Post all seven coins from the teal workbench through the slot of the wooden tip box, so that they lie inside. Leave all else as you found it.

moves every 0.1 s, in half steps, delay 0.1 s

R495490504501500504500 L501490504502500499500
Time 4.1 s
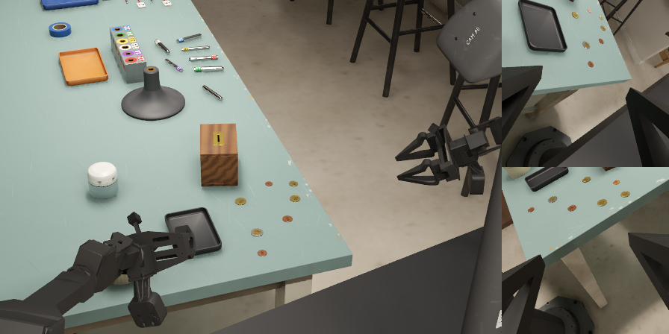C535 R578741594413549509510499599066 L473727521542549577589462476066

R491486512
R484480525501502504500
R466460546501506504500
R447434570502510506500 L502488506504500499500
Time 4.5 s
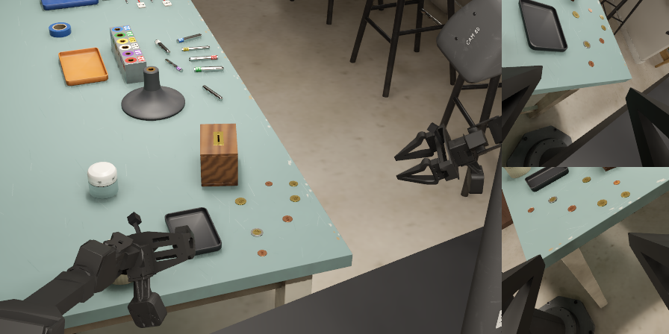C535 R576739597413549510511500599066 L473727521542549577589462476066

R434414588503512508500
R427402597505512509500
R423396605505512509500
R425392608507512508500
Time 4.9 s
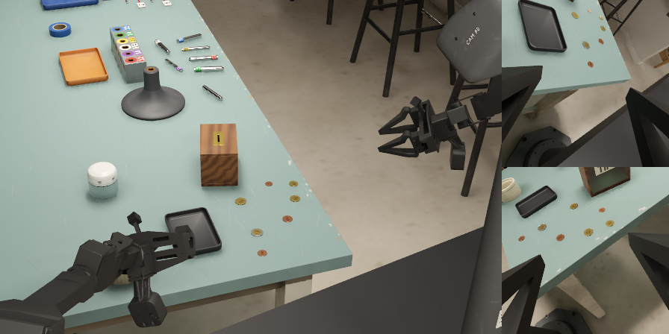C535 R567728609413547515517501598066 L473727521542549577589461476066

R424396613507514508500
R422402613507514508500
R425416608507514508500
R431432597507512508500
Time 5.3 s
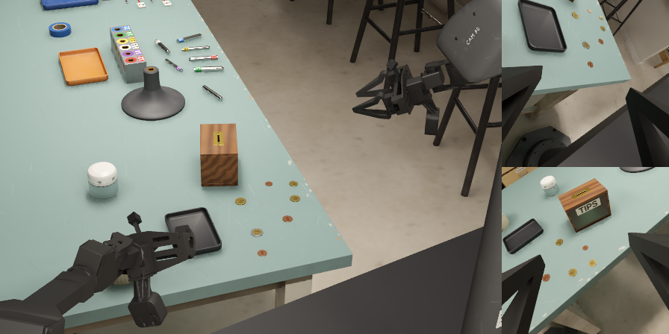C535 R555715625413544521524501597066 L473727521542549577589461476066

R446448579
R461462557505506507500
R478472538
hold
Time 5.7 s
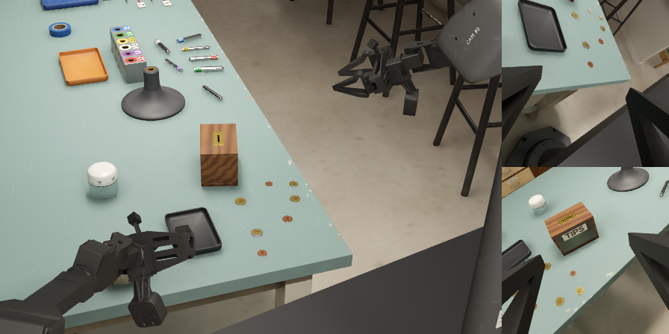C535 R548712634413543525527500596066 L473727521542549577589461476066

R494476517
hold
hold
R494470502510498503500
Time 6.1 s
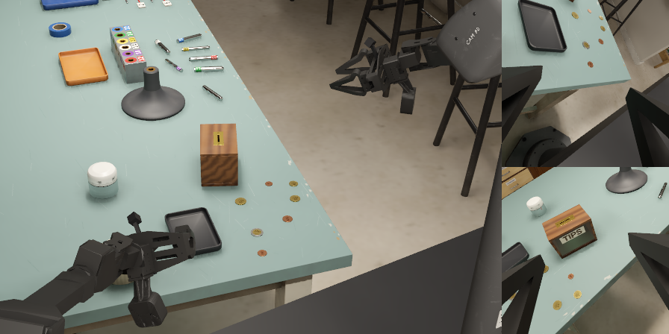C535 R548712635413543525527500596066 L473727521542549577589461476066

R491462488522490501466
R484468474542474493500
R475482456563456481500
R472500440580440473500
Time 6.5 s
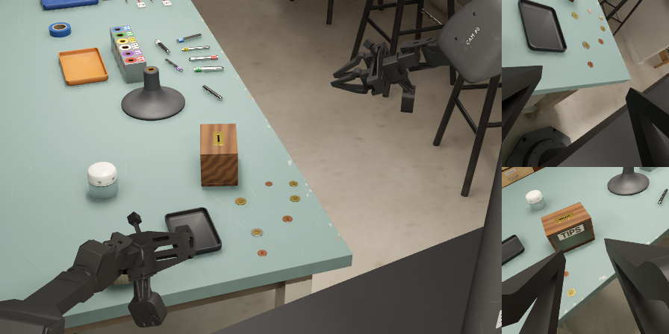C535 R546713631414546521512477597032 L473727521542549577589461476066

R471518432589432470500
R471526432593426470500
R471536432594424472500
R471542432592422473500
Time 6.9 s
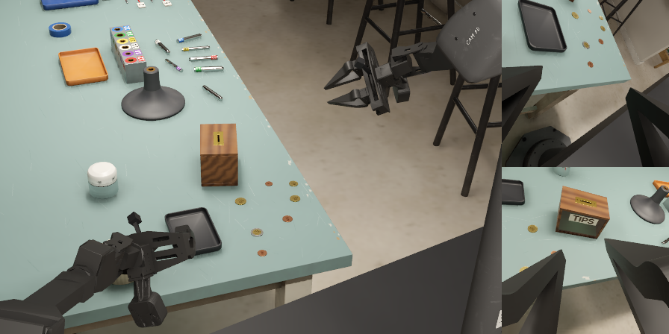C535 R542718621416552512468434568032 L473727521542549577589461476066

R470542436592422477500
R469544437591420480500
R469544437591418482500
R467546440591418486500
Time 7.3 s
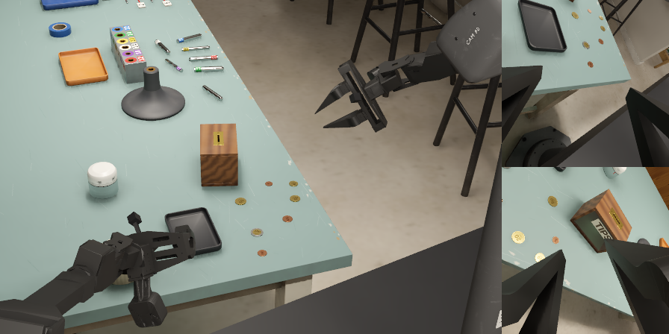C535 R538726613419559504443420515032 L473727521542549577589461476066

R464544441591416488500
R462546443588414491500
R462550443587414494500
R461550444586412496500
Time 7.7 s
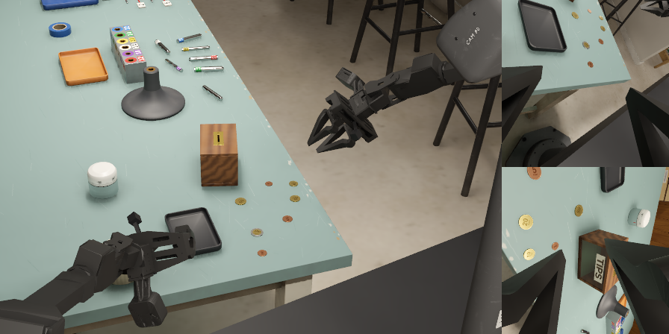C535 R534736603424565496446434448032 L473727521542549577589461476066

R461556444585412499500
R459562447581412500500
R459568451577414502500
R458566462569422503500
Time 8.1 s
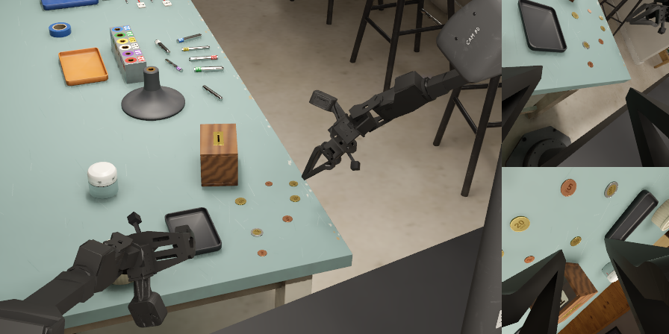C535 R529751594431571490489475404032 L473727521542549577589461476066

R461560474559430504500
R466546483544448505500
R471528491530466506500
R478510497517482505500
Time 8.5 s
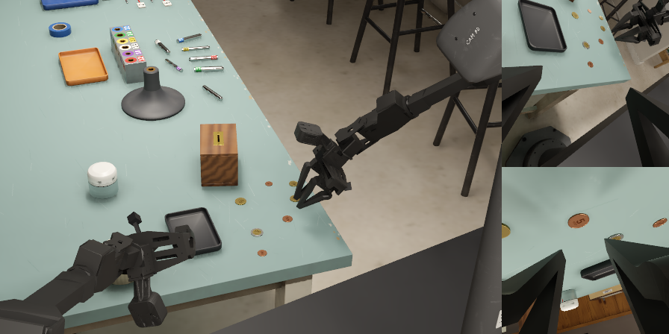C535 R526760591434574487516497401032 L473727521542549577589461476066

R480494499508490505500
hold
hold
R483484500
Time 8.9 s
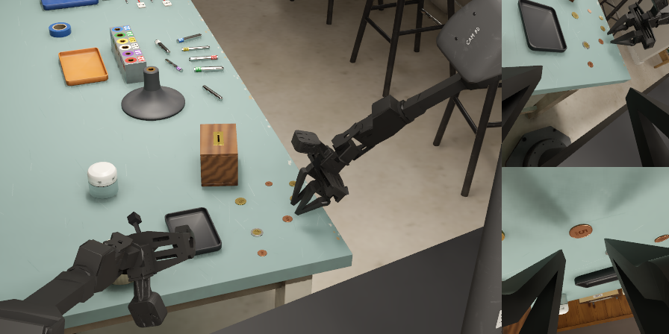C535 R526762590435575487520500402032 L473727521542549577589461476066

R475490501502496512500
R466500500502494518500
R463504498503494520500
R465506498501496519500
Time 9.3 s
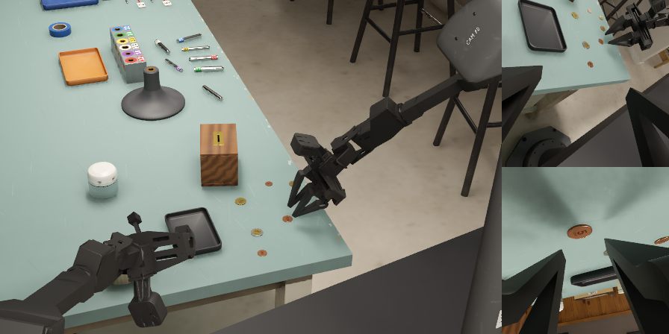C535 R523764590432571485524503403032 L473727521542549577589461476066

R471502498500500517500
R476498498500500513500
R482494498
R488494496
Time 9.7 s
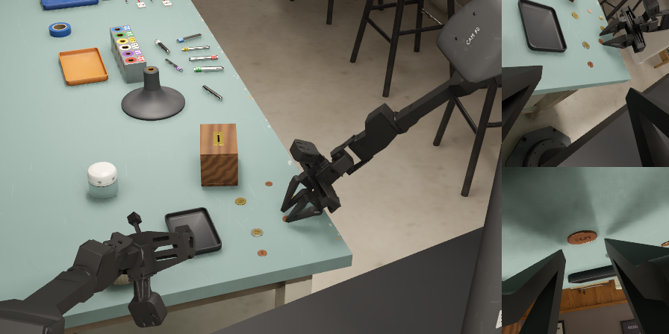C535 R521767590428568485524505403032 L473727521542549577589461476066

hold
hold
hold
R495476498
R497468499503498501500
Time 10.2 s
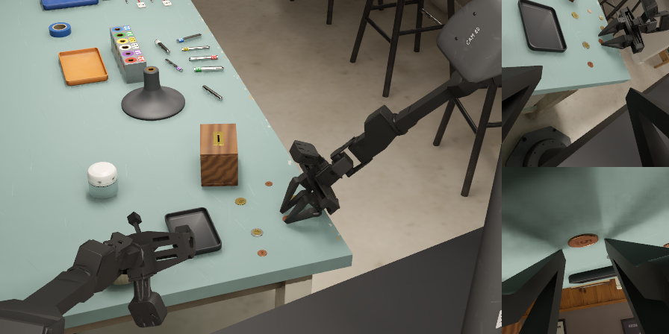C535 R521768590428567485524505403032 L473727521542549577589461476066

R501480497504498499500
R501494497504498499500
R497498499
hold
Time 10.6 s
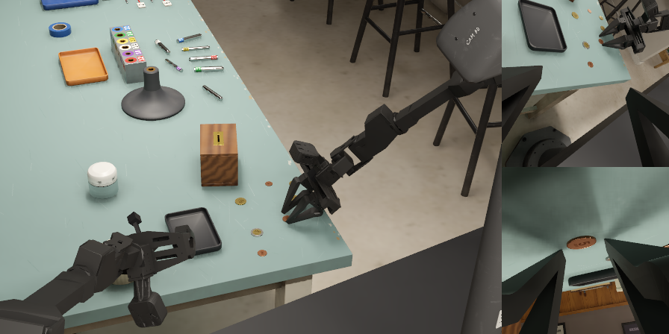C535 R521767590429569485524504403032 L473727521542549577589461476066

hold
R496478499
R494466502503500503500
R494476500503500501500
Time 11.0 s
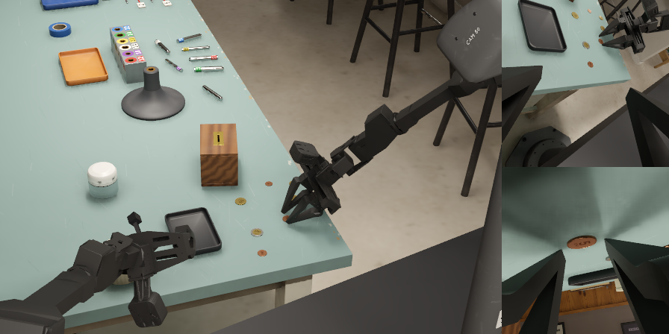C535 R521767590429569485524504403032 L473727521542549577589461476066

R494490500503500501500
R492494501
hold
hold
R493494498501500502484
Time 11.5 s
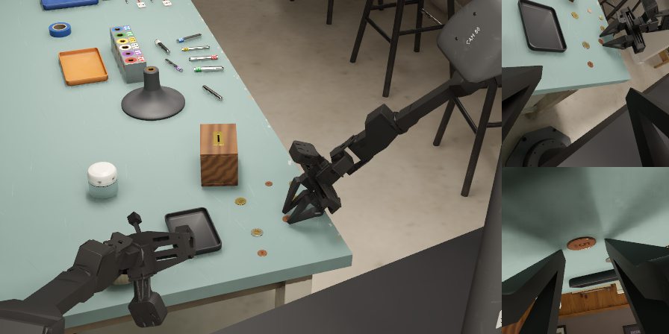C535 R522767590430570486524504403028 L473727521542549577589461476066

hold
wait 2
R492494503503500501495
hold
hold
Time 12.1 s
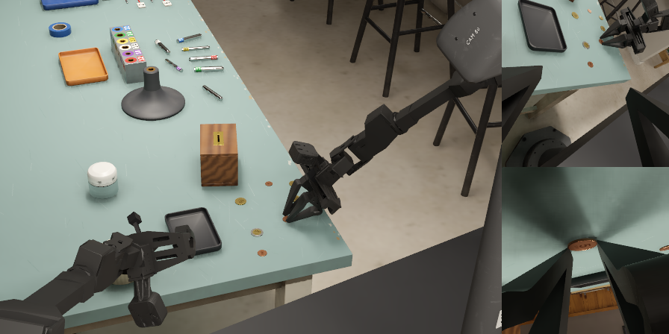C535 R522767589430570485524504403021 L473727521542549577589461476066

R488464507498506505500
R480436509490514508500
R476406515477526506500
R468378522466540506500
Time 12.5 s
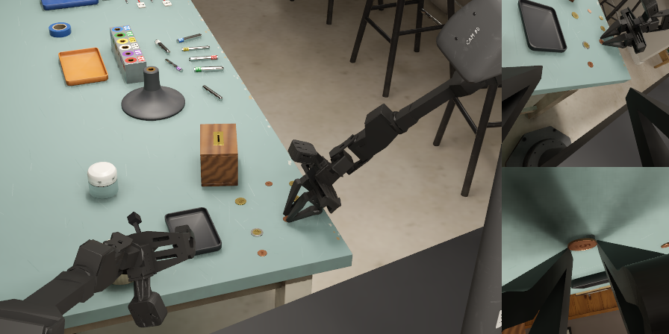C535 R521765589430570485517496402021 L473727521542549577589461476066

R462364535455552504500
R460368547448560502500
R457388558440566498500
R456406567434570494500
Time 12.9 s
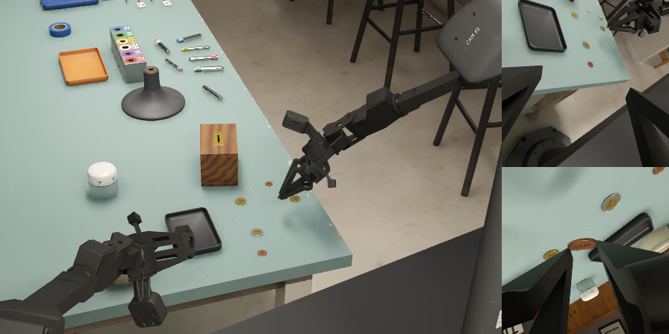C535 R516750595429569487478461411021 L473727521542549577589461476066

R453414577430576494500
R450422584428578494500
R449430587425582493500
R446432586424582496500
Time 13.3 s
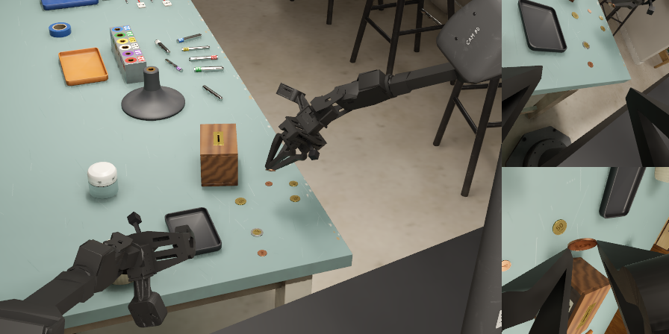C535 R509742606428569490442432455021 L473727521542549577589461476066

R446436586422584496500
R445442584420584497500
R445446584418586498500
R445450582418586498500
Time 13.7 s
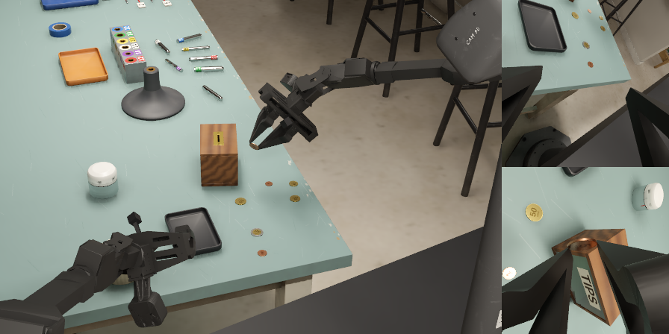C535 R503737616427568492431429514021 L473727521542549577589461476066

R444456580419586500500
R446464575419586500500
R449474572418584502500
R454482566420582503500
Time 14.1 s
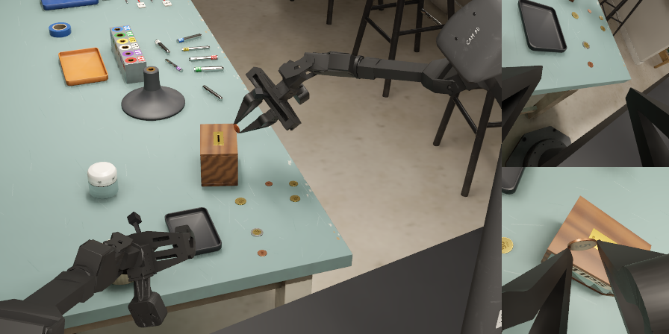C535 R495736627427568495452454575021 L473727521542549577589461476066

R460488555429574504500
R468492541439564503500
R476496522456546503500
R483496506472528504500
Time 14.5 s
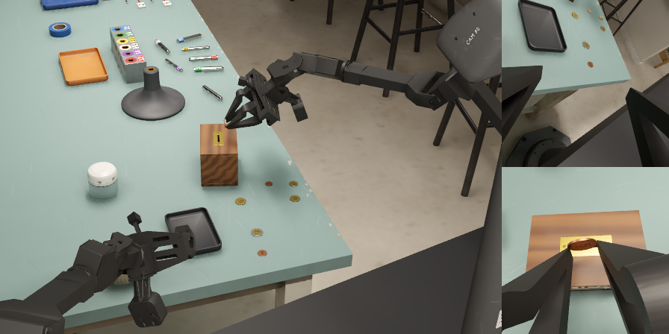C535 R490740633427568497488491599021 L473727521542549577589461476066

R489492500486514503500
R491486499
hold
hold
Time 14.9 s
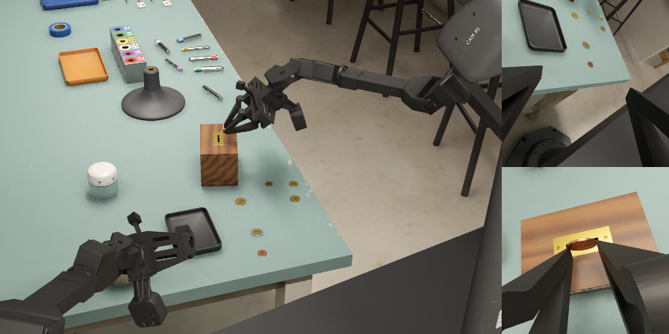C535 R490743633428569497492496600021 L473727521542549577589461476066

hold
R482470496502500512500
R477470496500498517500
R475470494500496517500
R478472493
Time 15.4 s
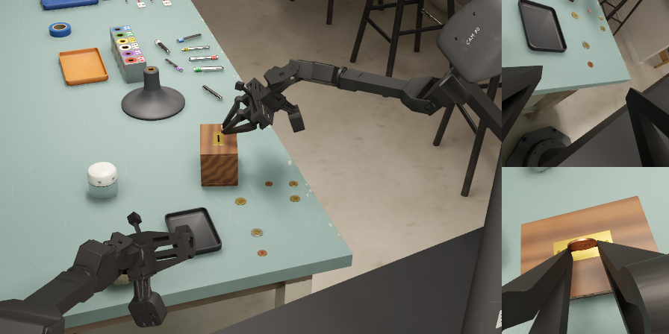C535 R488743633425566496491496600021 L473727521542549577589461476066

R484470497502498510500
hold
R489464500503500509500
hold
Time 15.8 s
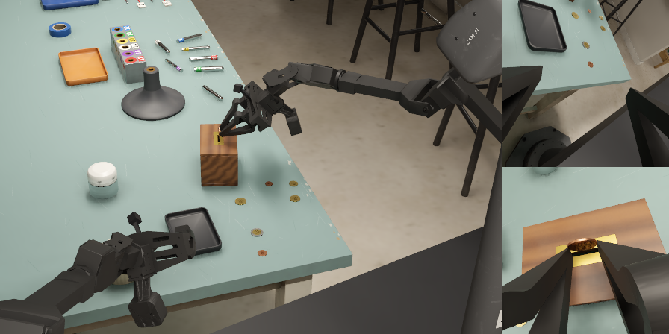C535 R487743633424565495491497600021 L473727521542549577589461476066

hold
R494470496502498506500
R495474493501496504500
R496476495502496506500
R493478498
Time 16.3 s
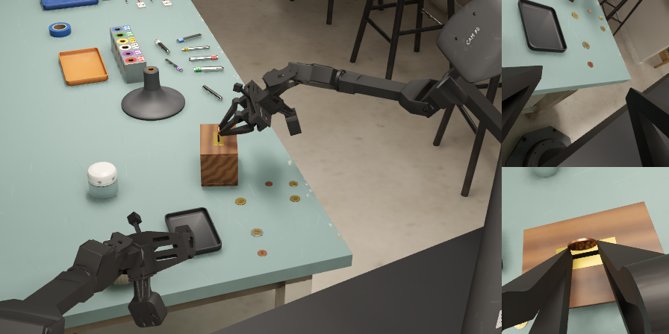C535 R487743632424565494490497599021 L473727521542549577589461476066

R494484500502500506500
R494490502
hold
R496486499
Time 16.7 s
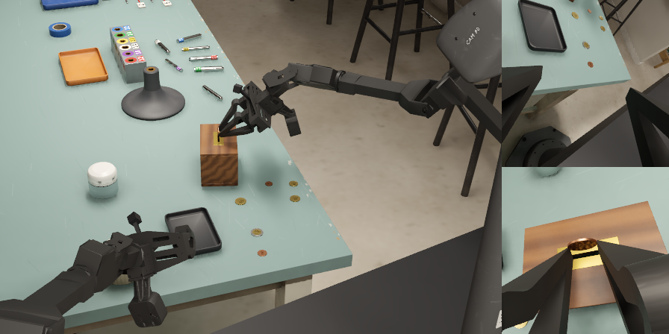C535 R487744633423564494490497599021 L473727521542549577589461476066

hold
hold
R497450497505498507500
R497430497505498509500
R495442498505498507500
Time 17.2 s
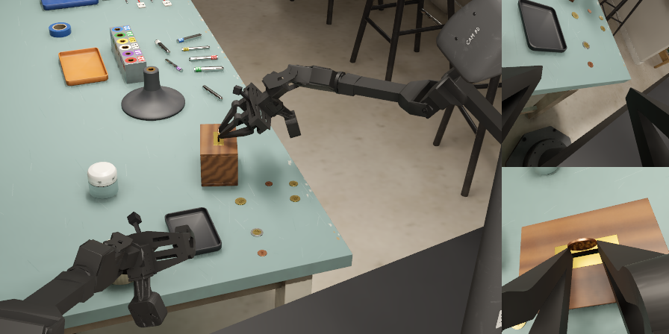C535 R487745632424565494490497599021 L473727521542549577589461476066

R492460501504500505500
R491468503504502505500
R490478502502502506500
R491484499
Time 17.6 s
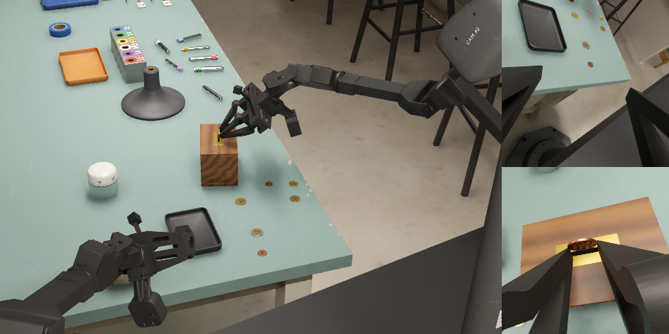C535 R487745633424565495490497599021 L473727521542549577589461476066

hold
hold
hold
R492450496503498508500
R494428494503498509500
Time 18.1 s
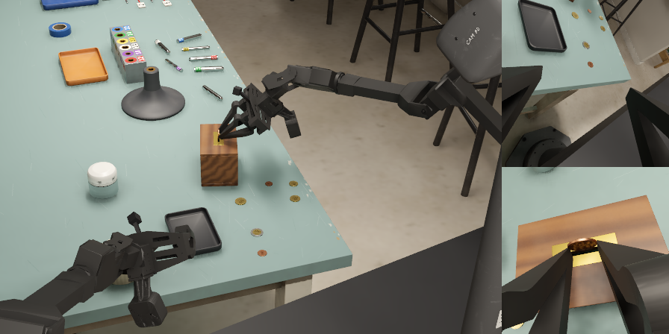C535 R487745633424565495490497600021 L473727521542549577589461476066

R494420494
R492422496
R491442499505500509500
R490464502505502507500
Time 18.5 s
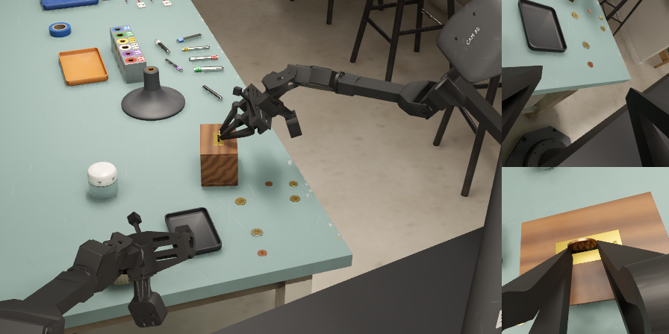C535 R487745632425566493490498599021 L473727521542549577589461476066

R492478503
R492486503502502506500
R496488499501500504500
hold
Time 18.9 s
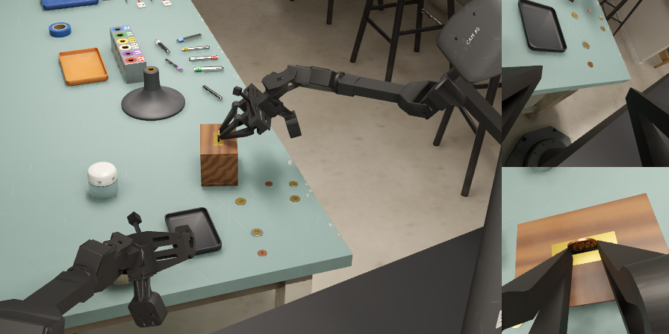C535 R487746633425566495491497600021 L473727521542549577589461476066

hold
R495484498501498504510
R495484498501498504508
hold
hold
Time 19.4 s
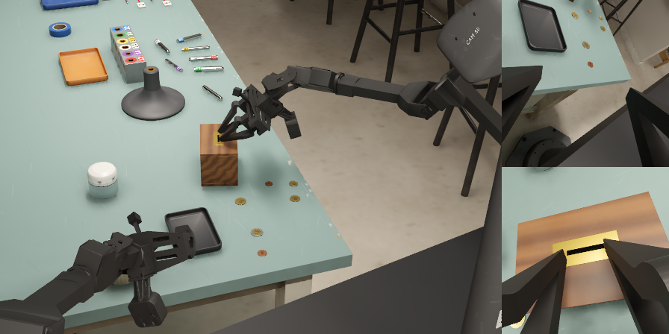C535 R487746633425565494490497600029 L473727521542549577589461476066

hold
hold
R496444495515494507500
R496408489531488510500
R506390483561474510500
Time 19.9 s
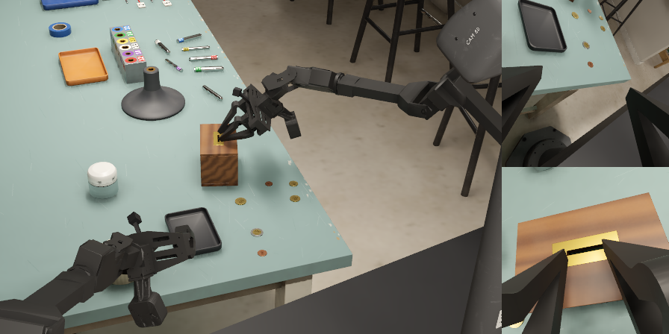C535 R487746633425566496488493599029 L473727521542549577589461476066

R516378475586462507500
R530392470606454500500
R543420467614450491500
R551448464617446483500
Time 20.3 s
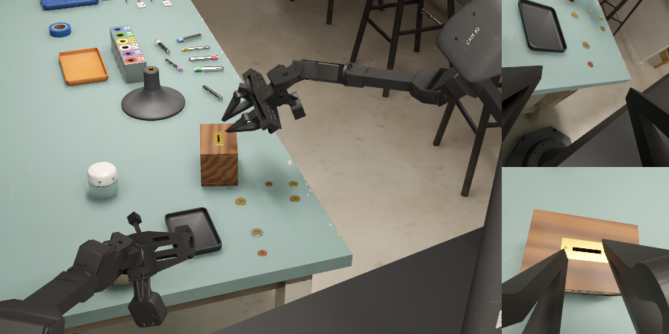C535 R492737630426567511465449579029 L473727521542549577589461476066

R555468463616444475500
R556482461612442468500
R553492457607442461500
R552504456604440453500
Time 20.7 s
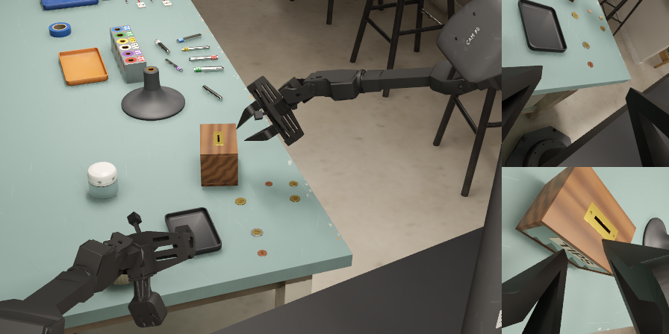C535 R502742624436570532432429517029 L473727521542549577589461476066

R550518456600438447500
R547544459594434438500
R540566464588434432500
R523564477578440433500
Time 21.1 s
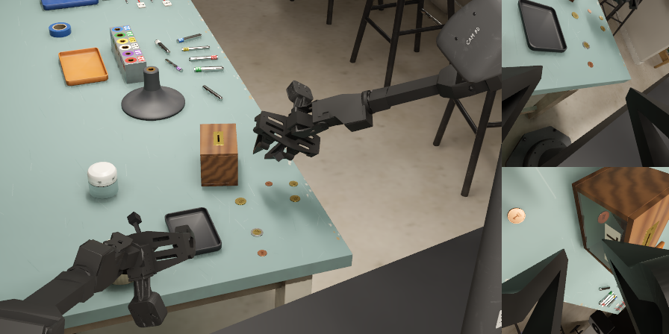C535 R510753618447571547416463461029 L473727521542549577589461476066

R506564487564450443500
R496544495546464458500
R490520502529476475500
R484496504517486489500
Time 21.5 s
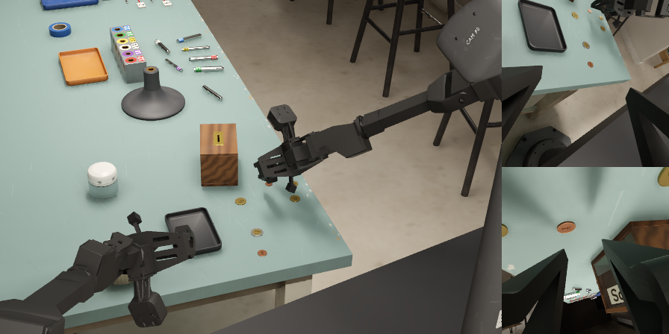C535 R512763616456572554420495441029 L473727521542549577589461476066

hold
hold
hold
R488484509506504506500
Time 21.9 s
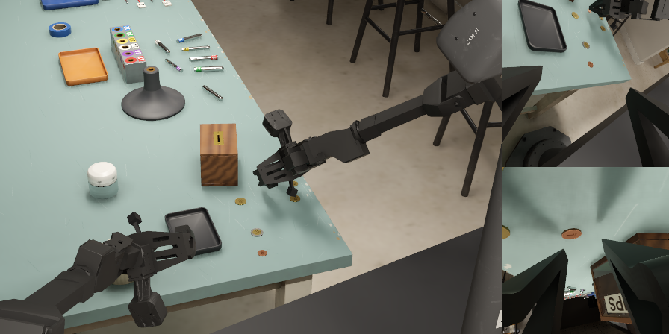C535 R512764617457571555421499439029 L473727521542549577589461476066

R492494518508510510500
R492498520508510510500
R490494514507506508500
R491490510
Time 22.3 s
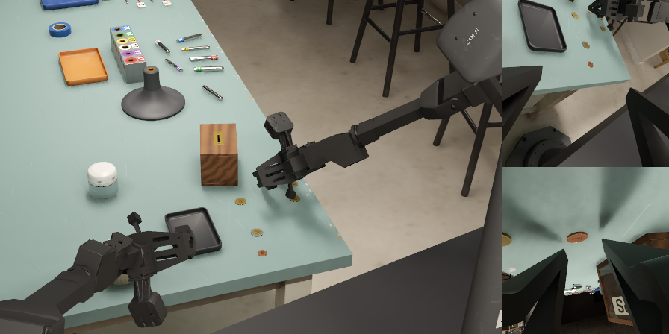C535 R512766619458569559418499443029 L473727521542549577589461476066

R489486506
R489484504
hold
hold
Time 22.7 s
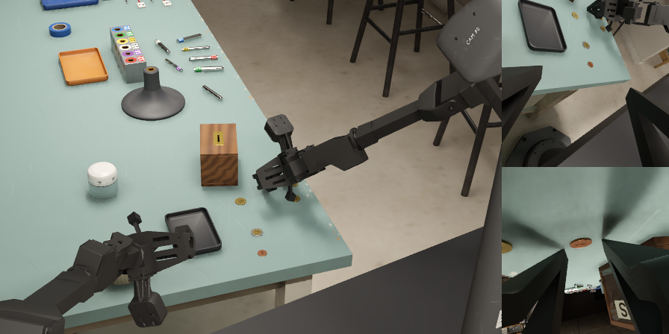C535 R513768619458569560418500443029 L473727521542549577589461476066

hold
R488478502502500506483
hold
hold
hold
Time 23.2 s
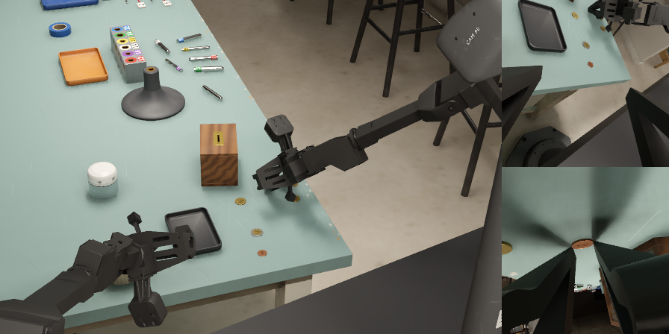C535 R512768620458569560418500443016 L473727521542549577589461476066

R488478502502500506495
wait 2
R491448505497504514500
R491414510490510525500
R483366517474524546500
R474324527457538569500
R465318534438550582500
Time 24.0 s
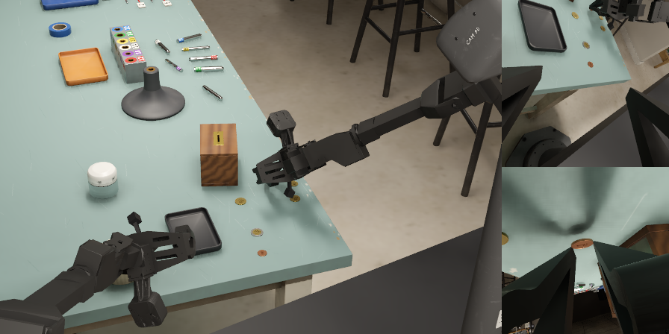C535 R512761619455569557415486449016 L473727521542549577589461476066

R457326539424556589500
R449360542414558585500
R445392541407560578500
R440412539405560571500
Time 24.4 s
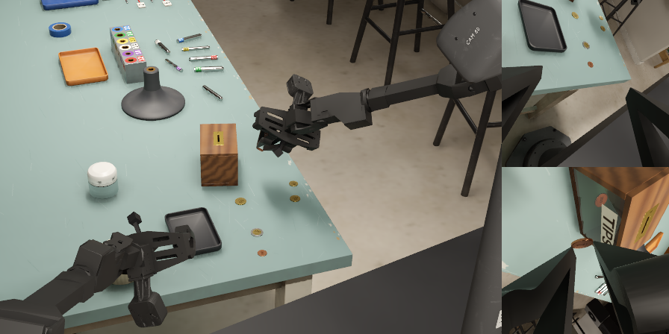C535 R506742625441569542424435500016 L473727521542549577589461476066

R436428536400560564500
R436444534393560556500
R436448534386560550500
R440456535385560542500
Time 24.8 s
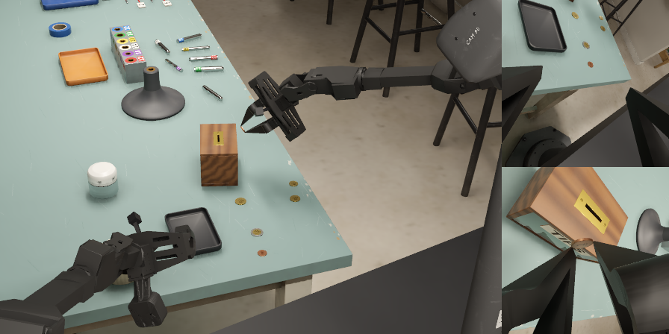C535 R498736629432569526450431553016 L473727521542549577589461476066

R443466531387558535500
R452478526399550526500
R462486518415542518500
R472486512438530512500
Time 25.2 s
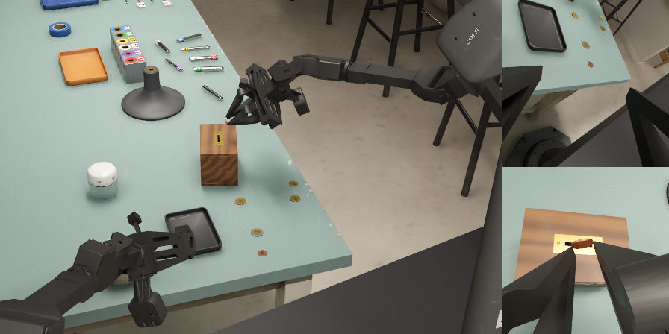C535 R489737633427568504486479597016 L473727521542549577589461476066

R482482509461518510500
R487478505479510508500
R491476505
hold
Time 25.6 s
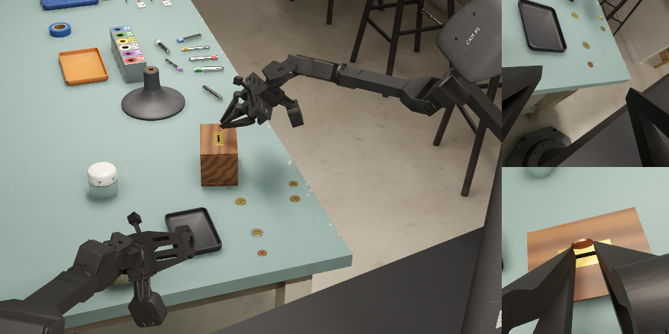C535 R488740633426568498494496600016 L473727521542549577589461476066

hold
hold
hold
R492478507
R489490506
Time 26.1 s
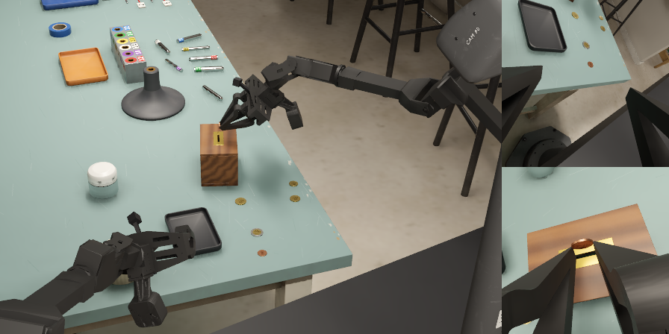C535 R487740633426568498494497600016 L473727521542549577589461476066

R491498503500500506500
R493498498499498504500
R497498497499498503500
R498500501498500501500
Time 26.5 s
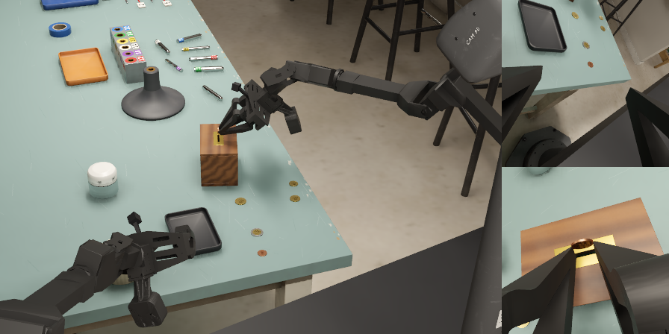C535 R487744633426568497494499600016 L473727521542549577589461476066

hold
hold
R497480503
hold
R497480503501500504510
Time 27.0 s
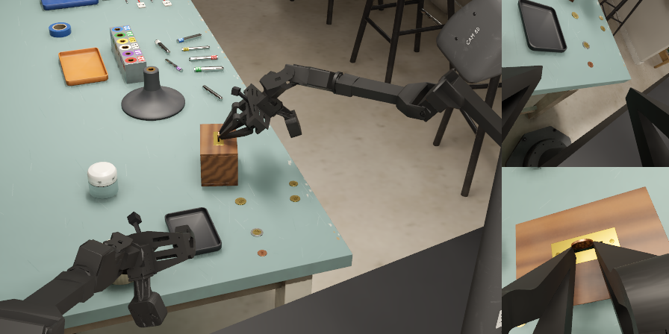C535 R487746633427568496494500600016 L473727521542549577589461476066

R497480503501500504508
hold
hold
hold
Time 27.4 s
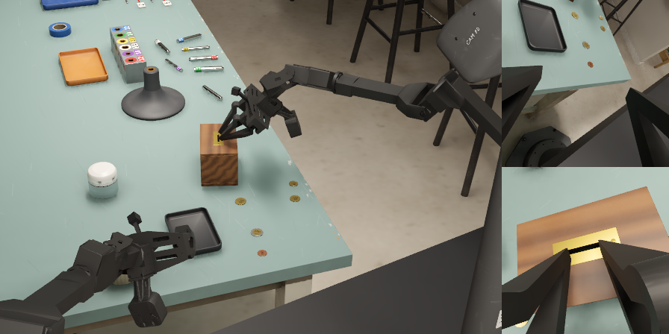C535 R487746633427568496494500600024 L473727521542549577589461476066

hold
R495444498514494508500
R497412491531486510512
R503392480558470509500
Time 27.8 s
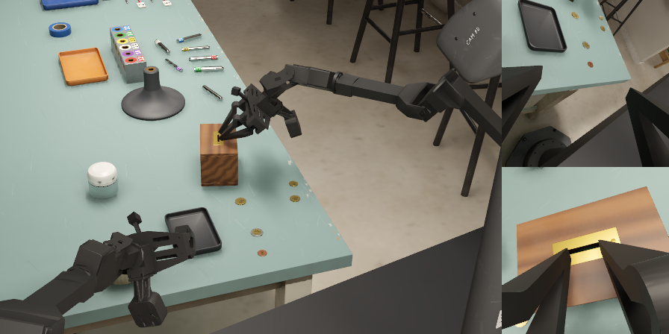C535 R487746633427568496493498600024 L473727521542549577589461476066

R509382465584454508500
R513394448603442503500
R517422436613436495500
R521448429617434487500
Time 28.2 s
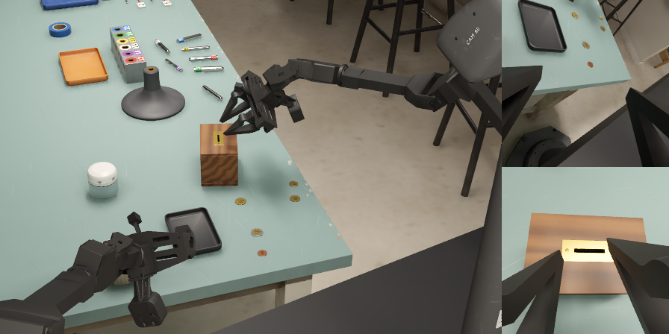C535 R489738629428569508468457585036 L473727521542549577589461476066

R521464424615432482500
R523478422612430474500
R524490421612430468500
R527520422608426458500
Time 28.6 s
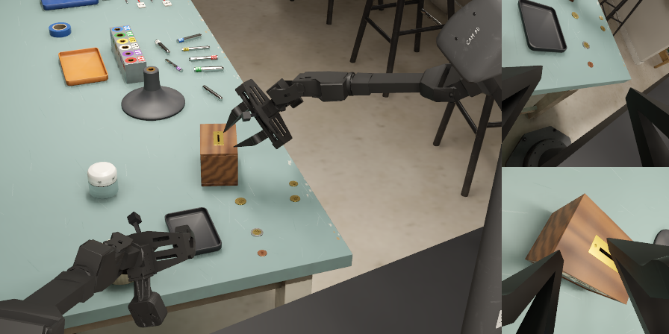C535 R494741618433571523436429530036 L473727521542549577589461476066

R525546423604424452500
R519556429599424445500
R510554441595426444500
R499554456583434446500
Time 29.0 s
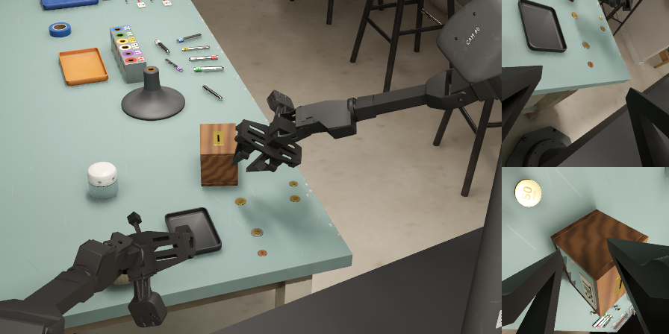C535 R498753605443572539419459458036 L473727521542549577589461476066

R491548469570444453500
R486530486550460467500
R482508498532474482500
R484490502517486494500
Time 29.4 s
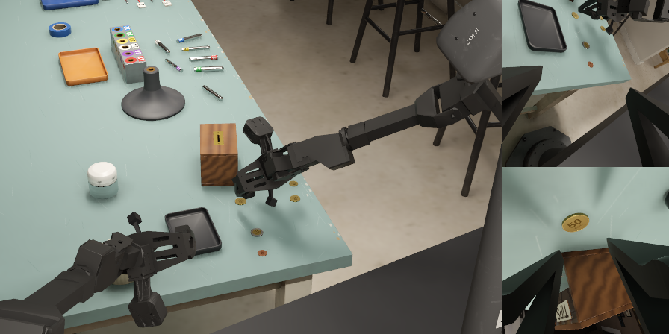C535 R499763601449572547429496430036 L473727521542549577589461476066

R484480504509492501500
hold
hold
R481482507505498509500
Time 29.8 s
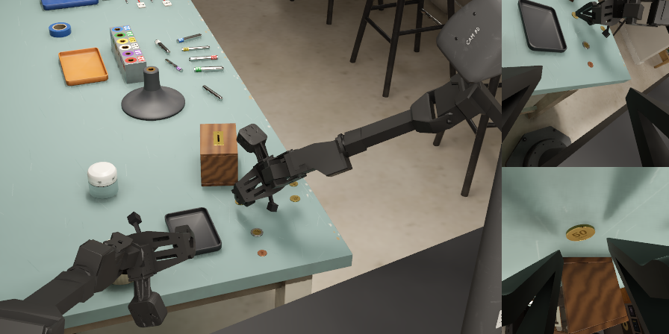C535 R499764601450572548430499428036 L473727521542549577589461476066

R479490512509500512500
R479496512509500512500
R480494509
R483490506505498509500
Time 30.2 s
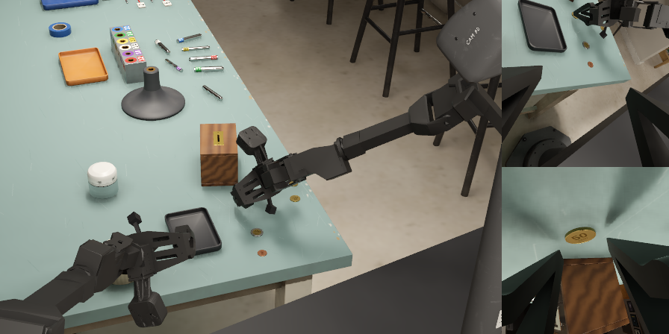C535 R497766603448569550430500429036 L473727521542549577589461476066

R487484505
hold
R491480503
hold
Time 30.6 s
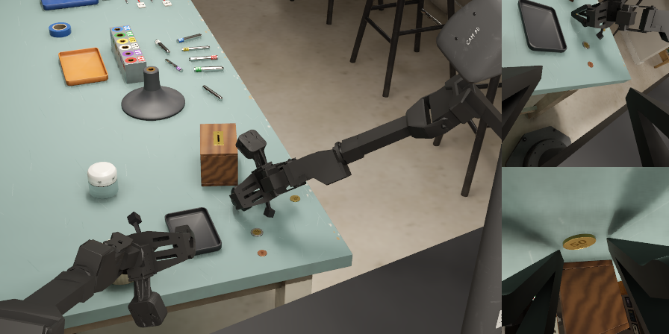C535 R497767603447568551431500428036 L473727521542549577589461476066

R492482503
R492478503
R492460503500500506500
R492444503
R493458505499500504500
R495474504499500504500
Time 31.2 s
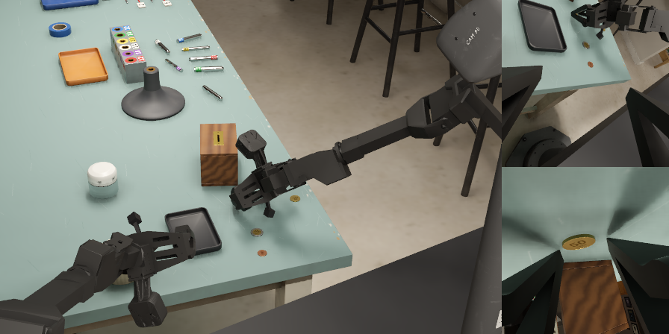C535 R497767603448569551431500428036 L473727521542549577589461476066

R493478505
R491478505
hold
hold
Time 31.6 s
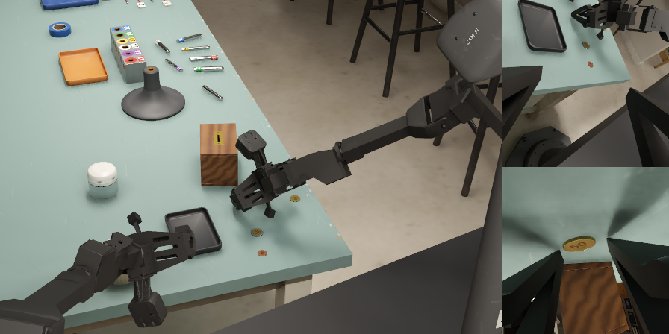C535 R497767603447569550431500428036 L473727521542549577589461476066

R494480506501502504484
hold
hold
hold
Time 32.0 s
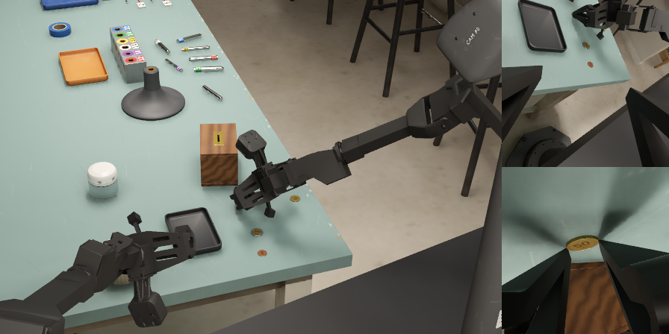C535 R497767603448569551430500428024 L473727521542549577589461476066

R492480503499500504495
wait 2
R493446509496504512500
R493410515490510521500
R488358526473524537500
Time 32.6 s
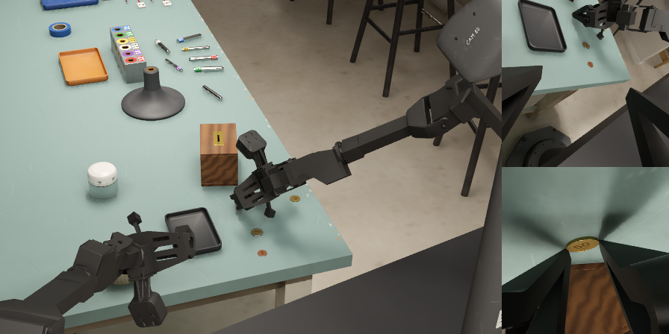C535 R497767603448569550430498429024 L473727521542549577589461476066

R480312539454538555500
R477300553435552568500
R475310565419562574500
R477342572408570574500
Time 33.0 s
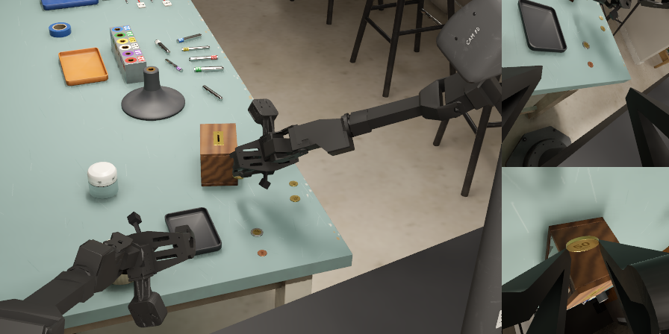C535 R496747608441569542420460455024 L473727521542549577589461476066

R479376576399572569500
R479398576394574564500
R475410577392574559500
R472430576388574554500
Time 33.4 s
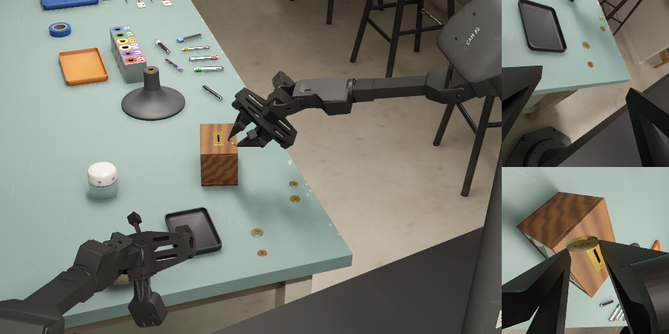C535 R493735619433569529434428520024 L473727521542549577589461476066

R471452572387572545500
R471470566386570537500
R468482558388568532500
R472496546400560524500
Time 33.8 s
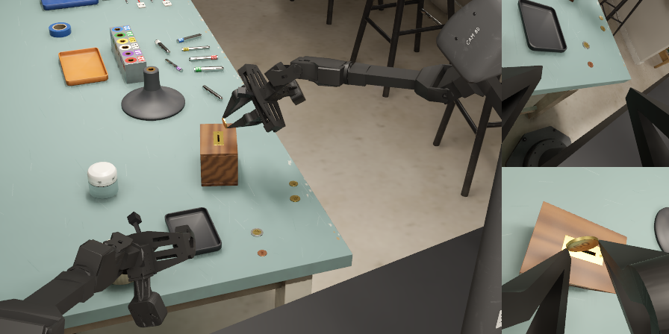C535 R490734630429569513469452582024 L473727521542549577589461476066

R476504534415550518500
R482502519439534514500
R484494510462522512500
R488484507480512509500
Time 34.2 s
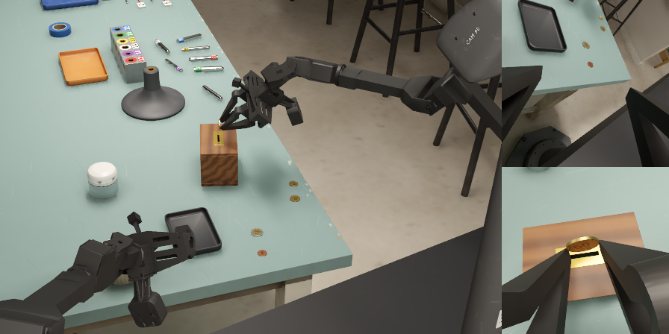C535 R487740633427568502492488599024 L473727521542549577589461476066

R489478506492506507500
hold
hold
hold
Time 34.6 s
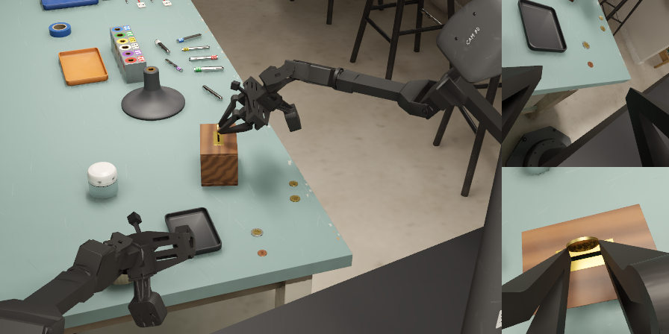C535 R487742633427568500494493600024 L473727521542549577589461476066

hold
R498474505501502504500
R499480503501502502500
R501484502500502500500
R499486503
R499490503501500502500
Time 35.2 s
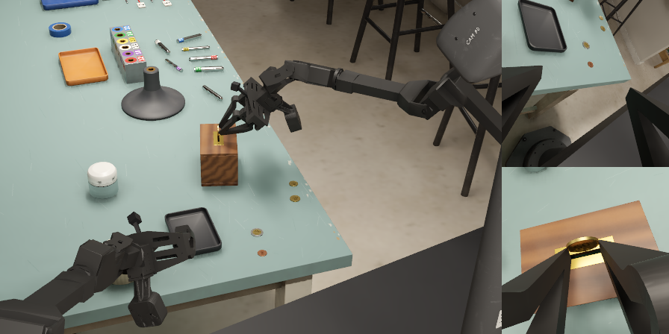C535 R487743633428569500494494600024 L473727521542549577589461476066

R497492503501500502500
R497488503
hold
R497482503
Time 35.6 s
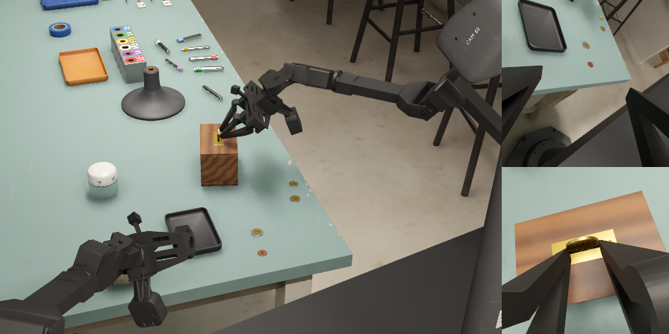C535 R487745633429570500494494600024 L473727521542549577589461476066

hold
R497476503
R497450503503500508500
R497424503504500511500
R494414502507500512500
R491414503507500514500
R492436503504500511500
R494464500503500508500
R493478498499500504500
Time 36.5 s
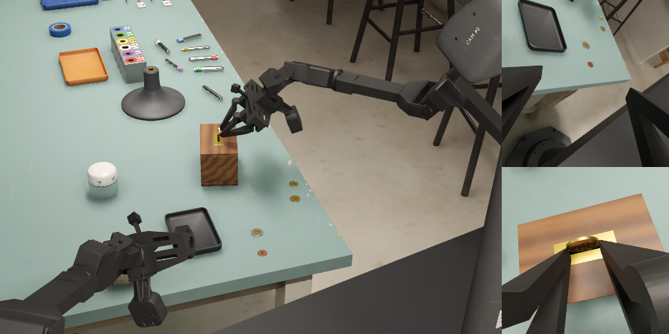C535 R487744633429570500494494600024 L473727521542549577589461476066

R495484498
R495486498
hold
hold
R496480499
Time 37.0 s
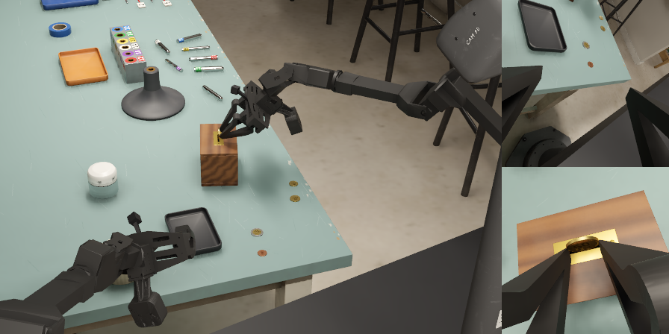C535 R487745633429570499494495600024 L473727521542549577589461476066

R496476499
R496454499503500508500
R496430499506500511500
R492422503507500512500
R491422503507500514500
R492444503506500511500
R494468502502498506500
R496482499501498504500
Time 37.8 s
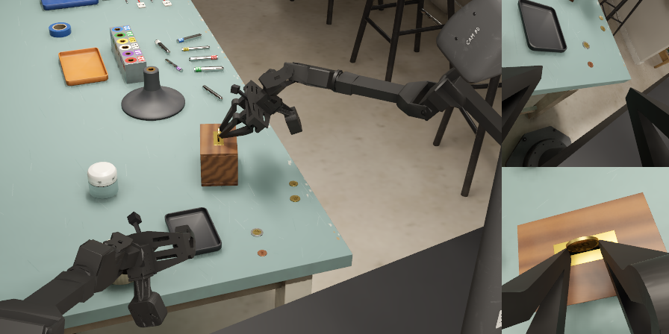C535 R487744633428570499494495600024 L473727521542549577589461476066

R496492499501498502500
R494492502
hold
hold
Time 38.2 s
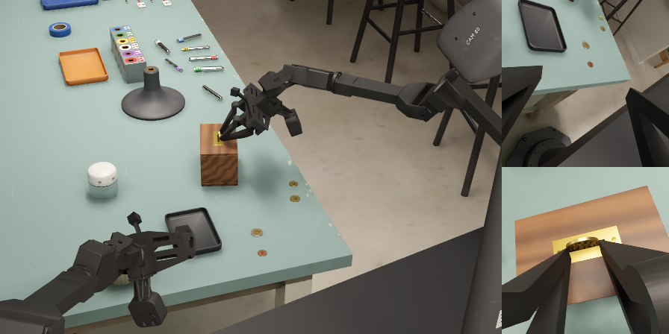C535 R487746632429570498494496600024 L473727521542549577589461476066

R495480504501500504510
R495480504501500504508
hold
R495480504
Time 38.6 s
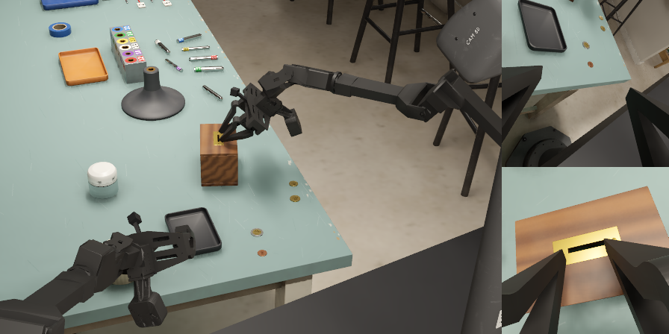C535 R487746632429570498493496600032 L473727521542549577589461476066

hold
hold
R496448501515494507500
R501420497531488508500
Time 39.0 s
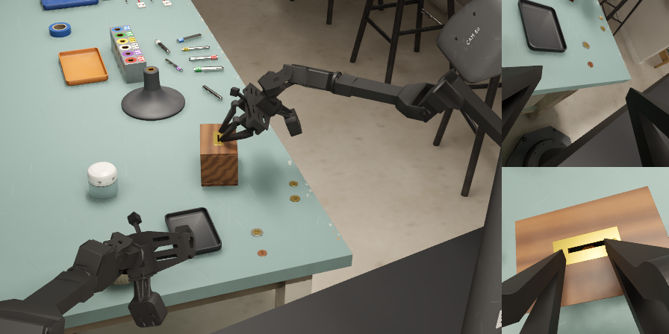C535 R487746632429570499492494599032 L473727521542549577589461476066

R519410493558474507500
R538406486582462502500
R555416476599452496500
R568438465606446487500
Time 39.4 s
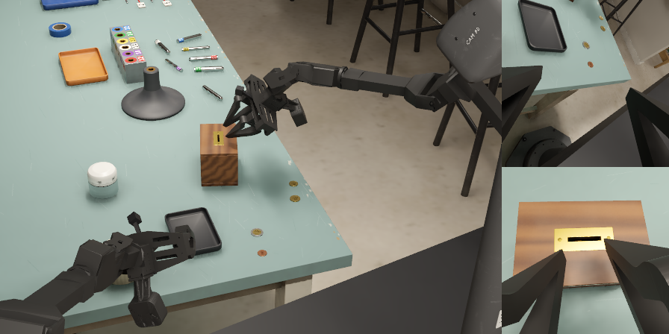C535 R494741631431571513471456585032 L473727521542549577589461476066

R579460459608444476500
R585474458605442468500
R588484462601440463500
R587494464597438456500
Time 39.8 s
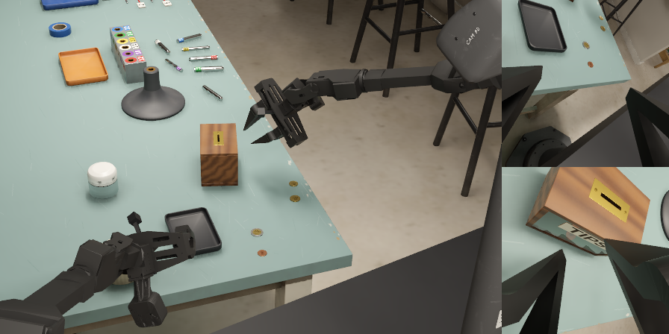C535 R506743626439573530442432544032 L473727521542549577589461476066

R586504467592438449500
R583516464589436440500
R576538464582434432500
R566554465575434426500
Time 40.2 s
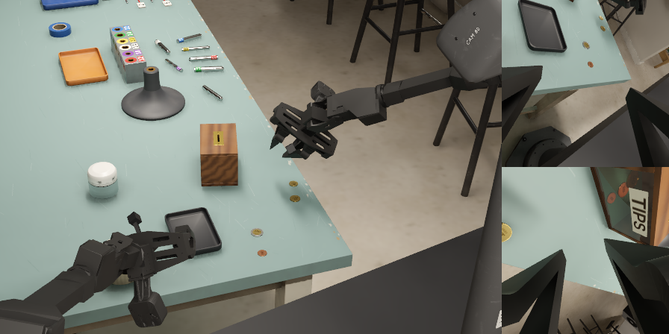C535 R521752621451574546414450490032 L473727521542549577589461476066

R545552477566440431500
R522542490555448440500
R506534498537462457500
R499520503524476472500
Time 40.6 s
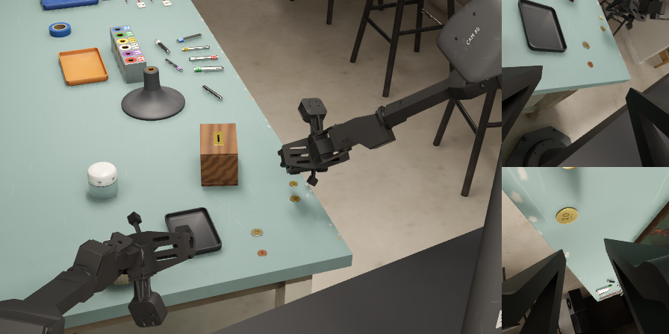C535 R527761618463574556412491454032 L473727521542549577589461476066

R491502505
R486488503508494497500
hold
hold
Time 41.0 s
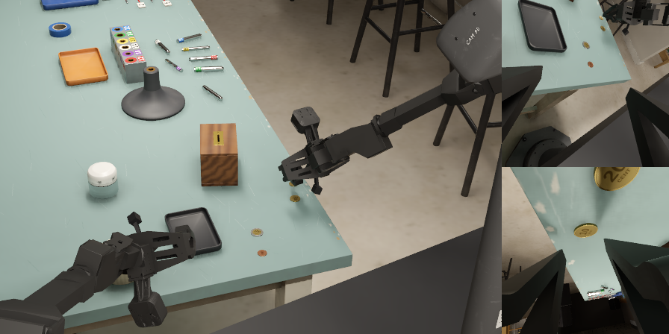C535 R528764619466574558414500450032 L473727521542549577589461476066

R480488503506496506500
R476498504507496508500
R476502504
R478500504505496509500
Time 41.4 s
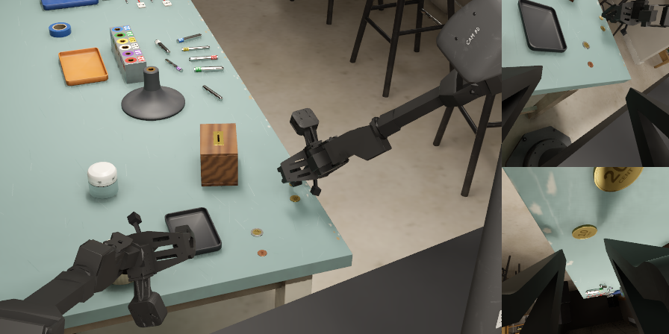C535 R527766619465573559414500449032 L473727521542549577589461476066

R480494503
R482490502
R484488502
hold
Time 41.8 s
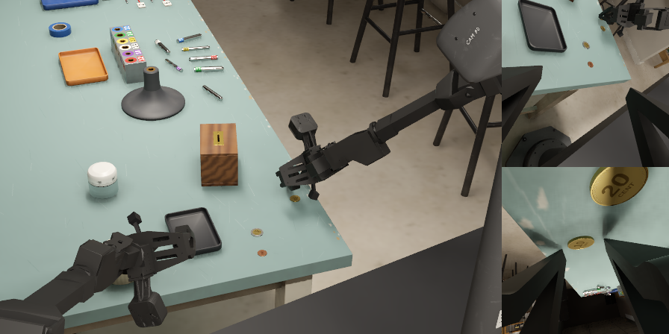C535 R526768620464572559415499448032 L473727521542549577589461476066

hold
R485482501502500506484
hold
hold
hold
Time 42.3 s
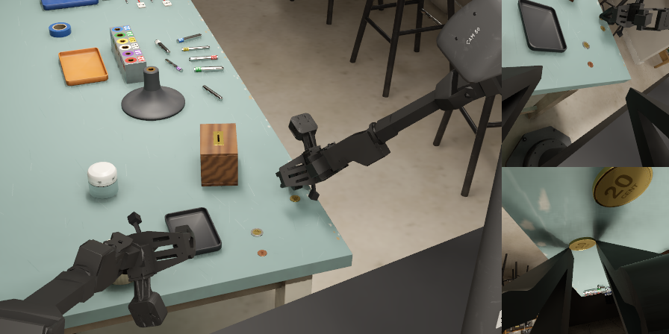C535 R526768620464572559414500448019 L473727521542549577589461476066

hold
R485482499500500506495
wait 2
R489456504498504511500
R488428509493510522500
R475382518478522546500
R460342530465536568500
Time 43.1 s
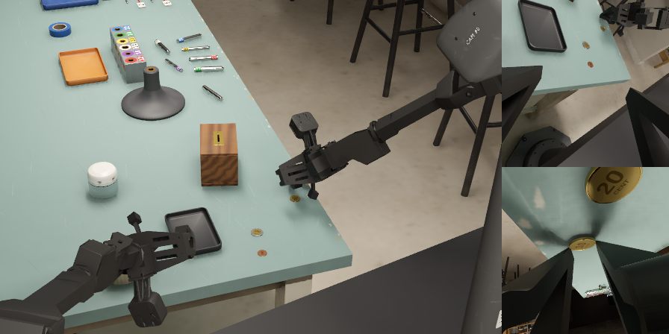C535 R525764619462572558413492452019 L473727521542549577589461476066

R445330537448550585500
R431336538434556592500
R421366535423558588500
R412396534415558582500
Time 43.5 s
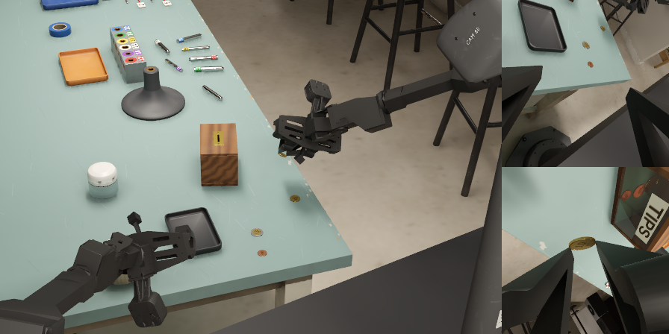C535 R518746624447571547417446488019 L473727521542549577589461476066

R407414538410560573500
R406434539403560567500
R406444539397560561500
R405450537393558556500
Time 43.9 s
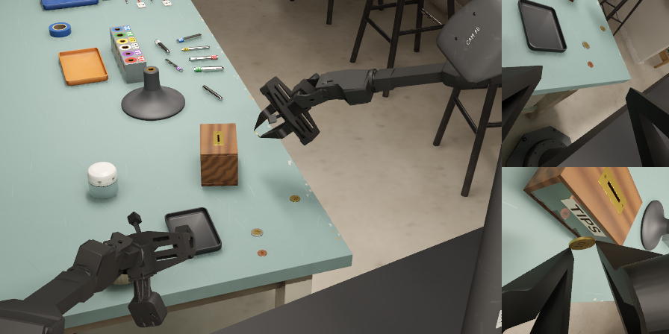C535 R504739629435570530446430546019 L473727521542549577589461476066

R410460535389558547500
R417468530388556538500
R432478523398548529500
R444484516414538521500
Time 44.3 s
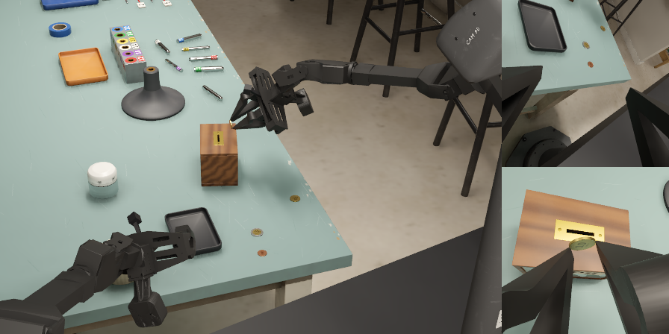C535 R491738633427568509481467592019 L473727521542549577589461476066

R462486512439526514500
R476484509461518510500
R486480507480510509500
R491478505492506507500
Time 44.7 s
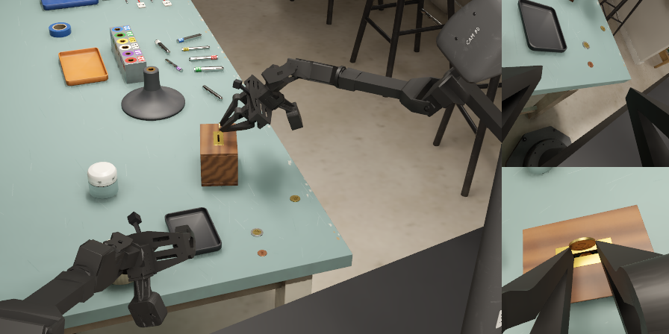C535 R487742633426567499493494600019 L473727521542549577589461476066

R494474506
hold
hold
hold
R493474509
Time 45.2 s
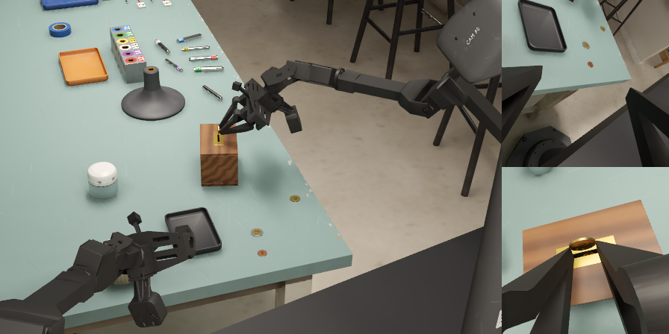C535 R487742633426567498494496600019 L473727521542549577589461476066

R490482508
R491486505500502506500
R492484503499500504500
R494484502
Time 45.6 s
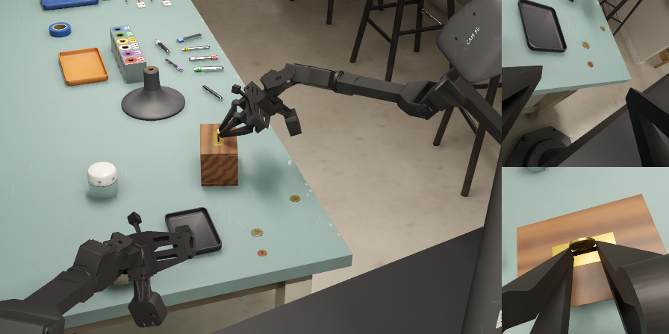C535 R487745633427568497494497600019 L473727521542549577589461476066

R494486502499500504500
R495482504
R496482506501500504500
hold
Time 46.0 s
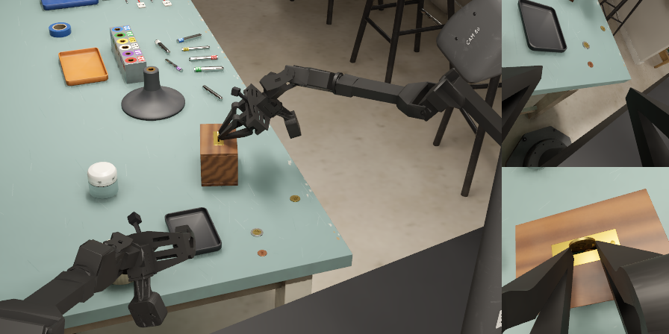C535 R487746633426568497494498600019 L473727521542549577589461476066

hold
R496482506501500504510
R496482506501500504508
hold
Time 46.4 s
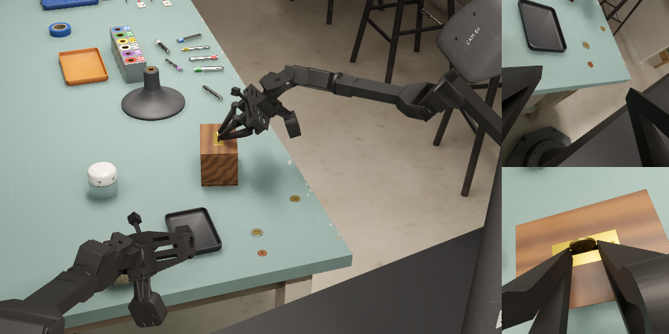C535 R486746633426568496493498600028 L473727521542549577589461476066

R498482505
hold
hold
hold
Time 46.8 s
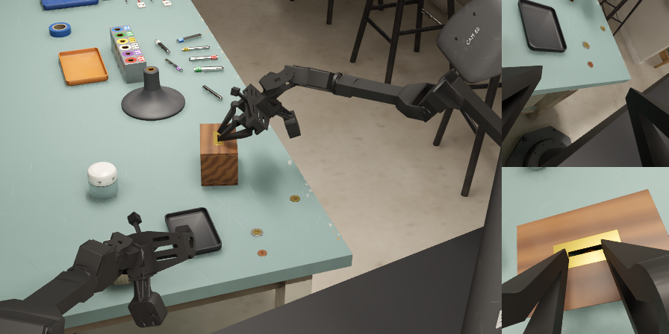C535 R486746633426568496493498600027 L473727521542549577589461476066

hold
hold
hold
hold
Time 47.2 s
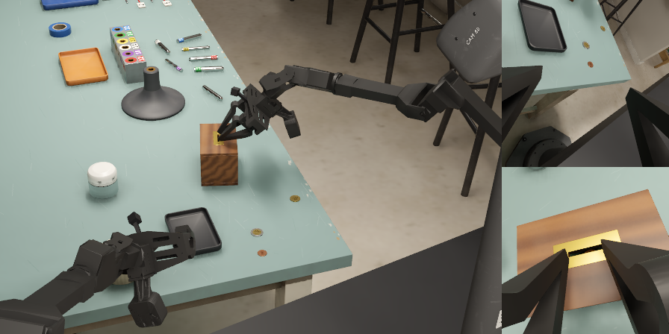C535 R486746633426568496493498600027 L473727521542549577589461476066

hold
hold
hold
hold
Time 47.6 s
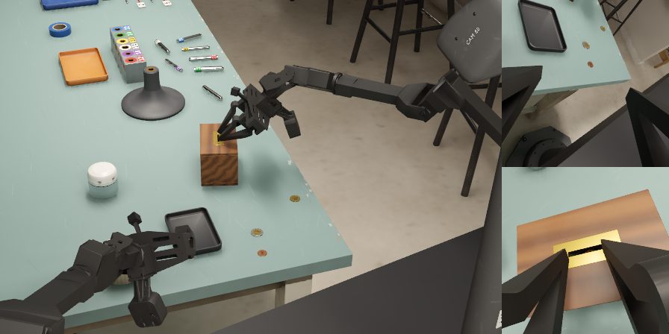C535 R486746633426568496493498600027 L473727521542549577589461476066

hold
R497452499515494507500
R500424489531488508506
R516414479560476506500
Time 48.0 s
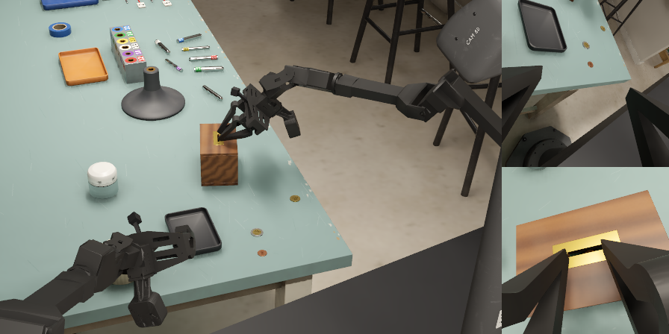C535 R487745633427568499490491599033 L473727521542549577589461476066

R534410464585464501500
R554420449604454494500
R571442438612448485500
R583464436610446475500
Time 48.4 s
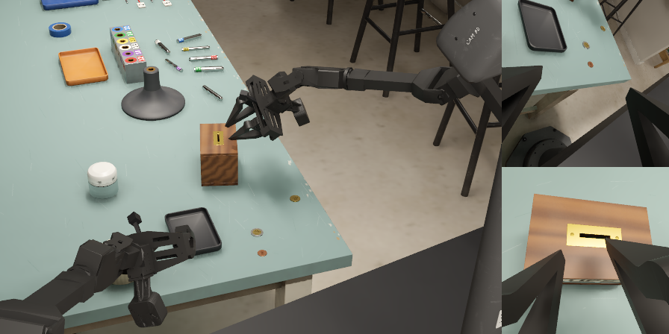C535 R495741627430570515468450581033 L473727521542549577589461476066

R589476436605446468500
R588486438599444462500
R584494438594442455500
R581504436592440448500
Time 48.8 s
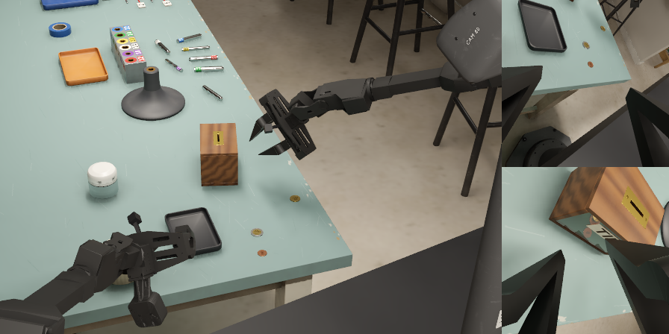C535 R510746618440573534435431533033 L473727521542549577589461476066

R579516435589438440500
R573534437585434431500
R564548443579432424500
R544546456568438429500
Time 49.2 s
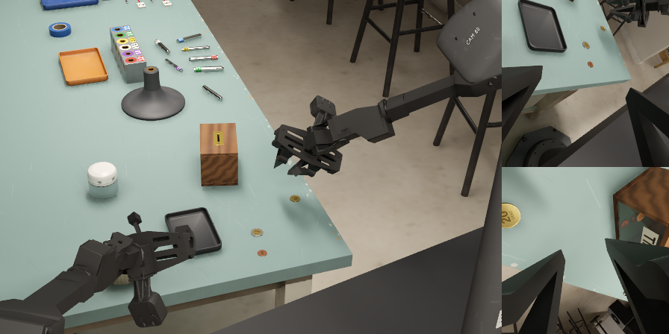C535 R523756607456574550410465473033 L473727521542549577589461476066

R524540472554448438500
R510532486537464455500
R501518496523476470500
hold
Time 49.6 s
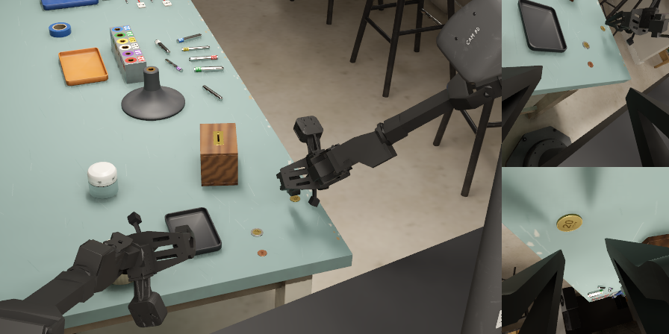C535 R527763604466575557413498451033 L473727521542549577589461476066

hold
hold
hold
R487492505506500506500
R487502511507504508500
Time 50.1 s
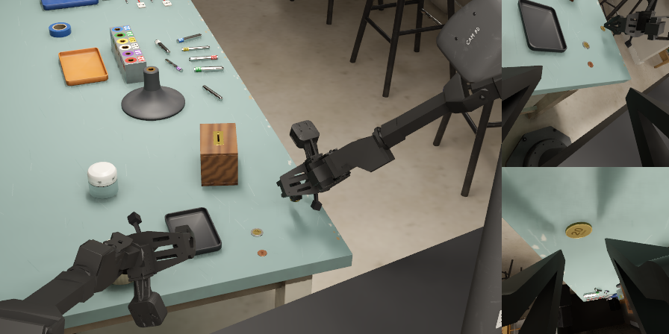C535 R527764604467575557413500450033 L473727521542549577589461476066

R489508510
R489508506505502507500
R488502502
R488498502
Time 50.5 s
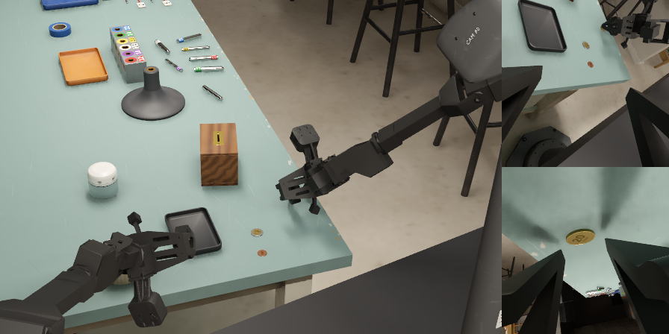C535 R527767606466573560412499452033 L473727521542549577589461476066

hold
R489490500
hold
hold
R489488500501500504485
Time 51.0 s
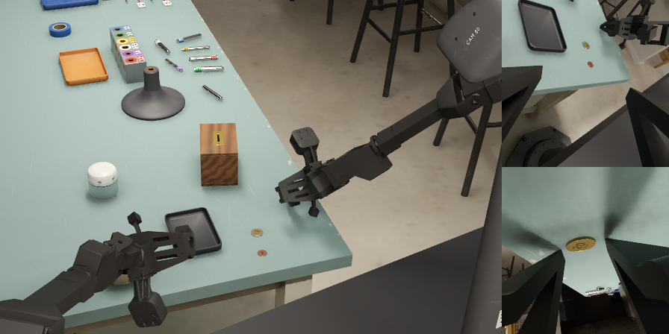C535 R527768606466572560412499452033 L473727521542549577589461476066

hold
hold
hold
R489488498499498504495
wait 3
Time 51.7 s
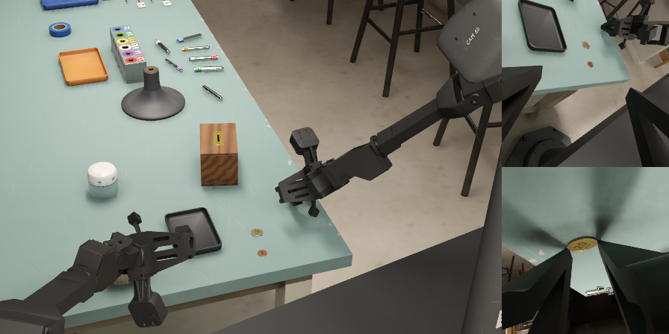C535 R526768606466572560412499452022 L473727521542549577589461476066

R491488499501500504500
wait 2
R491460505498504511500
R487428511492510524500
R474384522478524546500
R460346536464536571500
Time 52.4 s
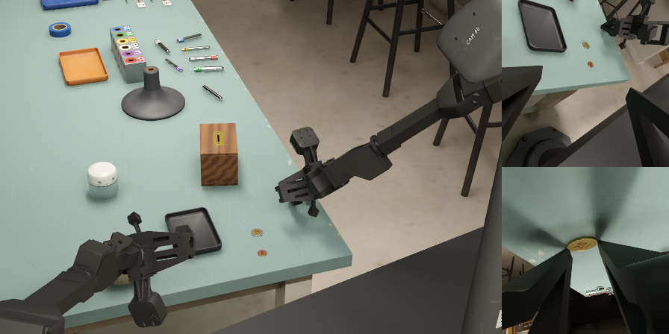C535 R526766606465572559411494454022 L473727521542549577589461476066

R446336550448548585500
R430338559435554592500
R421366565426558589500
R416394569418558583500
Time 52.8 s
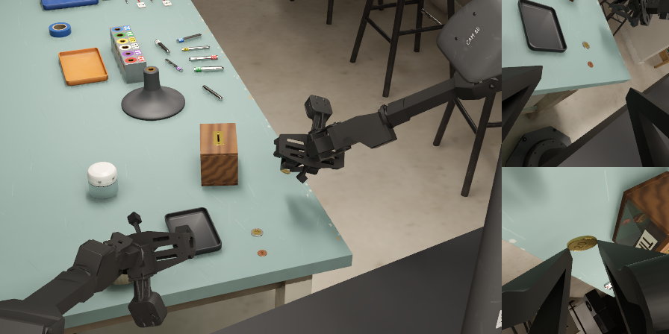C535 R518746614449571548416446491022 L473727521542549577589461476066

R413412570411558577500
R411430571408556568500
R409442567401556562500
R409448561395556557500
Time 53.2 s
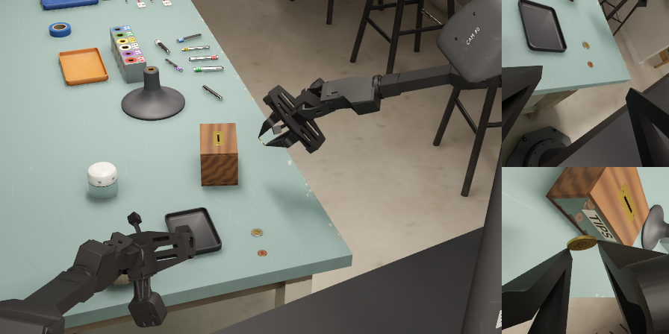C535 R507739623437570533442429540022 L473727521542549577589461476066

R410460556390556549500
R412470551387554541500
R424480543396548531500
R441486532412538521500
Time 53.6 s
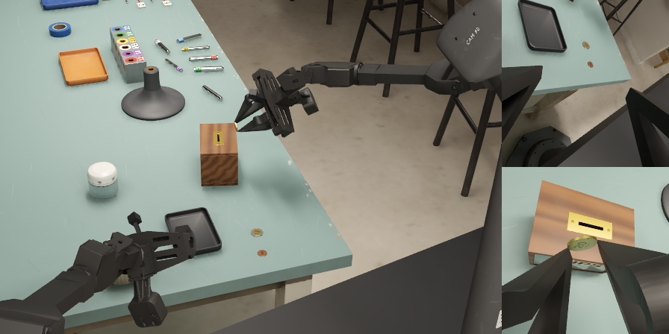C535 R494738631428568512477460589022 L473727521542549577589461476066

R458486519437526514500
R472482510459516511500
R482480504
R489478504490504508500
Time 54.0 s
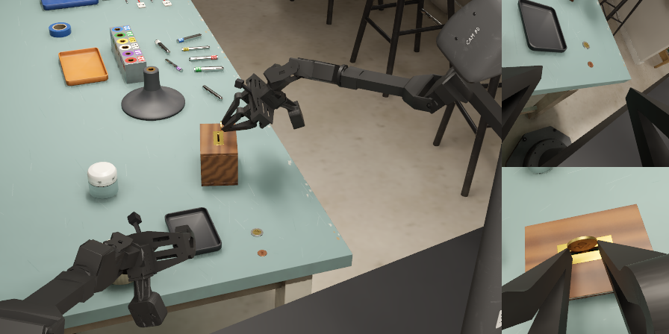C535 R488741633426567499493494600022 L473727521542549577589461476066

R491474505
hold
hold
hold
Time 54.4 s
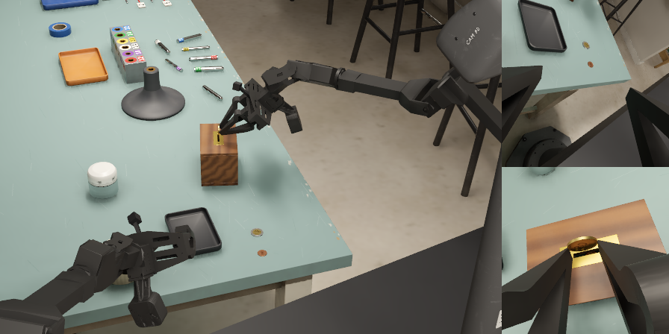C535 R487742632426567497493497600022 L473727521542549577589461476066

R491474512503504508500
R490482512503506508500
R489484510
R491484505501502504500
R494488502
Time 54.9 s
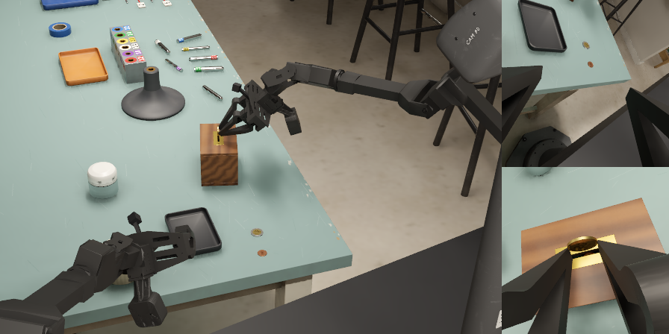C535 R487744633425566498495497600022 L473727521542549577589461476066

R496490501501500502500
R494482502501500504500
hold
hold
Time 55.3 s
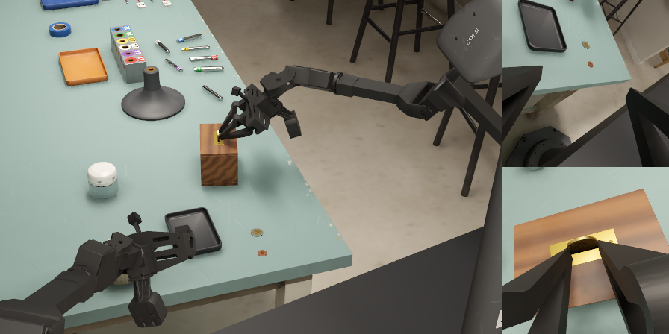C535 R487746633426567498495498600022 L473727521542549577589461476066

R494478502501500504510
R494478502501500504508
hold
hold
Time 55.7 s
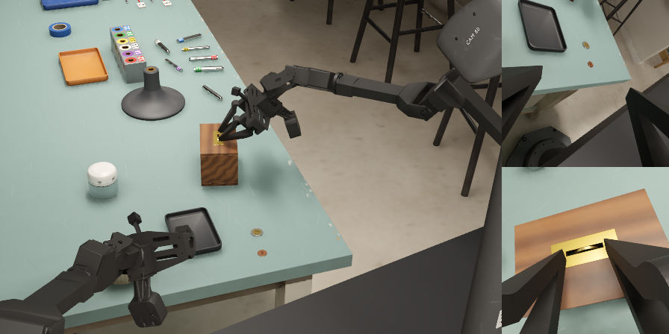C535 R487746633426568497494498600030 L473727521542549577589461476066

hold
hold
hold
R495448498513494506500
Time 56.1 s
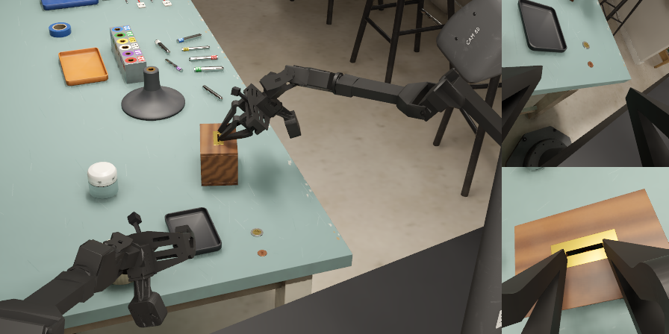C535 R487746633426568497494498600030 L473727521542549577589461476066

R497418491529486509508
R504400475554470508500
R513388455577454506500
R520396427592442503500
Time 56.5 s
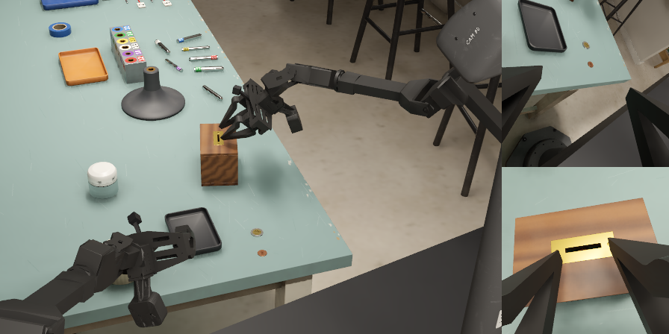C535 R489740631427568504477471593038 L473727521542549577589461476066

R530416406599438498500
R537440391600436493500
R541456385600434489500
R541468385600432487500
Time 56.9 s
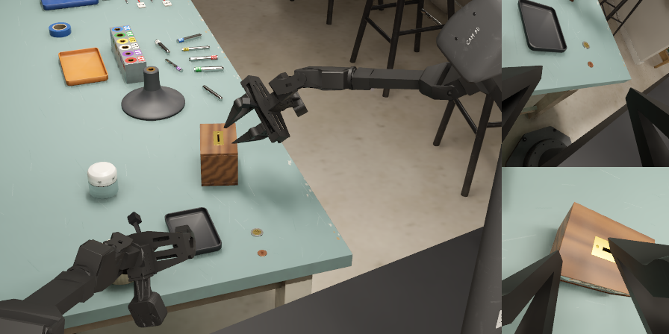C535 R495738615430570514445434552038 L473727521542549577589461476066

R540478388598432483500
R539488390595432480500
R536500389594430477500
R534510388592428471500
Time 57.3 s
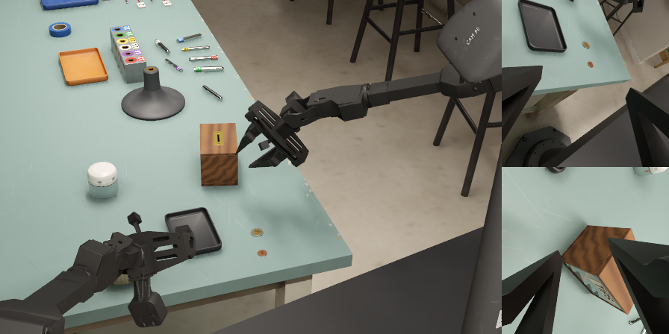C535 R501743600434571523427432500038 L473727521542549577589461476066

R532522388590428467500
R529540394588426462500
R525554404585426458500
R511554426577432461500
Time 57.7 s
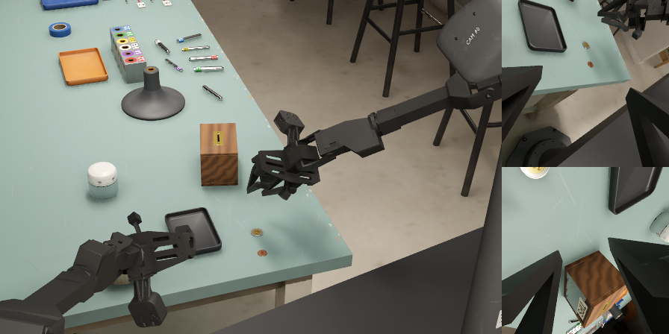C535 R506752583439573531426463444038 L473727521542549577589461476066

R500554449566442465500
R492536473547460477500
R490520489531474486500
hold
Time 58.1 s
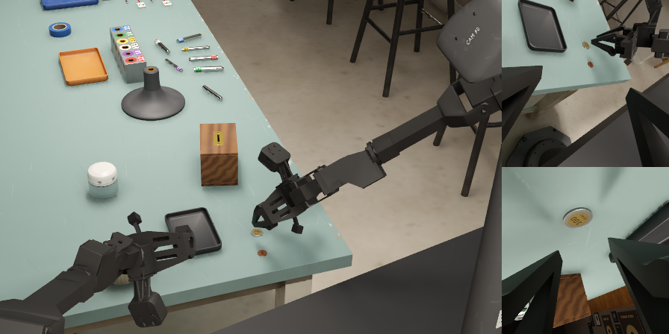C535 R508763577444573538441497419038 L473727521542549577589461476066

R484486497
hold
hold
R482488496503496508500
R476498498503494509500
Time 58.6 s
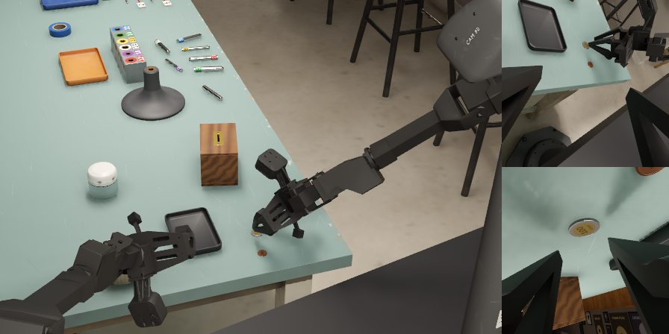C535 R508764577444573539442499418038 L473727521542549577589461476066

R476504498503494509500
R478504499
R483496500503496508500
R485492499
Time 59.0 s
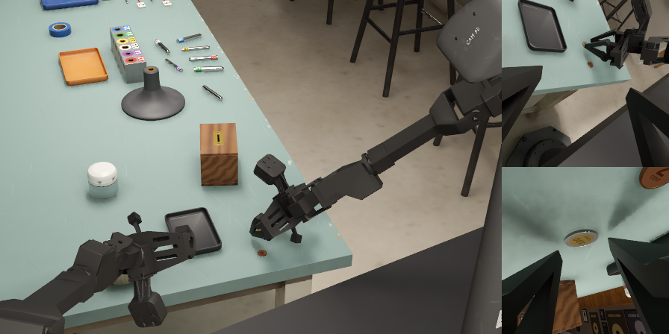C535 R506767577442572538444499417038 L473727521542549577589461476066

hold
hold
hold
R489484500499500504484
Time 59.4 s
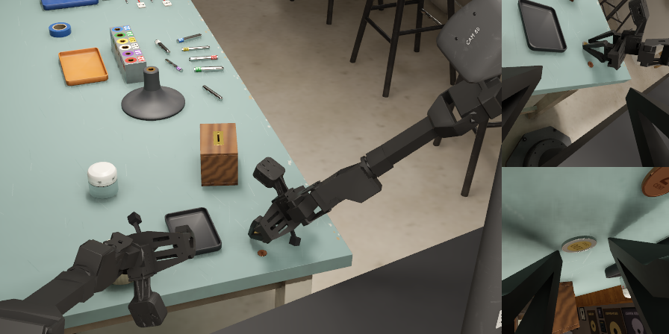C535 R506768577441571538445499416038 L473727521542549577589461476066

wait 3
R490484497499500504495
hold
hold
R490458502493506511500
R488428509485512518500
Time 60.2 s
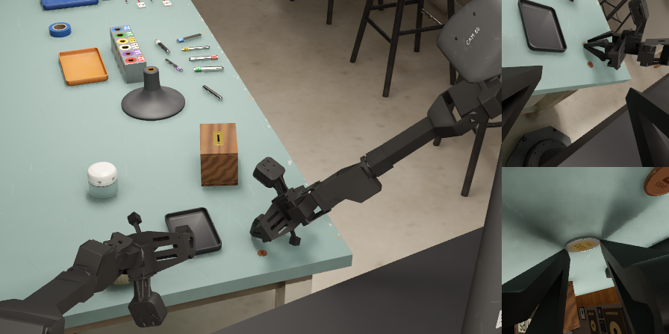C535 R506768577441571538444498417025 L473727521542549577589461476066

R482384526467528531500
R471342549448542544500
R466330576430558553500
R460336595419566557500
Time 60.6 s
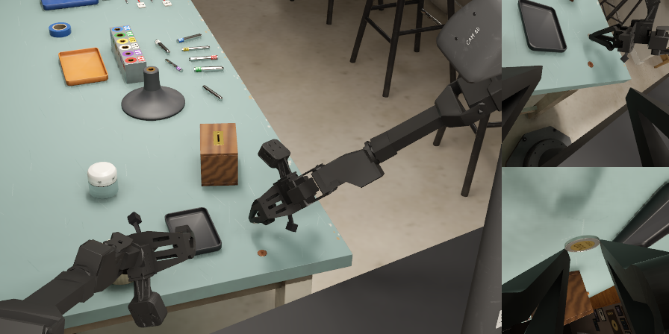C535 R503753583437570533430467436025 L473727521542549577589461476066

R460370606413570553500
R461402610412570549500
R463416614410570545500
R461424614407570542500
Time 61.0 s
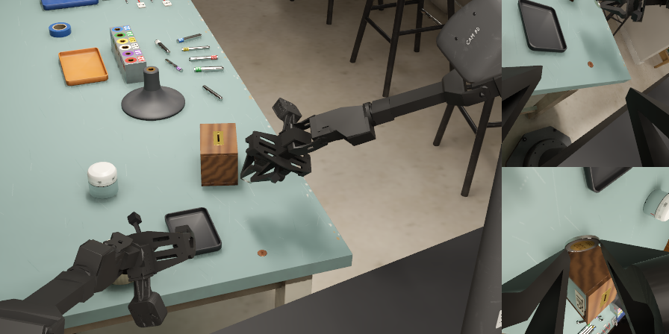C535 R500743598433569526426435483025 L473727521542549577589461476066

R460436617404570539500
R458440618400570536500
R457444616400572534500
R456450612398572531500
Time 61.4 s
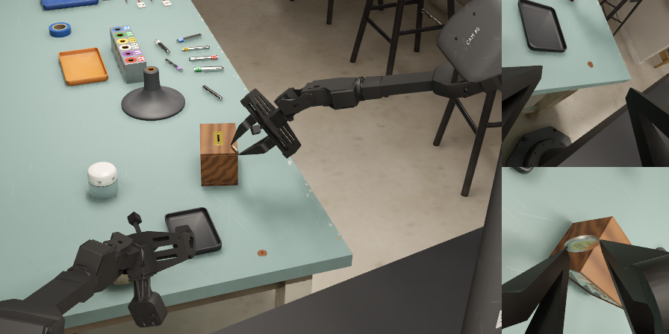C535 R494738615429569516444432547025 L473727521542549577589461476066

R457462603399568526500
R459474592402564523500
R463482575413556517500
R469486556426548514500
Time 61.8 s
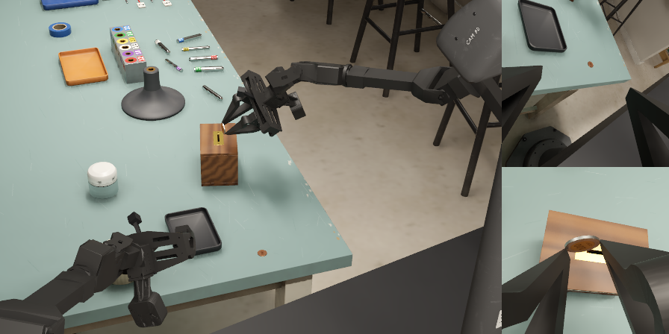C535 R489738630426568505478469592025 L473727521542549577589461476066

R477484532447534511500
R484482514467522510500
R490478508484512508500
R493476505494506506500
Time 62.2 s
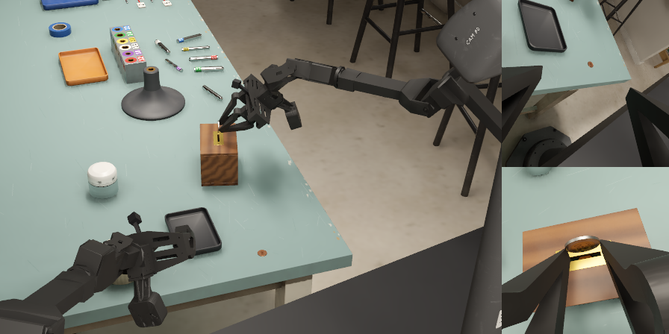C535 R487741633426567500493492599025 L473727521542549577589461476066

R496474506
R496470508500502506500
hold
R496470508
R496472508
R496478506499502504500
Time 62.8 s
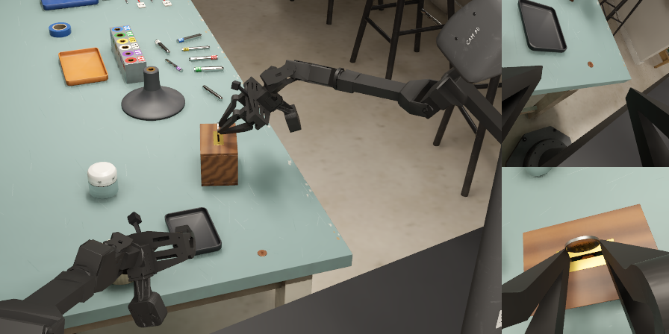C535 R487742633426567499494494600025 L473727521542549577589461476066

R497486503499500503500
R497490503
R497486503501500504500
R496484506501500504500
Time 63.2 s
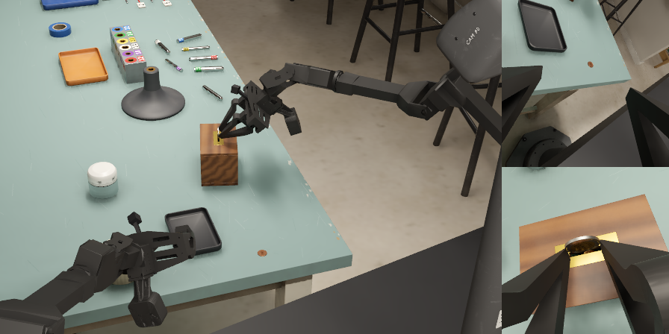C535 R487745633427568498493496600025 L473727521542549577589461476066

R496488506
R498490505
R496480506
R496480506501502504500
hold
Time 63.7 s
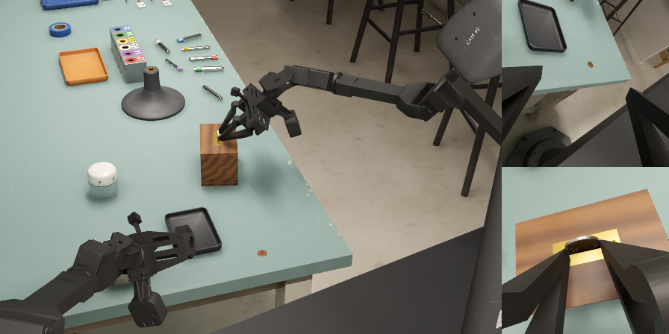C535 R487746633427568498493496600025 L473727521542549577589461476066

hold
R498480505503500503510
R498480505503500503508
hold
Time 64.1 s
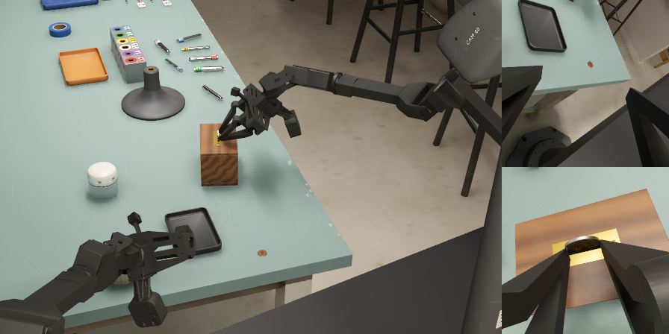C535 R487746633427569498494496600035 L473727521542549577589461476066

hold
hold
hold
hold
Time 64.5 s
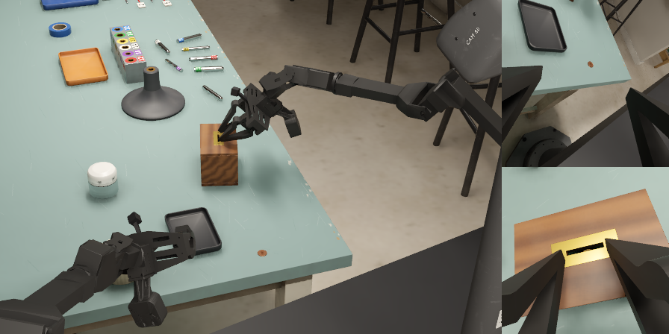C535 R487746633427569498494496600033 L473727521542549577589461476066

R496450495513494506500
R498422484528484507497
R508404459555468505500
R518392432578454504500
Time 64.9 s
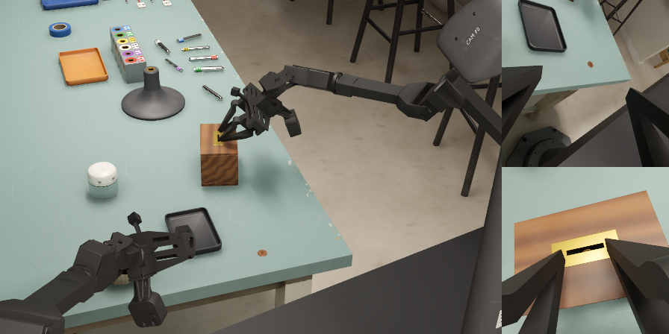C535 R488745632428570500487486598030 L473727521542549577589461476066

R527394399592444503500
R535416374599438496500
R539444362599436492500
R541464362597436486500
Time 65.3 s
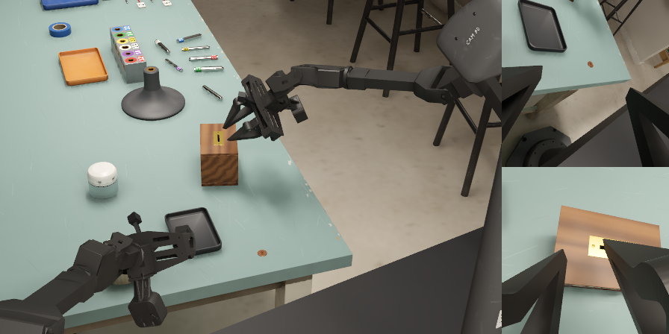C535 R492738618430570511460448576030 L473727521542549577589461476066

R539478362594436483500
R537486363591436480500
R539492362587436477500
R542500363586436473500
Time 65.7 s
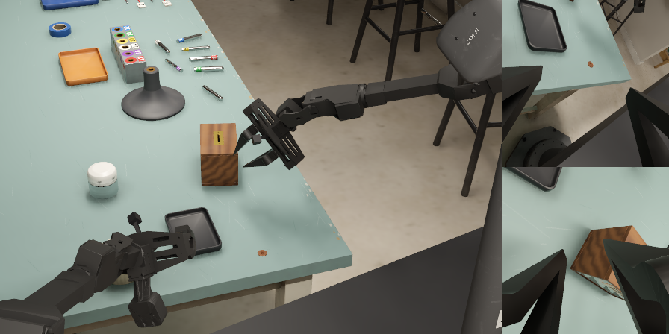C535 R500742594435573524430431519030 L473727521542549577589461476066

R544518365586432467500
R543536367586430460500
R533540373582428457500
R521540382580430458500
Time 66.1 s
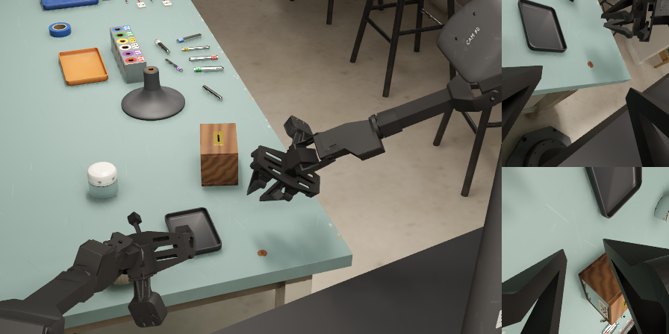C535 R507750575441574532420449469030 L473727521542549577589461476066

R513550406572436457500
R507552431560446461500
R496536461544460473500
R489516483527474486500
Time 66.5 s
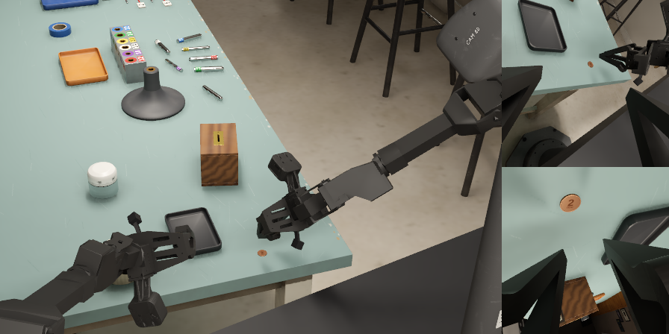C535 R511762560448575541432493427030 L473727521542549577589461476066

R487498494513486495500
R486486497
hold
hold
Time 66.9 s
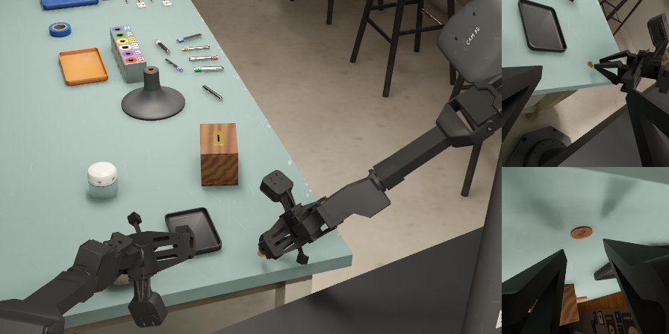C535 R511764560449574543436500423030 L473727521542549577589461476066

R480488503505500509500
R474498510509500514500
R474504511
R477500508507498512500
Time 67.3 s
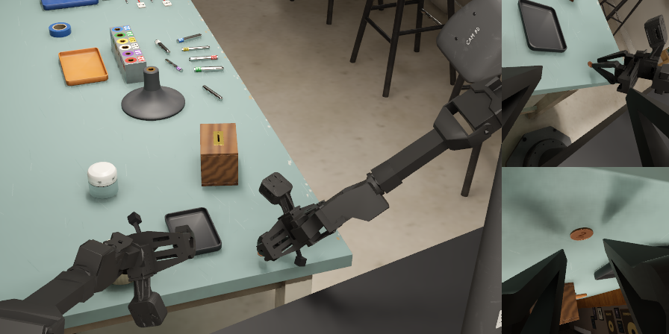C535 R509766561447572546435500424030 L473727521542549577589461476066

R481494505
R484492504
hold
hold
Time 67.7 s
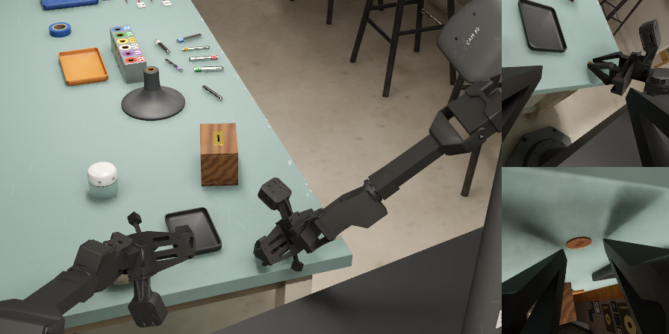C535 R508768561445570546436501423030 L473727521542549577589461476066

hold
R490484502499502504484
hold
hold
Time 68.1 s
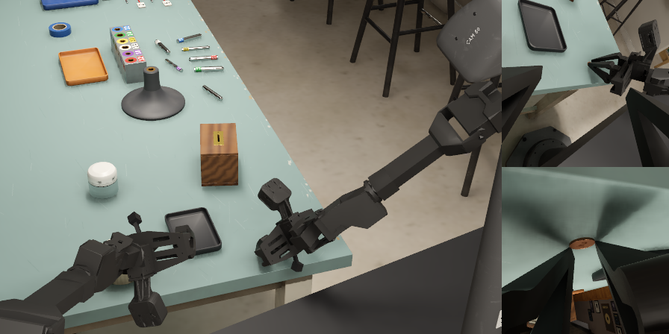C535 R508768562445570547436501423018 L473727521542549577589461476066

hold
R489484500498502505495
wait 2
R490454508491506512500
R489422517484514521500
R484386538464528536500
R476354562448542549500
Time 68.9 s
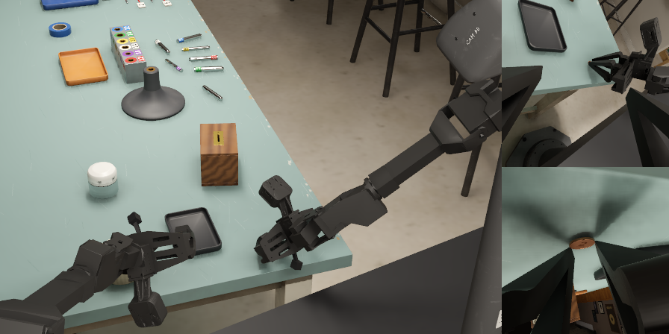C535 R507762563443570544430487430018 L473727521542549577589461476066

R467346591430554559500
R461352614419560564500
R458366630414562563500
R455378640411562560500
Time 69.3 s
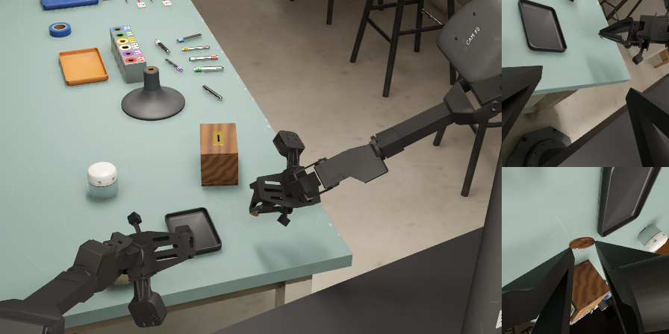C535 R503747580436569534423444470018 L473727521542549577589461476066

R454402642412560556500
R453424640411560547500
R453434639409560544500
R452448637406560539500
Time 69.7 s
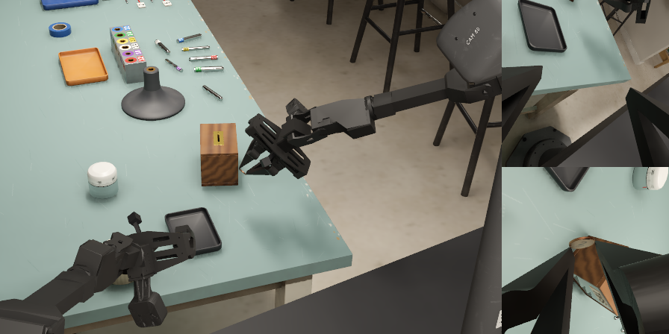C535 R497739602431568523437427526018 L473727521542549577589461476066

R450456637400562534500
R450458637396562531500
R452466632395562528500
R455474623396562523500
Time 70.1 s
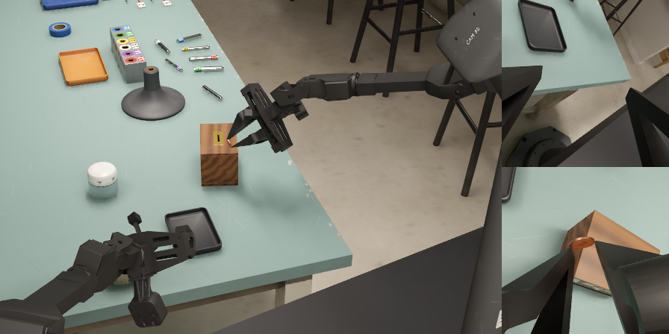C535 R491738623427568509465452581018 L473727521542549577589461476066

R463482598404554518500
R470488570419544512500
R478486540442532510500
R483482517465520509500
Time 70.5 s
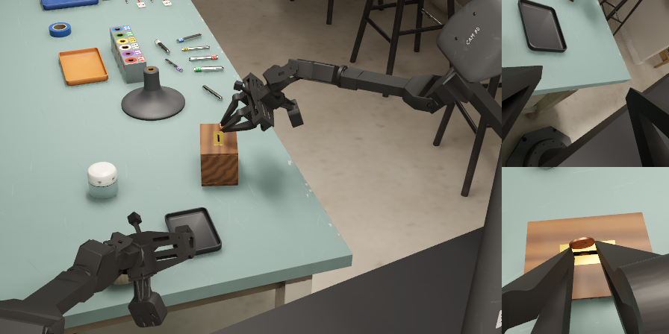C535 R488741634426567499488489599018 L473727521542549577589461476066

R487478505481510507500
R490476502
hold
R494470506
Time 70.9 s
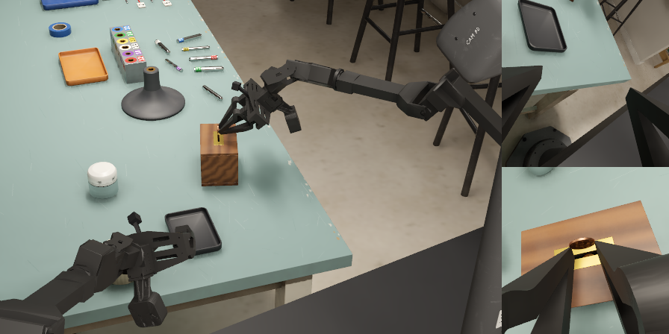C535 R487743634426567496492498600018 L473727521542549577589461476066

hold
hold
R497472503499502504500
R497476499499502503500
R497480499
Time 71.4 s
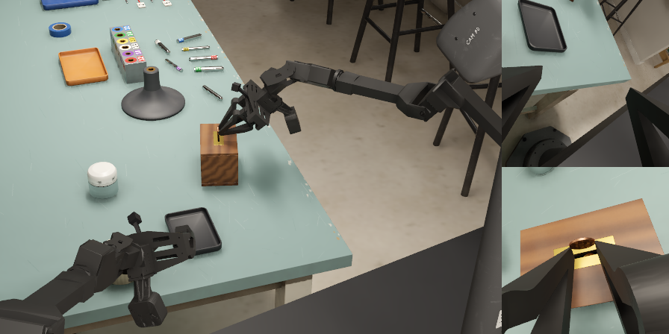C535 R487744633426567495492499600018 L473727521542549577589461476066

R497482499499500503500
R497488499499500503500
R497492499498500501500
R496488499
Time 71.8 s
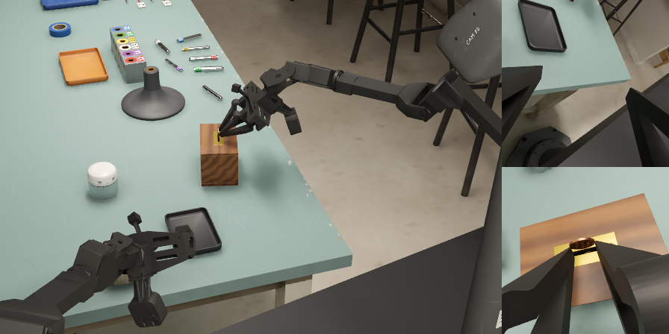C535 R487745633427568494492500600018 L473727521542549577589461476066

hold
hold
R494478502501500504510
R494478502501500504508
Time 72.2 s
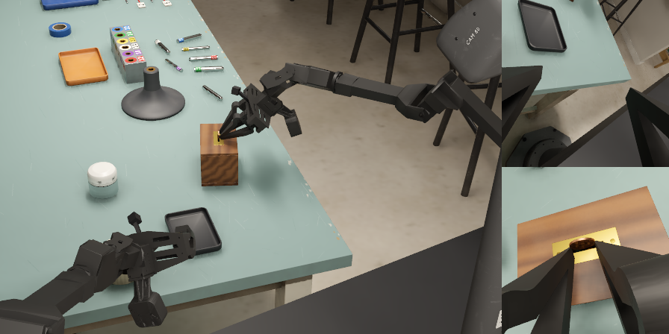C535 R487746633427568494492501600028 L473727521542549577589461476066

hold
hold
R497480503501502504500
hold
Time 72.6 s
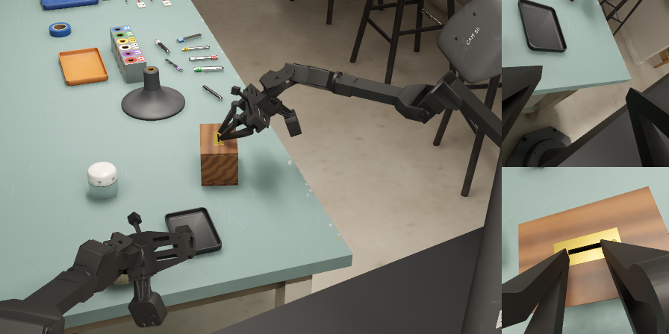C535 R487746633427568494492501600026 L473727521542549577589461476066

hold
R496480501
hold
hold
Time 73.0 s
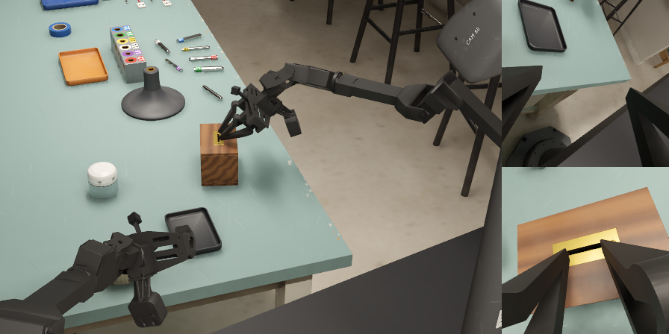C535 R487746633427568494493501600026 L473727521542549577589461476066

R497432503503500508500
R502386506506502511540
R523354504
R550332507507500512500
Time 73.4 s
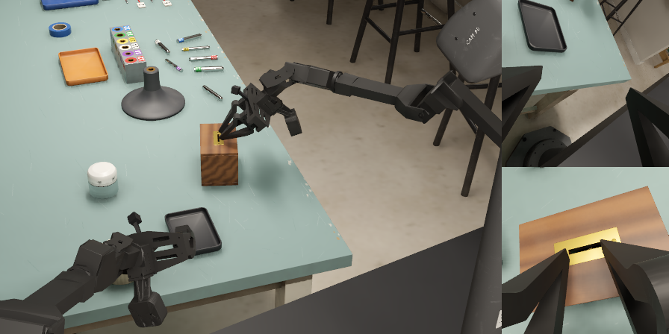C535 R487744633428569493493502600053 L473727521542549577589461476066

R578338510
R597374516
R589410517
R565432515
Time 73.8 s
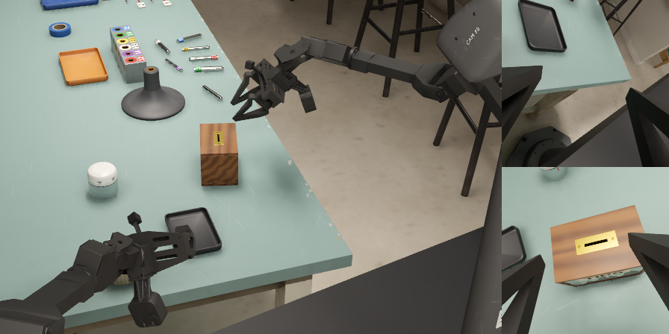C535 R498728633427568494491500600066 L473727521542549577589461476066

R536446506
hold
R506450498505502509500
hold
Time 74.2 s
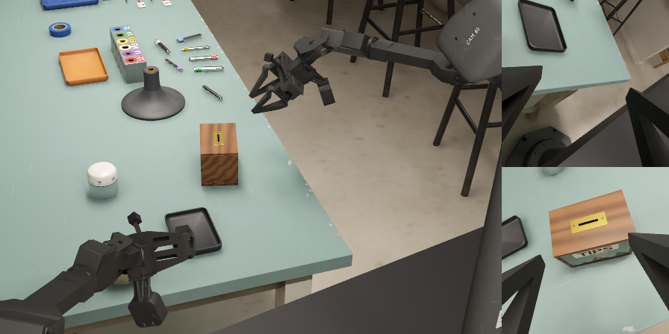C535 R504727634427568494492501600066 L473727521542549577589461476066

hold
hold
hold
hold
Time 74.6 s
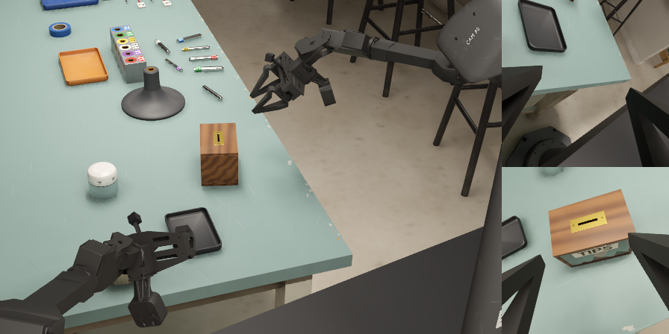C535 R504727634427568495493501600066 L473727521542549577589461476066

hold
hold
hold
hold
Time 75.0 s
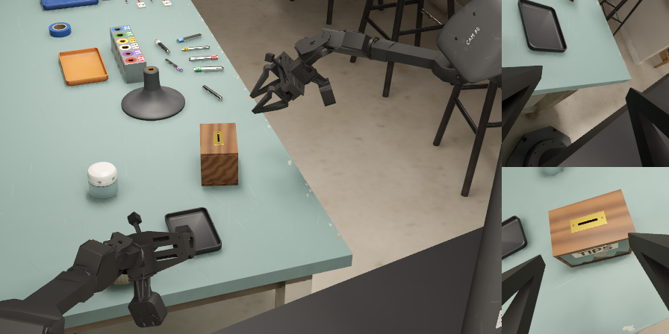C535 R504727634427568495493501600066 L473727521542549577589461476066

hold
hold
hold
hold
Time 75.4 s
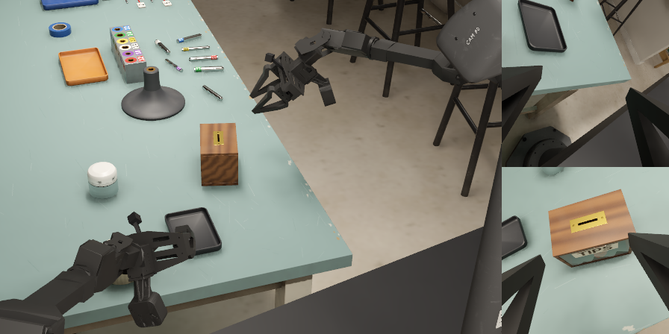C535 R504727634427568495493501600066 L473727521542549577589461476066

done
